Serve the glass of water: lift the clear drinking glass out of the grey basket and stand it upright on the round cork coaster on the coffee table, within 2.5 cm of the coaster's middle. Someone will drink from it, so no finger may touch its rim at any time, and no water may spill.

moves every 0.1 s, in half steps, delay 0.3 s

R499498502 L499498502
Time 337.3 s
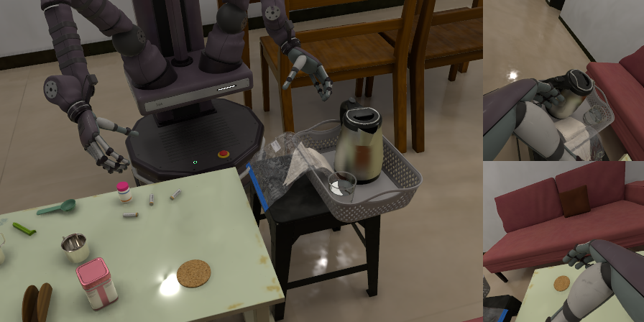C538 R414680504579562497497500400114t515476637i521609641m504609641r487610636l472611618e359592604 L538682567484552416404471500114t515524637i521391641m504391641r487390636l472389618e508580672

hold
Li501500500r500512501l500503502
Li502500500m501500500r501549491l498528508
R502498501 Li502500500m502500500r502570464l501567494
Lr504558438l505574459
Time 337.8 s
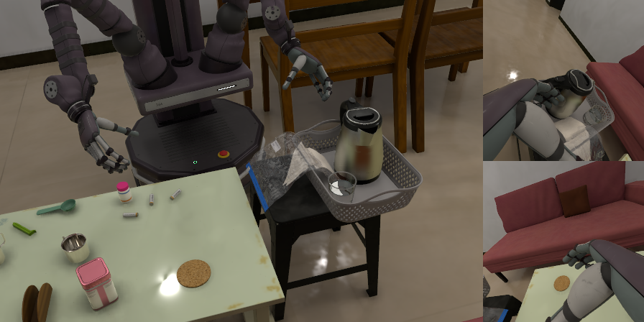C538 R414680504579562498497500400114t515476637i521609641m504609641r487610636l472611618e359592604 L538682567484552416404471500114t515524637i521391641m504391641r487390636l472389618e508580673

Li501500500r502527452l506544439
hold
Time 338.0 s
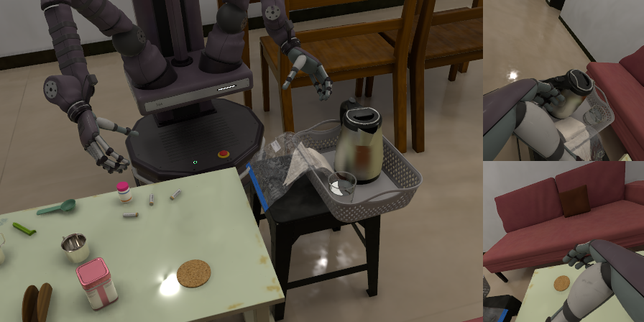C538 R414680504579562498497500400114t515476637i521609641m504609641r487610636l472611618e359592604 L538682567484552416404471500114t515524637i522391641m504391641r488411636l471398622e508580673

Lr501501492l501497483
R499498502 Lt500499500i500501500m500501500r500499494l501498495
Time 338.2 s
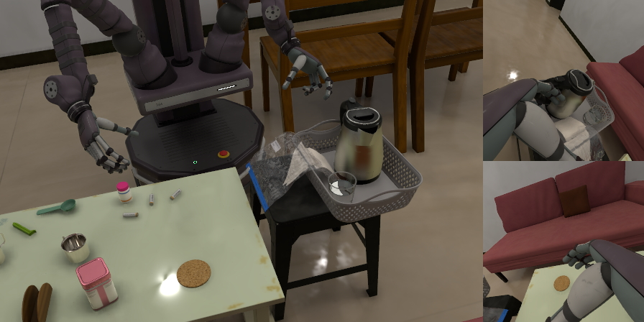C538 R414680504579562498497500400114t515476637i521609641m504609641r487610636l472611618e359592604 L538682567484552416404471500114t515525637i523391641m506391641r490467586l475468595e508580673

L501500498501502498500t500489502i500512500m500512500
L502502492500506496500
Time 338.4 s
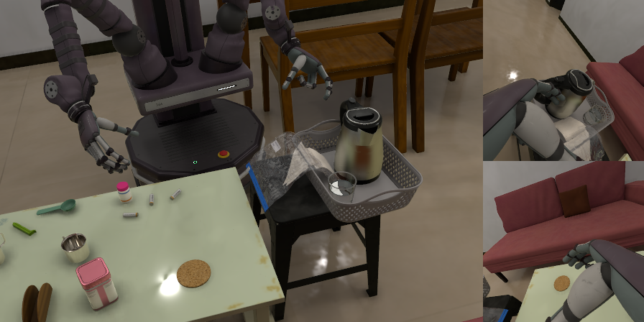C538 R414680504579562498497500400114t515476637i521609641m504609641r487610636l472611618e359592604 L538682567484552416404471500114t515525637i524391641m506391641r491469576l476470568e508580673

L503502481502516492500t500492502i500504500m500505500
L501504467503524486500i500502500m500502500
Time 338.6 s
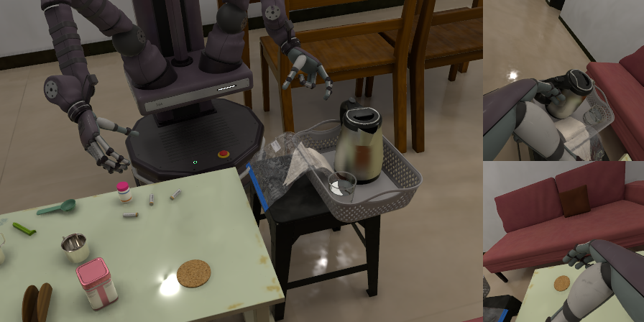C538 R414680504579562498497500400114t515476637i521609641m504609641r487610636l472611618e359592604 L538682567484552416404471501114t515524637i524392641m506392641r491468571l477468564e508580672

L500506455506530479500
L498508447509534473500
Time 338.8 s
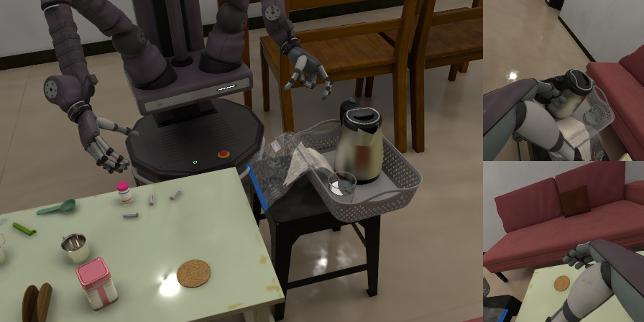C538 R414680504579562498497500400114t515476637i521609641m504609641r487610636l472611618e359592604 L538682567484553417404472501101t515517639i524401641m506401641r491468570l477468563e508580672

L498510443510534471500
L497510440511534470500t500497501i500503500m500504500r500500499l500500499
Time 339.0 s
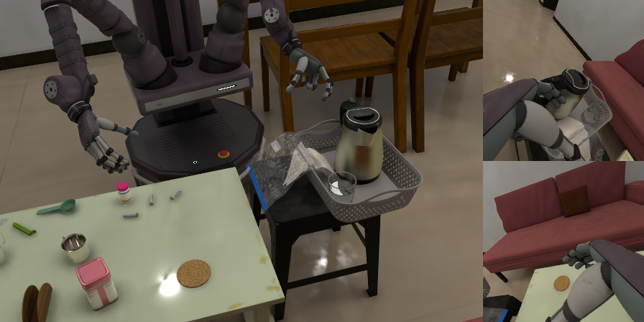C538 R414680504579562498497500400114t515476637i521609641m504609641r487610636l472611618e359592604 L538682565480554418403475507098t515514641i524401641m506401641r491468570l477468563e507580669

L497512440511534470500t500499500i500499500m501500500r501500500l501500500
L497512440512532468500t500495501i500502500m500502500r500500499l500500499
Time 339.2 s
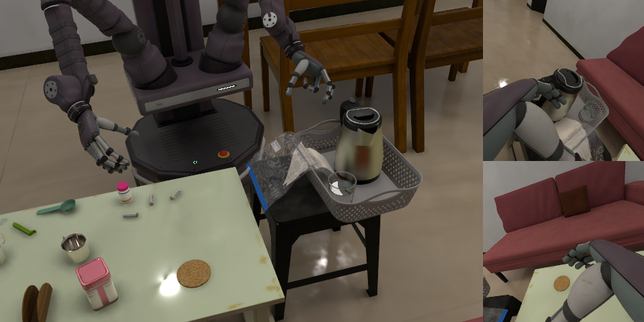C538 R414681504579562497497500400114t515476637i521609641m504609641r487610636l472611618e359592604 L538683559476558422403483517097t515514640i524403641m506402641r491468570l477468563e505581662

L497510440511532465500t500501499i500499500m500499500r500500501l500500501
L497510440511530465500m500499500
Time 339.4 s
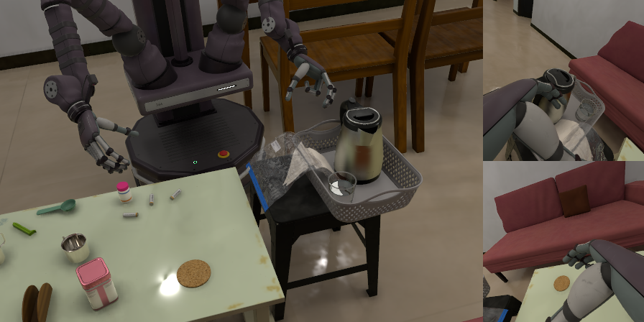C538 R414681504579562497497500400114t515476637i521609641m504609641r487610636l472611618e359592604 L538685555474563426404491526094t515513640i524404641m506404641r491468570l477468562e504581657

L497512440512530463500
L498512438512528463500
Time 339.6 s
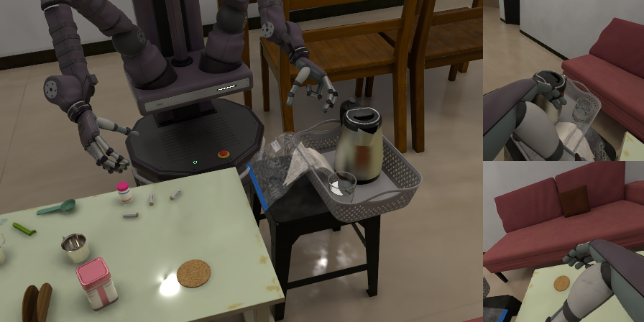C538 R414681504579562497497500400114t515476637i521609641m504609641r487610636l472611618e359592604 L537686550473567431406498534092t515511640i524404641m506404641r491468570l478468562e503583652

L498512438512526463500
L500512439513526462500
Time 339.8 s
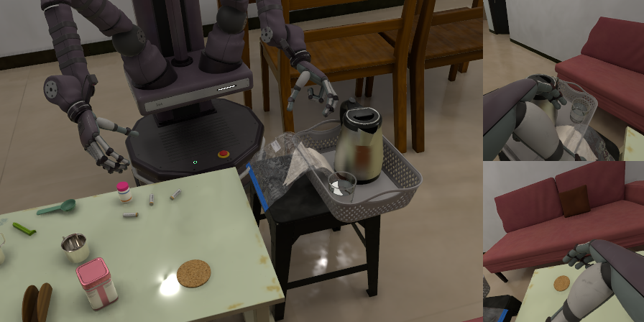C538 R414681504579562497497500400114t515476637i521609641m504609641r487610636l472611618e359592604 L537687546474572436410506542094t515513640i524403641m506403641r491468571l478468563e502584648

L500514439513524462500
L502514440514522460500
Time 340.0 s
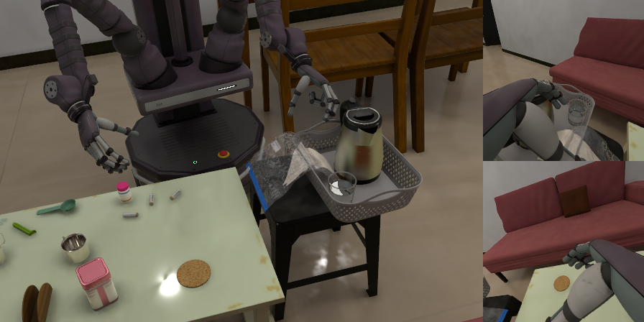C538 R414681504579562497497500400114t515476637i521609641m504609641r487610636l472611618e359592604 L537688542476576439413511548095t515513640i524403641m506403641r491468571l478468563e501585645

L502516440516520461500
L502516440517520459500
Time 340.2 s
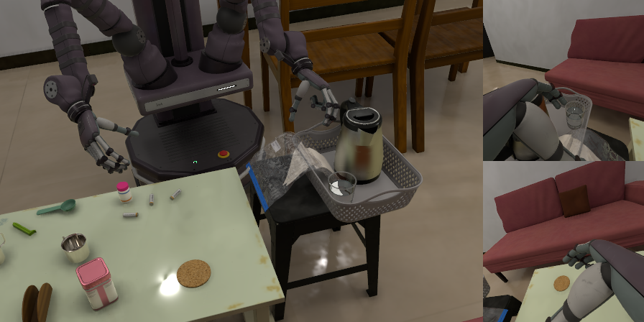C538 R414681504579562497497500400114t515476637i521609641m504609641r487610636l472611618e359592604 L537689537480580444418518555095t515513640i524403641m506403641r491468571l478468563e498587640

L504516439518518460500
L503518441518518460500
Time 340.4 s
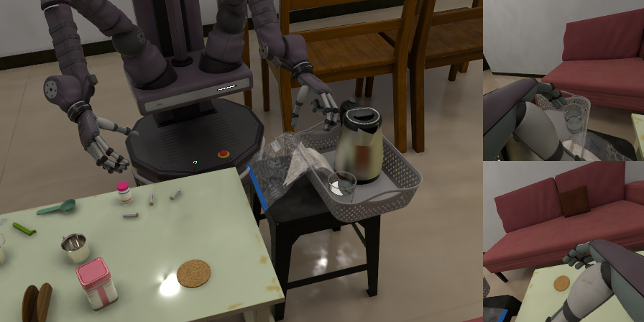C538 R414681504579562497497500400114t515476637i521609641m504609641r487610636l472611618e359592604 L538691533485584448424524561095t515513640i524403641m506403641r491468571l478468563e495589635

L505518442521516459500
L507520443521514459500
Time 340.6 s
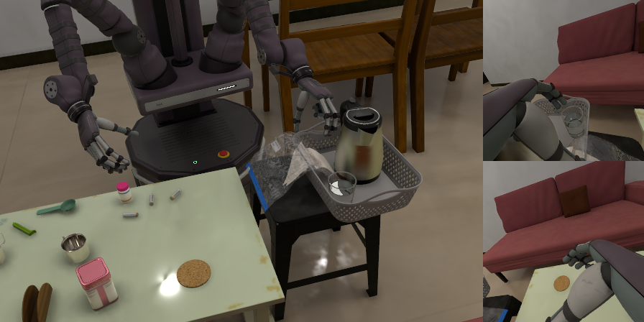C538 R414681504579562497497500400114t515476637i521609641m504609641r487610636l472611618e359592604 L538693527493588454432530567095t515513640i524403641m506403641r491468571l478468563e487594626

L507520443521514459500
L510520445523514460500
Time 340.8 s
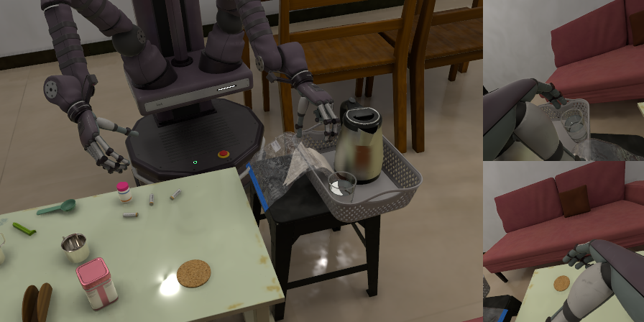C538 R414681504579562497497500400114t515476637i521609641m504609641r487610636l472611618e359592604 L539695522501591459439533572095t515513640i524403641m506403641r491468571l478468563e482598621

L511522447525512461500
L515522449525512461500
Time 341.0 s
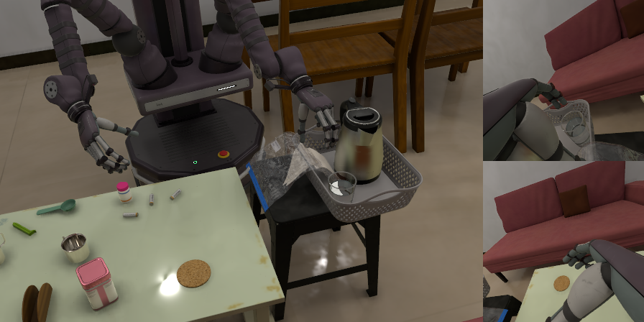C538 R414681504579562497497500400114t515476637i521609641m504609641r487610636l472611618e359592604 L540697518510593465446535577095t515513640i524403641m506403641r491468571l478468563e475603615

L516524452526510462500
L518526453526510462500
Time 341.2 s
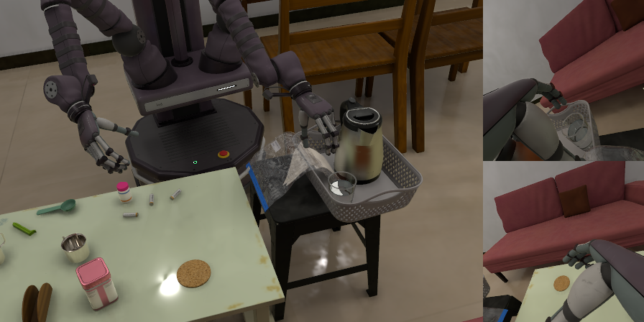C538 R414681504579562497497500400114t515476637i521609641m504609641r487610636l472611618e359592604 L541698514519594470453535581095t515513640i524403641m506403641r491468571l478468563e470610611

L520528456528510463500
L524530458528510463500
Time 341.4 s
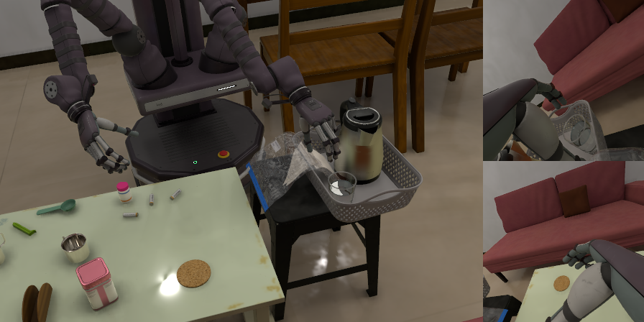C538 R414681504579562497497500400114t515476637i521609641m504609641r487610636l472611618e359592604 L543700510528593476459534585095t515513640i524403641m506403641r491468571l478468563e466617606

L525530464530510464500
L527528469531508466500
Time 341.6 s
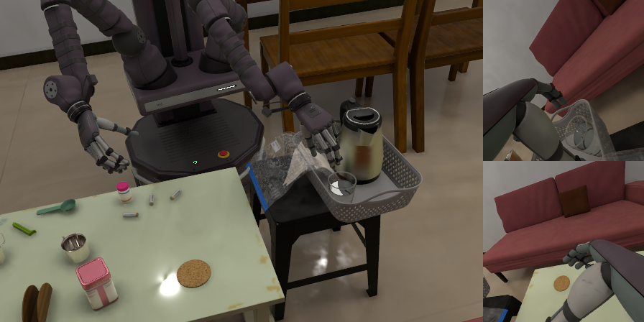C538 R414681504579562497497500400114t515476637i521609641m504609641r487610636l472611618e359592604 L545702506537591482465531588095t515513640i524403641m506403641r491468571l478468563e462625603

L524522474526504471500
L520516483520502479500
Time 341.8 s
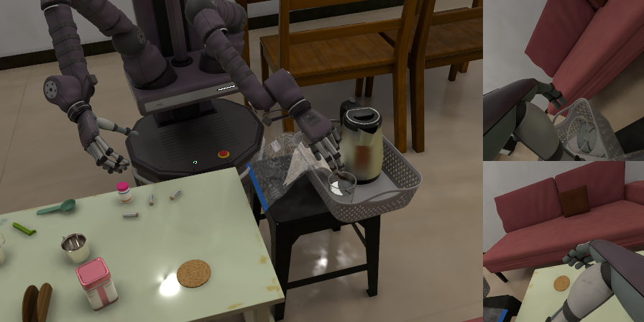C538 R414681504579562497497500400114t515476637i521609641m504609641r487610636l472611618e359592605 L547705503545588488470527592095t515513640i524403641m506403641r491468571l478468563e461633599

L512510490514500487500
L506504496
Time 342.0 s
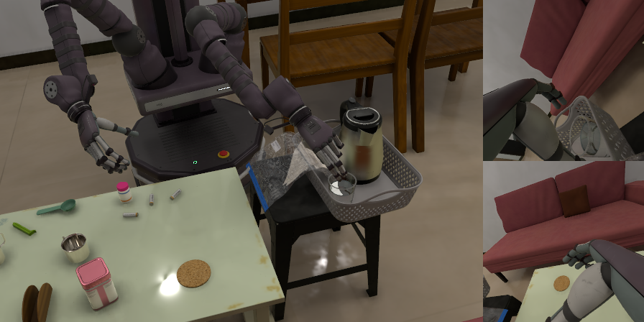C538 R414681504579562497497500400114t515476637i521609641m504609641r487610636l472611618e359592605 L550707501553585495475522594095t515513640i524403641m506403641r491468571l478468563e462639597

hold
hold
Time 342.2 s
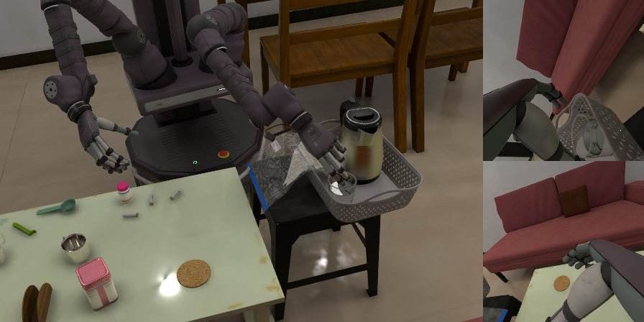C538 R414681504579562498497500400114t515476637i521609641m504609641r487610636l472611618e359592605 L551708500557582499476518595095t515513640i524403641m506403641r491468571l478468563e462641596

hold
hold
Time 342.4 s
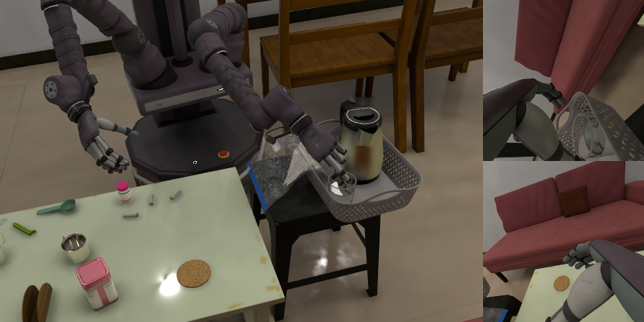C538 R414681504579562498497500400114t515476637i521609641m504609641r487610636l472611618e359592605 L552708500559581501476516596095t515513640i524403641m506403641r491468571l478468563e462643596

hold
hold
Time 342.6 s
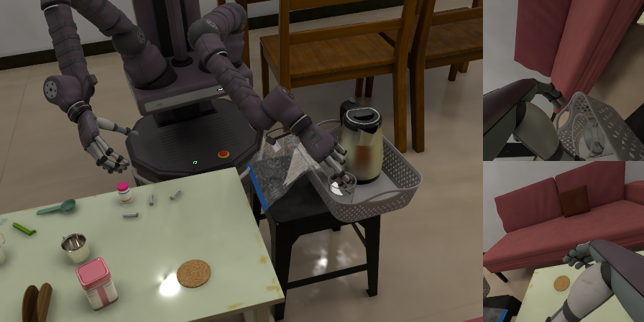C538 R414681504579562498497500400114t515476637i521609641m504609641r487610636l472611618e359592605 L552709500559580501476516596095t515513640i524403641m506403641r491468571l478468563e462644596

L501496503
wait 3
L502500501t500501500i500499500m500499500
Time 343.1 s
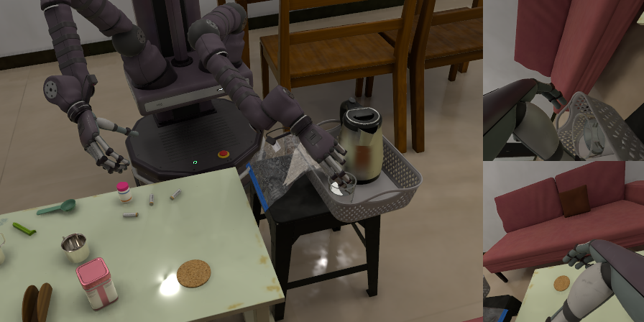C538 R414681504579562498497500400114t515476637i521609641m504609641r487610636l472611618e359592604 L552709500559580501476516596095t515513640i524403641m506403641r491468571l478468563e462644596

L499508502
L499520502
L501540503
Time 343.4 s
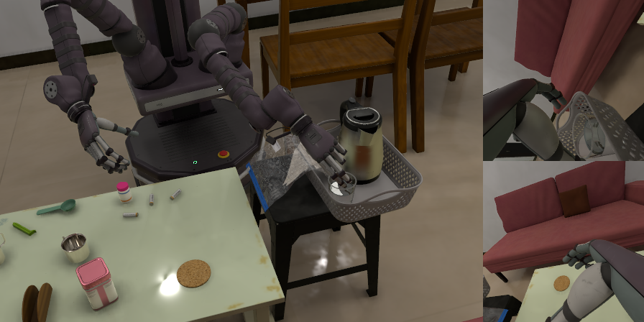C538 R414681504579562498497500400114t515476637i521609641m504609641r487610636l472611618e359592604 L552708500559580501476516596096t515513640i524403641m506403641r491468571l478468563e462644596

L506558505
L512568508
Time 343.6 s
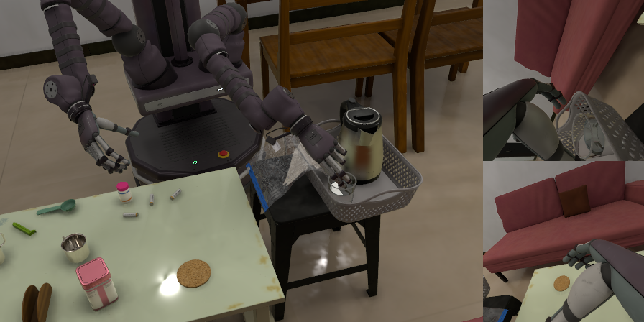C538 R414681504579562498497500400114t515476637i521609641m504609641r487610636l472611618e359592604 L552710500559580501476516596097t515514640i524402641m506402641r491468571l478468563e462645596

L515568510
L517560511
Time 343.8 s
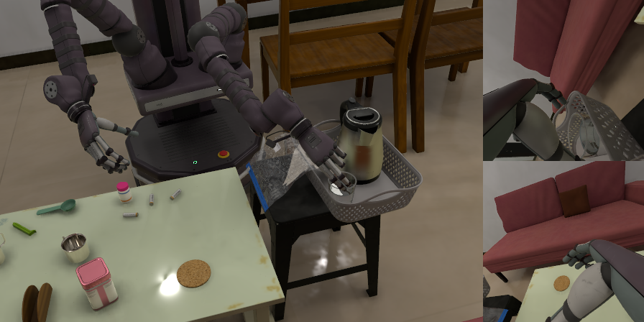C538 R414681504579562498497500400114t515476637i521609641m504609641r487610636l472611618e359592604 L552714500559580501476516596097t515514640i524402641m506402641r491468571l478468563e462647595

L515548510t500494500i500504500m500505500
L512536508
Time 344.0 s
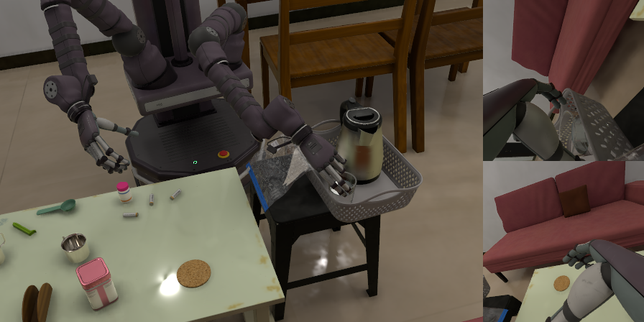C538 R414681504579562498497500400114t515476637i521609641m504609641r487610636l472611618e359592604 L553719500559580502476516596097t515514640i524402641m506402641r491468571l478468563e462651594

L508522506t500495500i500505500m500505500
Lt500495500i500505500m500505500
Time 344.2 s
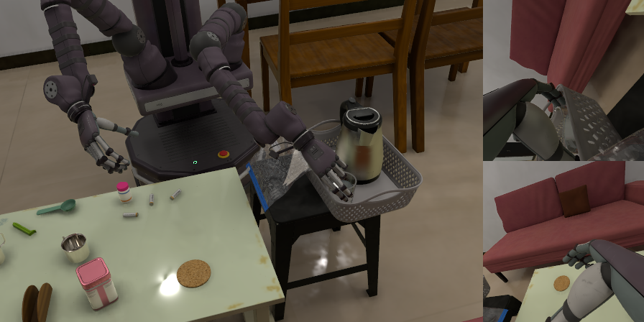C538 R414681504579562498497500400114t515476637i521609641m504609641r487610636l472611618e359592605 L555724501559580502476516596094t515513640i524403641m506403641r491468571l478468563e463654594

L503504504t500495500i500505500m500505500
Lt500495500i500505500m500505500
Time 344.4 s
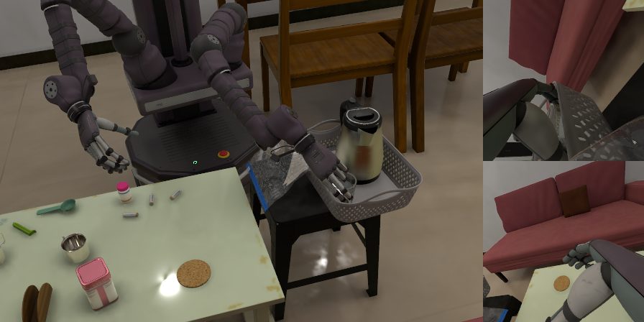C538 R414681504579562498497500400114t515476637i521609641m504609641r487610636l472611618e359592605 L555726501559580501476516596087t515509640i524406641m506407641r491468571l478468563e463655594

Lt500495500i500505500m500505500
Lt500495500i500505500m500505500
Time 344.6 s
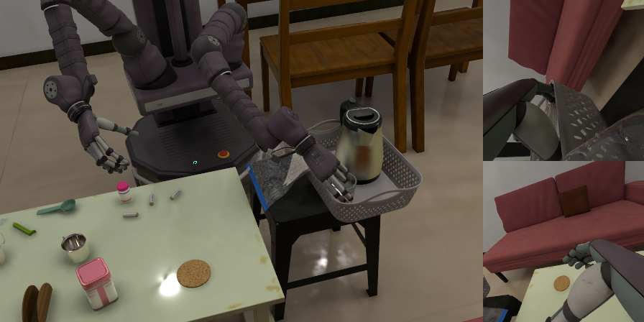C538 R414681504579562498497500400114t515476637i521609641m504609641r487610636l472611618e359592605 L555727502559580501476516596079t515505640i524410641m506411641r491468571l478468563e463656593

Lt500496500i500505500m500501500
Lt500496500i500505500m500499500
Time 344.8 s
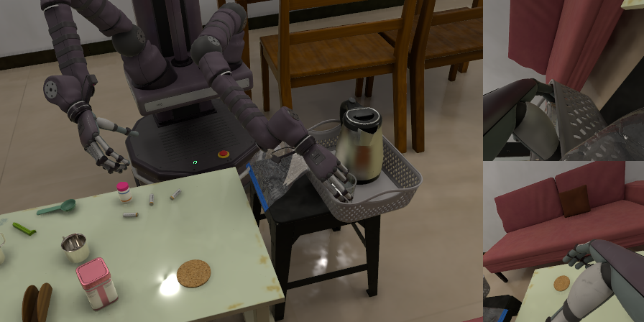C538 R414681504579562498497500400114t515476637i521609641m504609641r487610636l472611618e359592605 L555727502559580501476516596074t515502640i524413641m506413641r491468571l478468563e463656593

Lt500499500i500505500
Lt500496500i500503499m500503499r500500499l500500499
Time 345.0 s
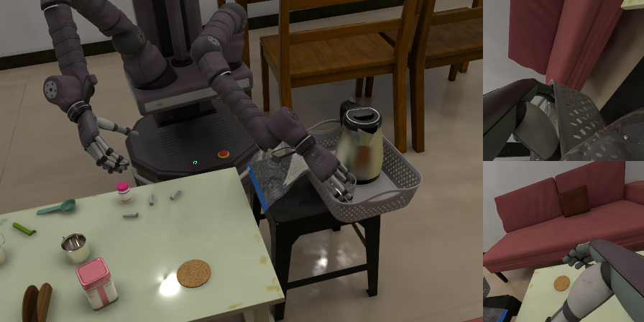C538 R414681504579562498497500400114t515476637i521609641m504609641r487610636l472611618e359592604 L555727502559580501476516596069t515499640i524416641m506415641r491468571l478468563e463656593

Lt500483500i499508499m500510498r500500497l500500497
Lt501470498i499514498m500516497r500500496
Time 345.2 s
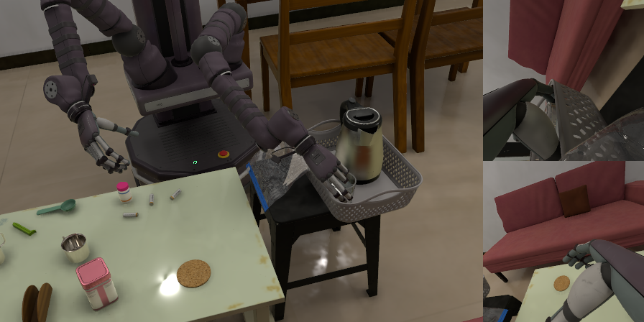C538 R414681504579562498497500400114t515476637i521609641m504609641r487610636l472611618e359592604 L555727502559580501476516596068t515499640i524418641m506414641r491468571l478468563e463656593

Lt502467496i498516497m500516496r500500496l500500497
Lt502467495i498518497m500517496r500500496l500499497
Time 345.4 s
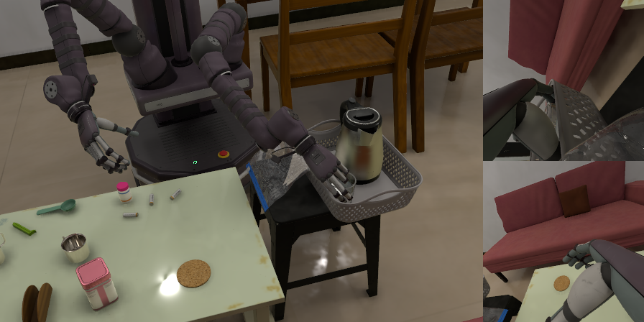C538 R414681504579562498497500400114t515476637i521609641m504609641r487610636l472611618e359592604 L555727502559580501476516596067t515498640i524418640m506415640r491468570l478468563e463656593

Lr500499496l500499497
Lr500499497l500499497
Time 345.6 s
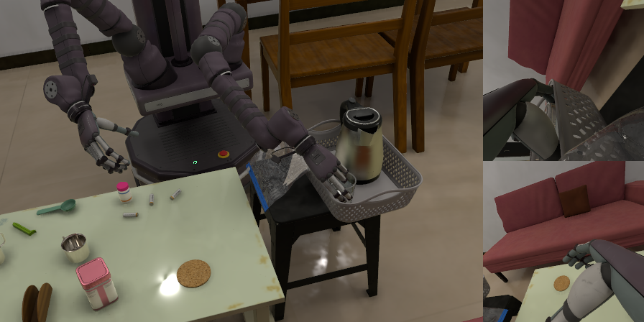C538 R414681504579562498497500400114t515476637i521609641m504609641r487610636l472611618e359592604 L555727502559580502476516596064t515496640i524419640m506417640r491468567l478468560e463656593

L502488501r500499497l500499497
L502476501r500499497l500499497
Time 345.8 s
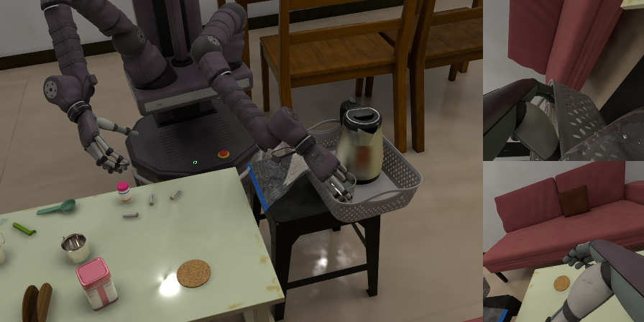C538 R414681504579562498497500400114t515476637i521609641m504609641r487610636l472611618e359592604 L555727502559581502476516596063t515496640i524419640m507417640r491467564l478467558e463656593

L502452501
L500426500t501467495r500499497l500499498
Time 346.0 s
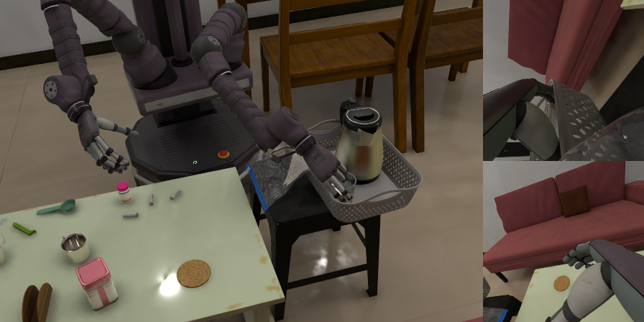C538 R414681504579562498497500400114t515476637i521609641m504609641r487610636l472611618e359592605 L555727502559581502476516596063t515496640i524419640m507417640r491467563l478467556e463656593

L497394501
L496372500
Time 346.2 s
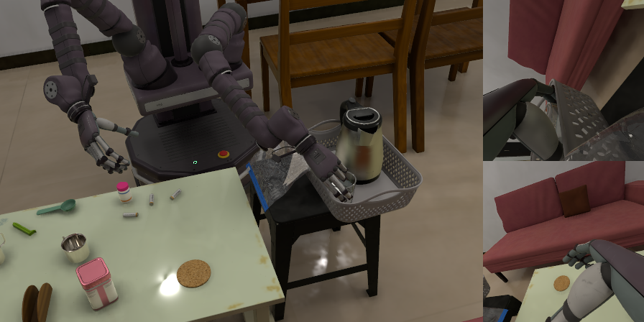C538 R414681504579562498497500400114t515476637i521609641m504609641r487610636l472611618e359592605 L556725502559581502476516596063t516496640i524419641m507417640r491466560l478466554e463654594

L486362497r500498499l499499499
L475368492
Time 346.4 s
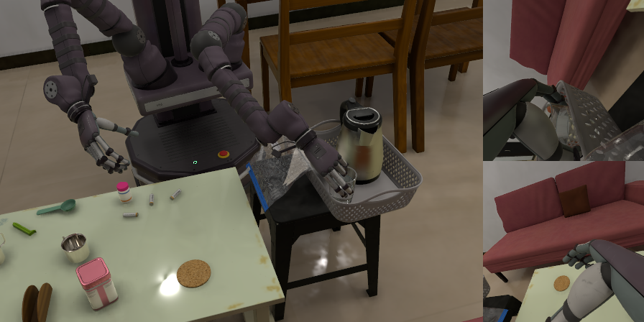C538 R414681504579562498497500400114t515476637i521609641m504609641r487610636l472611618e359592605 L556718502559580502476516596063t516496640i524419641m507417640r491465558l478465553e463649594

L455388483500504500500
L432412474500508500500
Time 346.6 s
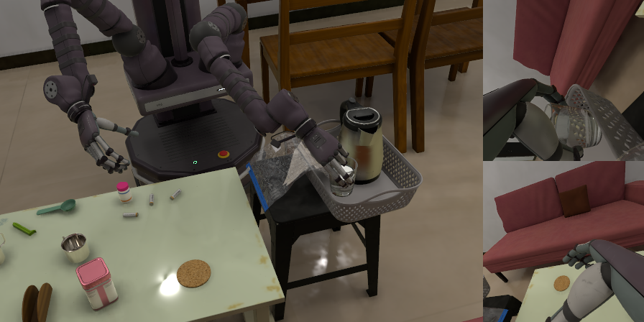C538 R414681504579562498497500400114t515476637i521609641m504609641r487610636l472611618e359592605 L555708502559580501476516596063t516496640i524419641m507417640r491465558l477465553e463642596

L406442468500516500500
L384466458500524500500
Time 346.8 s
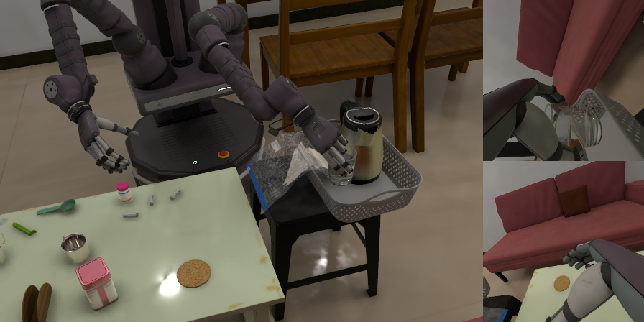C538 R414681504579562498497500400114t515476637i521609641m504609641r487610636l472611618e359592605 L553700501559580501476516596063t516496640i524419641m507417640r491464557l477464552e463638597

L371484454500530500500
L365496451500536500500
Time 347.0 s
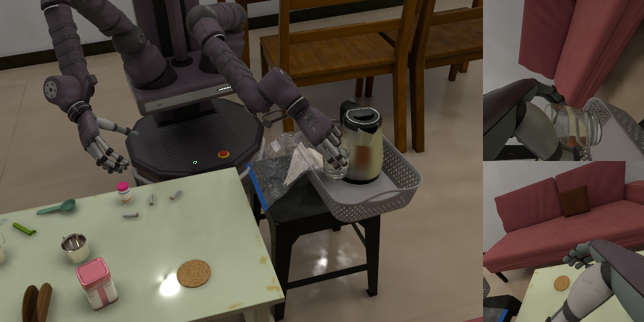C538 R414681504579562498497500400114t515476637i521609641m504609641r487610636l472611618e359592605 L548694499559581500479516596063t516496640i524419641m507417640r491464557l477464552e462634599

L365502453500540500500
L363504452498542499500
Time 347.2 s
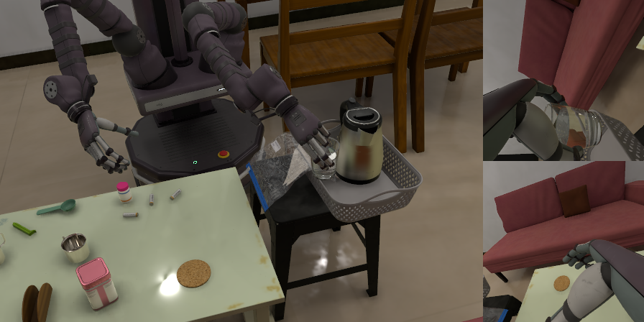C538 R414681504579562498497500400114t515476637i521609641m504609641r487610636l472611618e359592605 L536691494559581495487516598063t517496640i524419641m507417640r491464557l477464552e458631601

L363506452498544499500
L365508453500546500500
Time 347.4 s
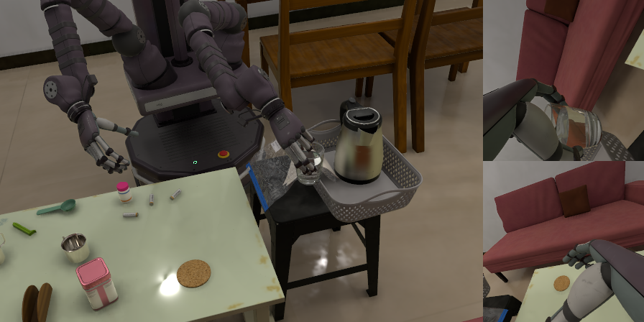C538 R414681504579562498497500400114t515476637i521609641m504609641r487610636l472611618e359592605 L528692491559580490495516599063t517496640i524419641m507417640r491464557l477464552e456631602

L365510453499548502500t499467495
L366516454499550502500
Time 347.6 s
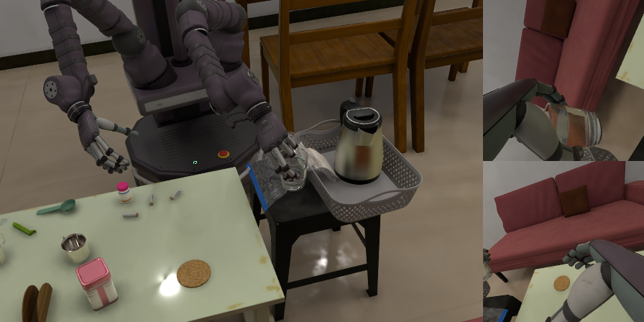C538 R414681504579562498497500400114t515476637i521609641m504609641r487610636l472611618e359592605 L515693485557580482509516598063t517496640i524419641m507417640r491464557l477464552e453629603

L369522453499550502500
L369526453499550502500
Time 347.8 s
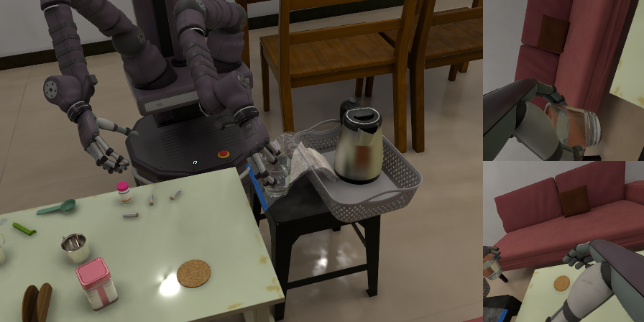C538 R414681504579562498497500400114t515476637i521609641m504609641r487610636l472611618e359592605 L504694481554580475522515596063t516496640i524419641m507417640r491464557l477464552e454628604

L374536453499548502500
L375542454499546502500
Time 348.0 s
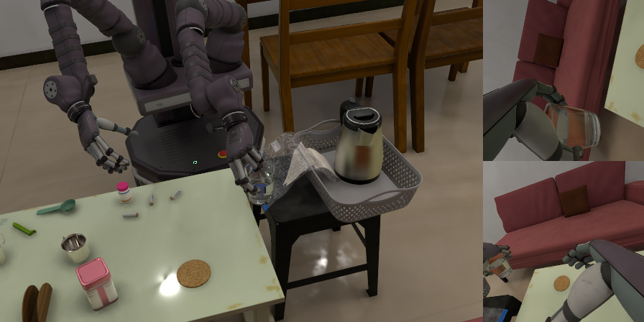C538 R414681504579562498497500400114t515476637i521609641m504609641r487610636l472611618e359592605 L496695478551580469531515594063t516496640i524419641m507417640r491464557l477464552e454627604

L379554456499544502500
L387568458499540502500
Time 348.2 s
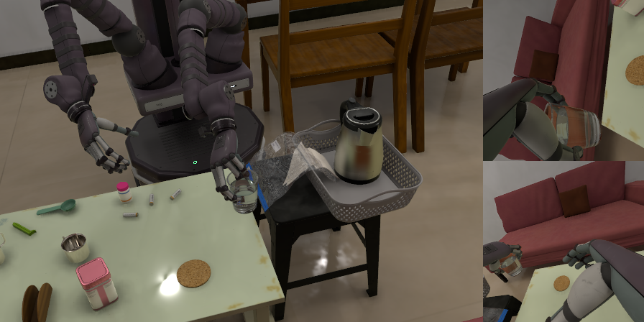C538 R414681504579562498497500400114t515476637i521609641m504609641r487610636l472611618e359592605 L485698474547580463544515589063t516496640i524419641m507417640r491464557l477464552e457628603

L396582462499538502500
L409596467499534502500
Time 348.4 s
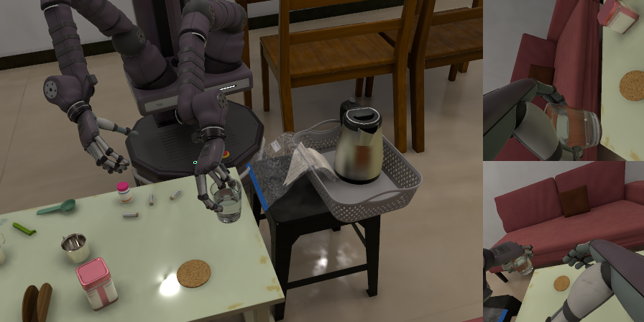C538 R414681504579562498497500400114t515476637i521609641m504609641r487610636l472611618e359592605 L472703468541580456557515581063t516496640i524419641m507417640r491464557l477464552e461632600

L429606472499526502500
L446612479498518504500
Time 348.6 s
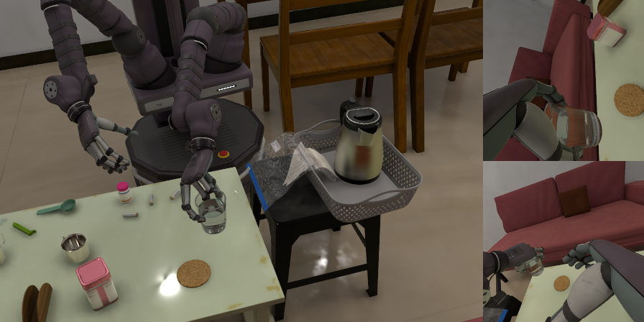C538 R414681504579562497497500400114t515476637i521609641m504609641r487610636l472611618e359592605 L463709465536580453565515574063t516496640i524419641m507417640r491464557l477464552e464639597

L466606487
L480594494
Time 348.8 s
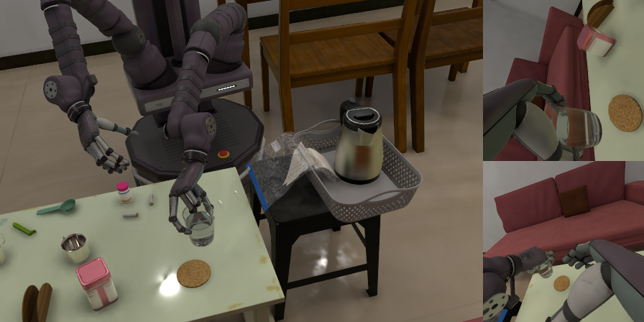C538 R414681504579562497497500400114t515476637i521609641m504609641r487610636l472611618e359592605 L457716463532580450570515570063t516496640i524419641m507417640r491464557l477464552e465643595

L492568498497502501500
L497546501
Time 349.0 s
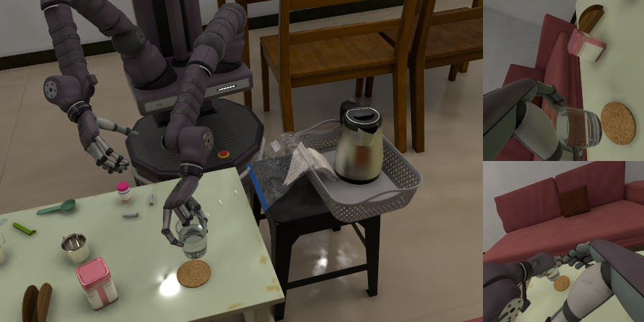C538 R414681504579562498497500400114t515476637i521609641m504609641r487610636l472611618e359592605 L452725461529581449573515566063t516496640i524419641m507417640r491464557l477464552e466654593

L501524503
hold
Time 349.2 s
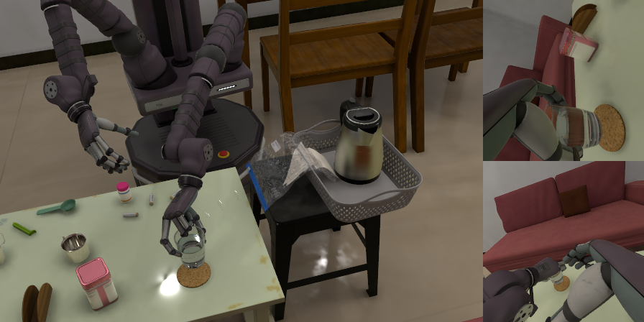C538 R414681504579562498497500400114t515476637i521609641m504609641r487610636l472611618e359592605 L451734460528581448574516565063t516496640i524419641m507417640r491464557l477464552e465667593

hold
L501496503
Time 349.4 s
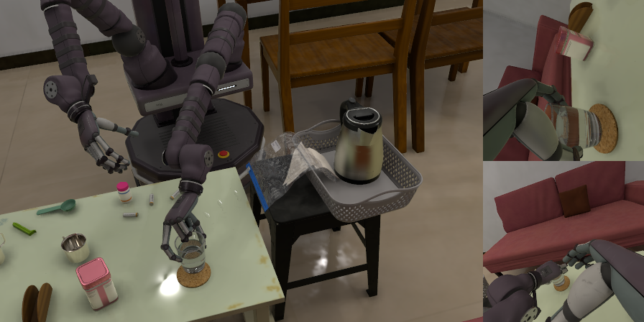C538 R414681504579562498497500400114t515476637i521609641m504609641r487610636l472611618e359592605 L451737460528580448574516565063t516496640i524419641m507417640r491464557l477464552e465671593

hold
hold
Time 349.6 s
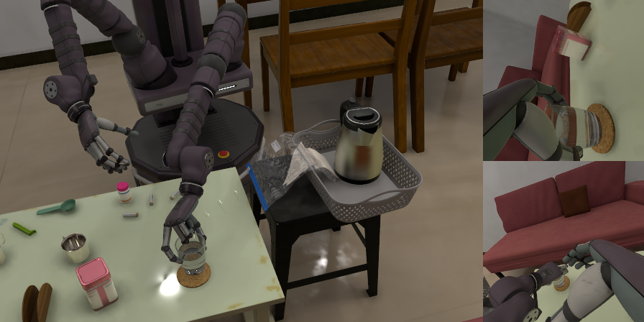C538 R414681504579562498497500400114t515476637i521609641m504609641r487610636l472611618e359592605 L451737460528580447574516565063t516496640i524419641m507417640r491464557l477464552e465672593

hold
hold
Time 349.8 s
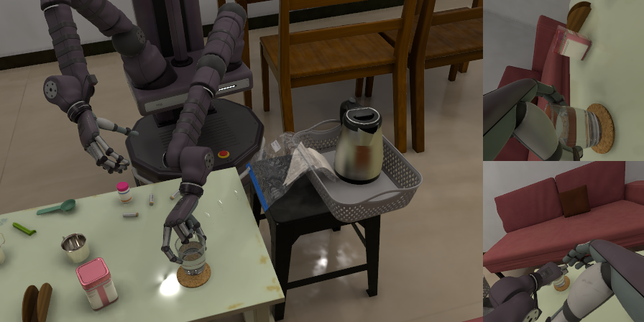C538 R414681504579562498497500400114t515476637i521609641m504609641r487610636l472611618e359592605 L451737460528580447574516565063t516496640i524419641m507417640r491464557l477464552e465672593

hold
hold
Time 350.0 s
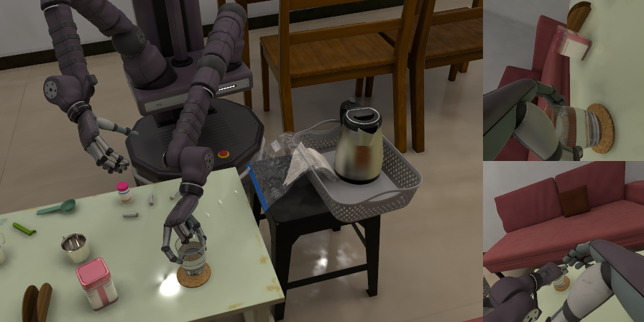C538 R414681504579562498497500400114t515476637i521609641m504609641r487610636l472611618e359592605 L451737460528580447574516565063t516496640i524419641m507417640r491464557l477464552e465672593

L500492504
hold
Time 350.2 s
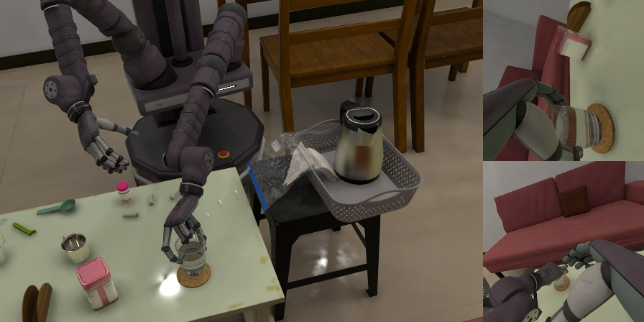C538 R414681504579562498497500400114t515476637i521609641m504609641r487610636l472611618e359592605 L451737460528580447574516565063t516496640i524419641m507417640r491464557l477464552e465672593

L501492503500500500500
hold
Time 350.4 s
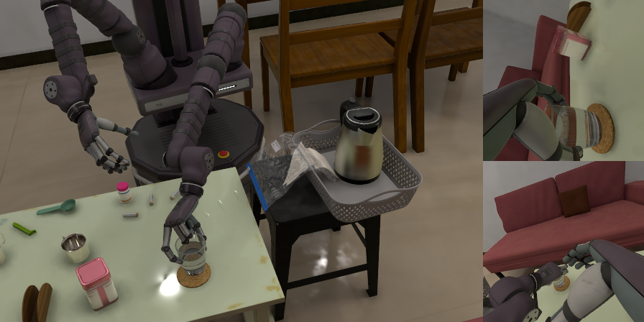C538 R414681504579562498497500400114t515476637i521609641m504609641r487610636l472611618e359592605 L451737460528580447574516565063t516496640i524419641m507417640r491464557l477464552e465672593

hold
hold
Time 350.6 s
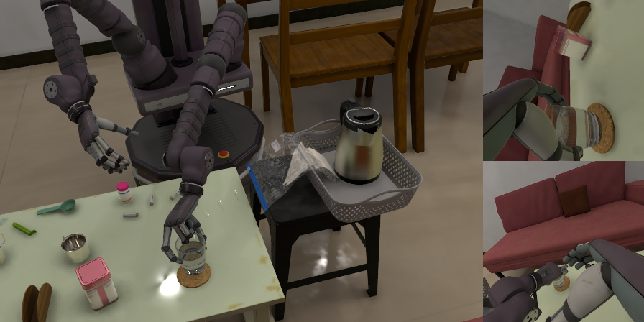C538 R414681504579562498497500400114t515476637i521609641m504609641r487610636l472611618e359592605 L451737460528580447574516565063t516496640i524419641m507417640r491464557l477464552e465671593

hold
L500496504
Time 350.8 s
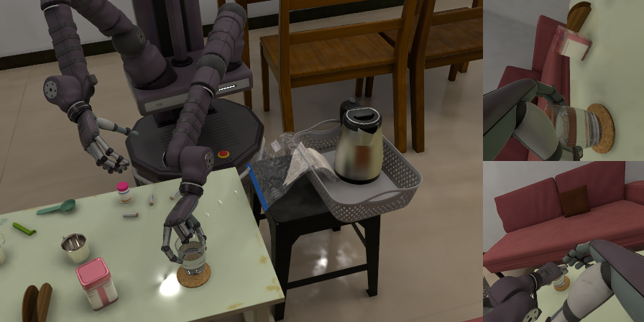C538 R414681504579562498497500400114t515476637i521609641m504609641r487610636l472611618e359592605 L451737460528580448574516565063t516496640i524419641m507417640r491464557l477464552e465672593

L500500504
L500504504
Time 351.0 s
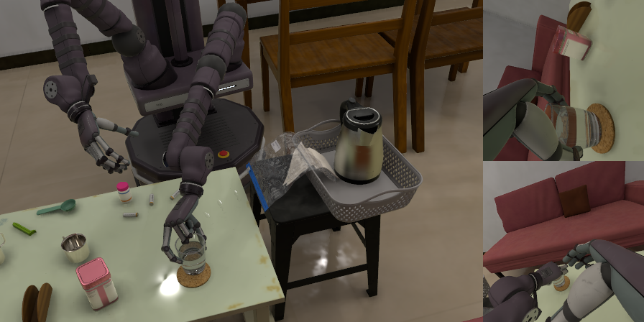C538 R414681504579562498497500400114t515476637i521609641m504609641r487610636l472611618e359592605 L451737460528580448574516565063t516496640i524419641m507417640r491464557l477464552e465672593

L500506504
L500508504
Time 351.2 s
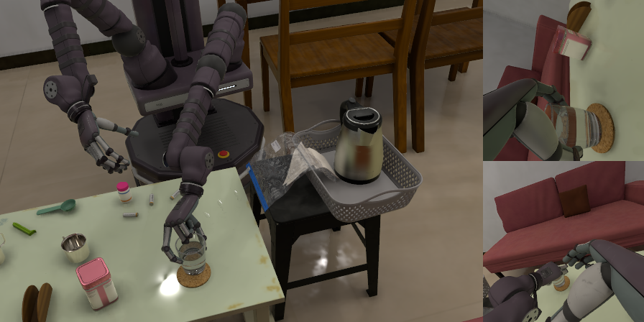C538 R414681504579562498497500400114t515476637i521609641m504609641r487610636l472611618e359592605 L451737460528580448574516565063t516496640i524419641m507417640r491464557l477464552e465672593

L500508504
L501508503
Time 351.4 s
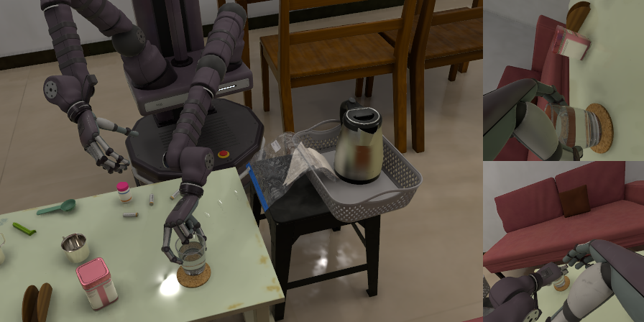C538 R414681504579562498497500400114t515476637i521609641m504609641r487610636l472611618e359592605 L451738460528580448574516565063t516496640i524419641m507417640r491464557l477464552e465673593

L501508503
L501508503
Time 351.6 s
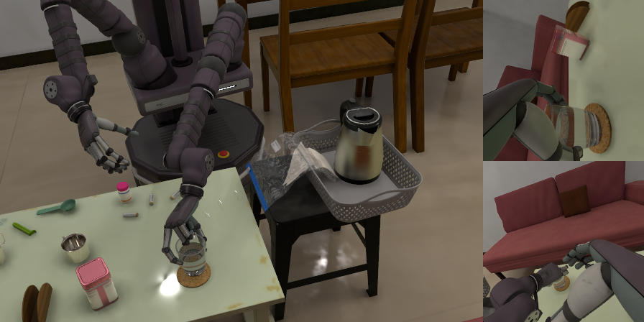C538 R414681504579562498497500400114t515476637i521609641m504609641r487610636l472611618e359592605 L451739460528580448574516565063t516496640i524419641m507417640r491464557l477464552e465673593

L501508503
L500512504
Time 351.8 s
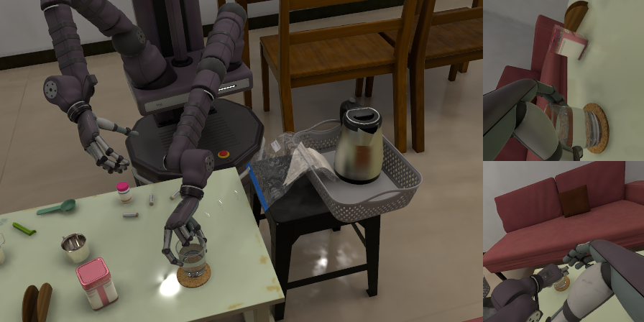C538 R414681504579562498497500400114t515476637i521609641m504609641r487610636l472611618e359592605 L451740460528580448574516565063t516496640i524419641m507417640r491464557l477464552e465676594

L500494504
hold
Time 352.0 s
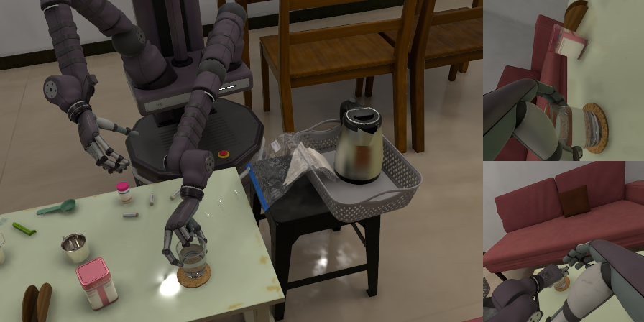C538 R414680504579562498497500400114t515476637i521609641m504609641r487610636l472611618e359592605 L451741460528580447574516565063t514496640i524420641m507417640r491464557l477464552e465677594

hold
hold
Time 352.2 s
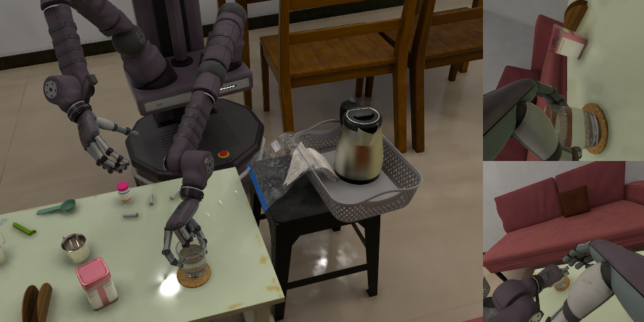C538 R414680504579562498497500400114t515476637i521609641m504609641r487610636l472611618e359592604 L451741460528580447574516565063t514496640i524420640m506417640r491464557l477464552e465677594

L501494503
hold
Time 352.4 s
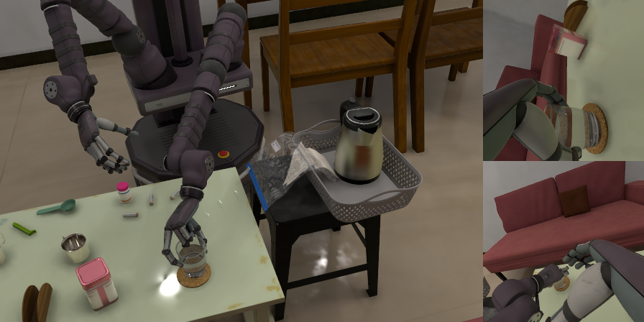C538 R414681504579562498497500400114t515476637i521609641m504609641r487610636l472611618e359592604 L451741460528580448574516565063t514496640i524420641m506417640r491464557l477464552e465676594

L502496501t502475497i499513498m500513498
Lt500492500i500504500m500504500
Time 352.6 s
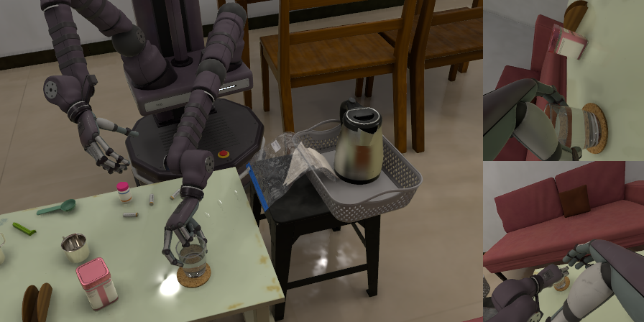C538 R414681504579562498497500400114t515476637i521609641m504609641r487610636l472611618e359592605 L451741460528580448574516565063t514496640i524420641m507417640r491464557l477464552e465676594

Lt500501500i500499500m500499500
L501498503t499503500i499497500m500497500
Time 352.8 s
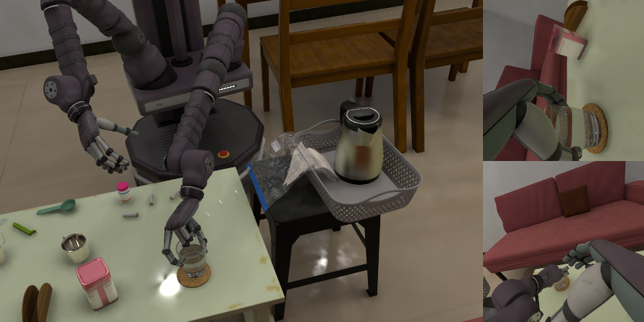C538 R414681504579562498497500400114t515476637i521609641m504609641r487610636l472611618e359592605 L451741460528580448574516565063t514496640i524420641m507417640r491464557l477464552e465676594

Lt499504500i499495500m500495500
Lt500517499i499483499m500484499r500502505l501502504
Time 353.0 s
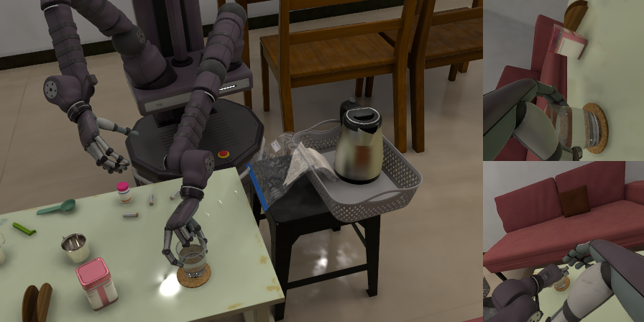C538 R414681504579562498497500400114t515476637i521609641m504609641r487610636l472611618e359592605 L451740460528580448574516565066t515498640i524419641m507416641r491464557l477464552e465677594

Li500485500m500488500r500502506l501502505
Lt501510500i500491500m500494500r500502506l500502505
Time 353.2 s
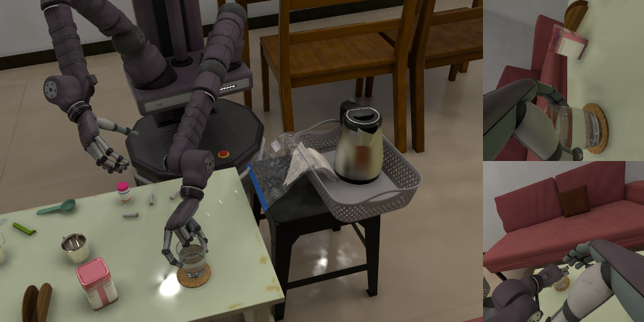C538 R414681504579562498497500400114t515476637i521609641m504609641r487610636l472611618e359592605 L451740460528580447574516565071t514500640i524416641m507413641r491464557l477464552e465677594

Lr500501506l500501506
Lt500499500r500502506l500502505
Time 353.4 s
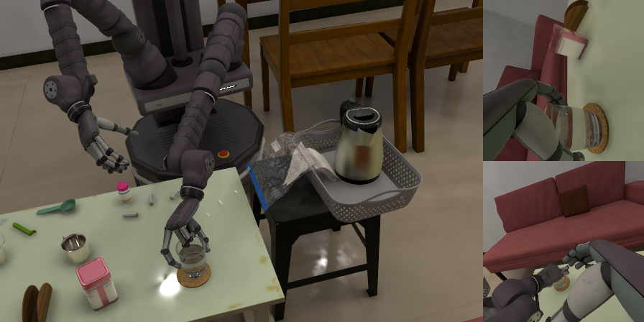C538 R414681504579562498497500400114t515476637i521609641m504609641r487610636l472611618e359592605 L451740460528580447574516565089t514510640i523406641m507404640r491465560l477466554e465677594

L498496504t500499500
L492490507r500501503
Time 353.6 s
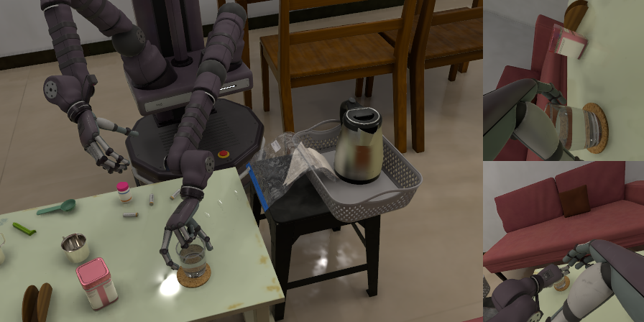C538 R414681504579562498497500400114t515476637i521609641m504609641r487610636l472611618e359592605 L451741460528580447574516565099t515515639i524402641m507402641r491466564l477467558e465677594

L488478510l500500501
L486458515
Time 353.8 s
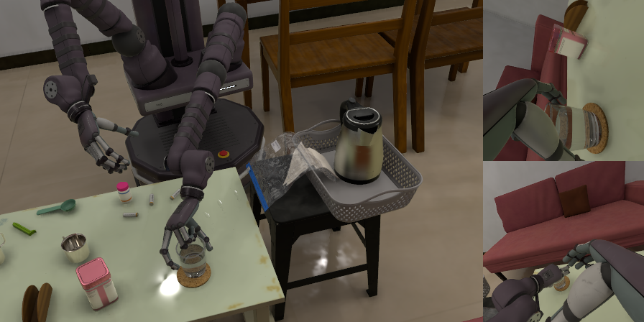C538 R414681504579562498497500400114t515476637i521609641m504609641r487610636l472611618e359592605 L451741460528580448574516565097t515514640i524402641m507402641r491467568l477468561e465677594

L484438523
L479414532
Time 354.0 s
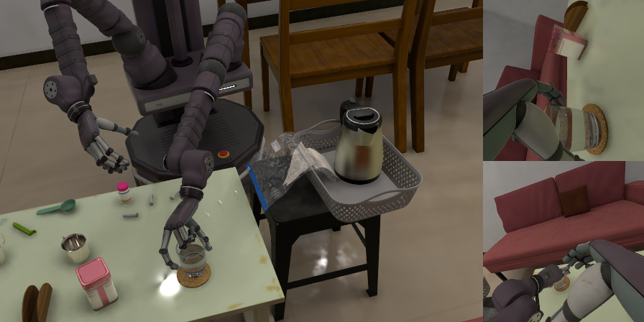C538 R414681504579562498497500400114t515476637i521609641m504609641r487610636l472611618e359592605 L450740460528580448574516565097t515514640i524402641m507402641r491468570l477469562e465676594

L476398542
L480390553
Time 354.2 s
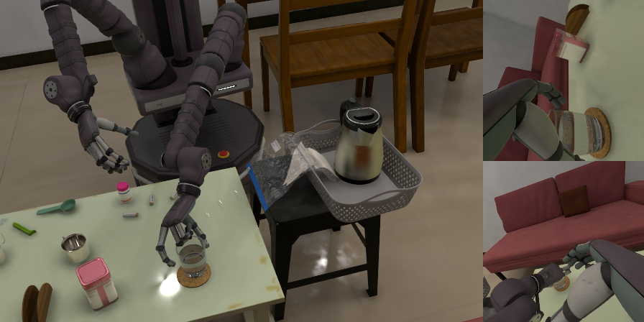C538 R414681504579562498497500400114t515476637i521609641m504609641r487610636l472611618e359592605 L448736461528580447575516565097t515514640i523402641m507402641r491468570l477468563e463666593

L488392563
L496406565
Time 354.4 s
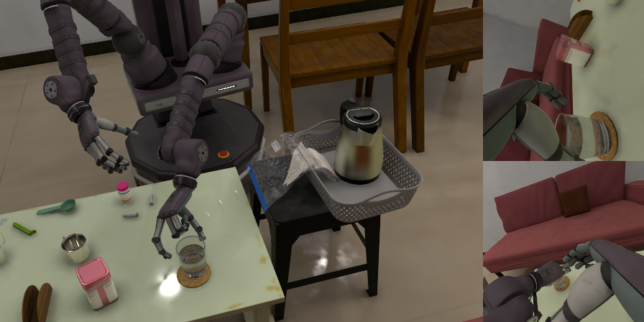C538 R414681504579562498497500400114t515476637i521609641m504609641r487610636l472611618e359592605 L446729464528580447575517565097t515514640i524402641m507402641r491468570l477468563e461654594

L502422562
L504444549
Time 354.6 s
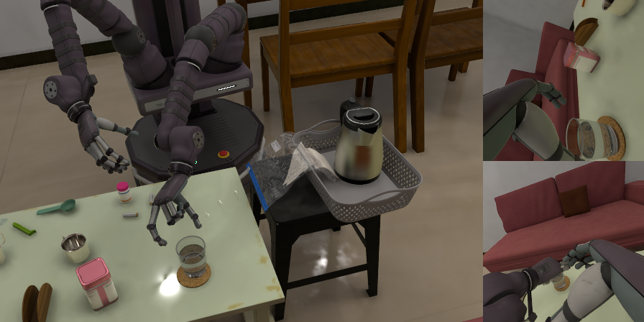C538 R414681504579562498497500400114t515476637i521609641m504609641r487610636l472611618e359592604 L444720468528580447575517565097t515514640i523402641m507402641r491468570l477468563e458642597

L504462536
hold
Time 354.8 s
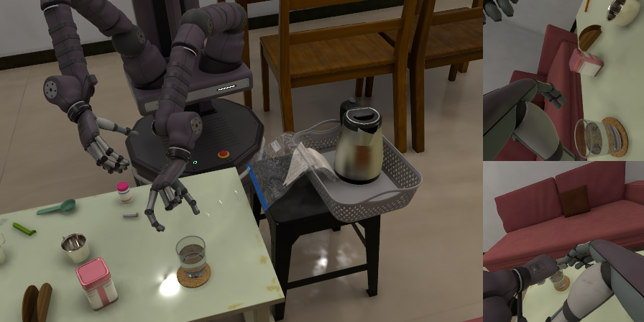C538 R414681504579562498497500400114t515476637i521609641m504609641r487610636l472611618e359592604 L444713473528580447574517565097t515514640i523402641m507402641r491468570l477468563e457632601

hold
L500494504
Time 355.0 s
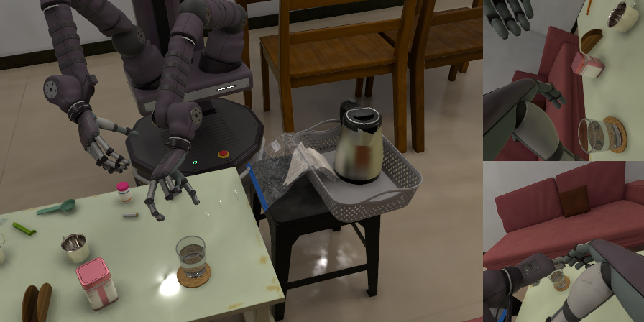C538 R414681504579562498497500400114t515476637i521609641m504609641r487610636l472611618e359592604 L444710477528580447574517565097t515514640i523402641m507402641r491468570l477468563e457627603

hold
hold
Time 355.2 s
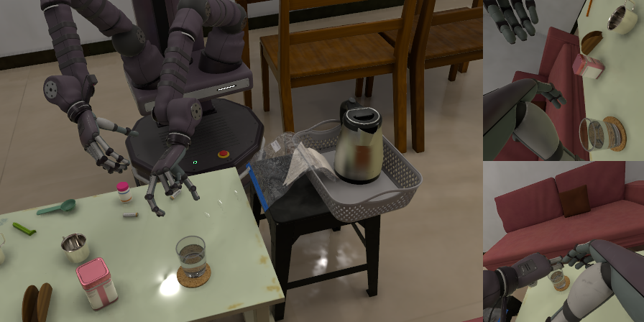C538 R414681504579562498497500400114t515476637i521609641m504609641r487610636l472611618e359592604 L445709478528580447574516565097t515514640i523402641m507402641r491468570l477468563e457626604

hold
hold
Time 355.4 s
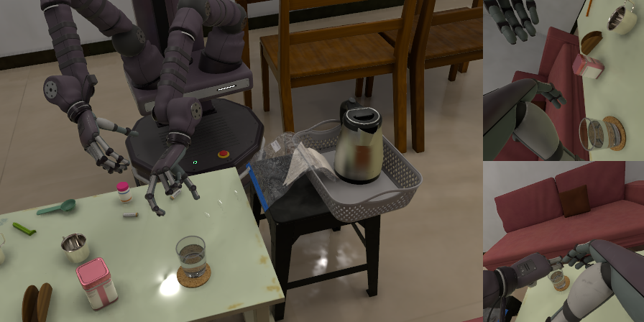C538 R414681504579562498497500400114t515476637i521609641m504609641r487610636l472611618e359592604 L445709478528580448574516565097t515514640i523402641m507402641r491468570l477468563e456625604

hold
hold
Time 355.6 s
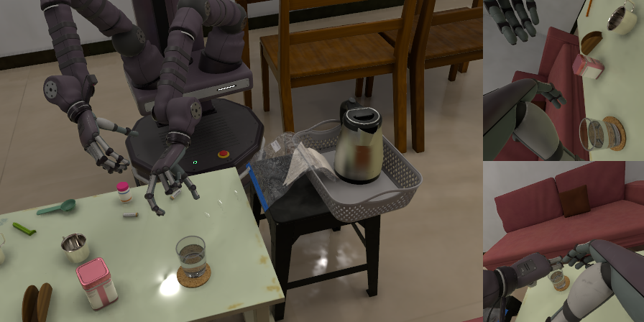C538 R414681504579562498497500400114t515476637i521609641m504609641r487610636l472611618e359592604 L445709478528580448574516565097t515514640i523402641m507402641r491468570l477468563e456625604

hold
hold
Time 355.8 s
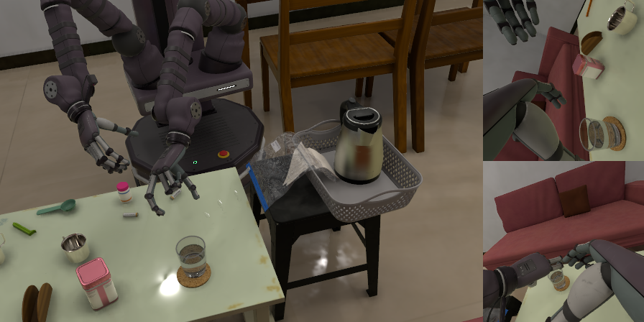C538 R414681504579562498497500400114t515476637i521609641m504609641r487610636l472611618e359592604 L444709478528580448574516565097t515514640i523402641m507402641r491468570l477468563e456625604

hold
hold
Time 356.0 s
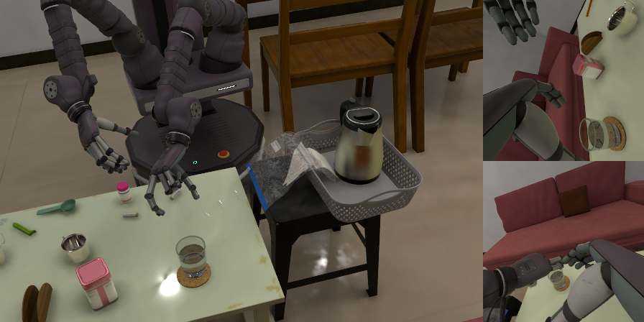C538 R414681504579562498497500400114t515476637i521609641m504609641r487610636l472611618e359592604 L444709478528580448574516565097t515514640i523402641m507402641r491468570l477468563e456625604

hold
hold
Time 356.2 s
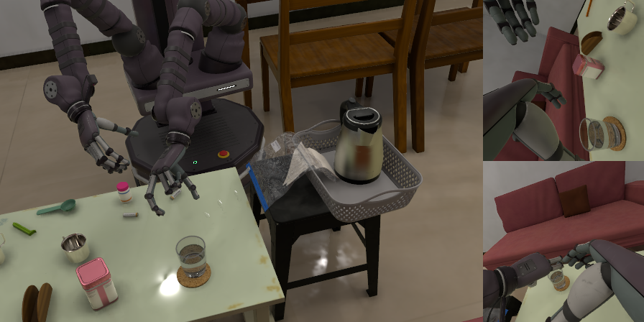C538 R414681504579562498497500400114t515476637i521609641m504609641r487610636l472611618e359592604 L444709478528580448574516565097t515514640i523402641m507402641r491468570l477468563e456625604

done
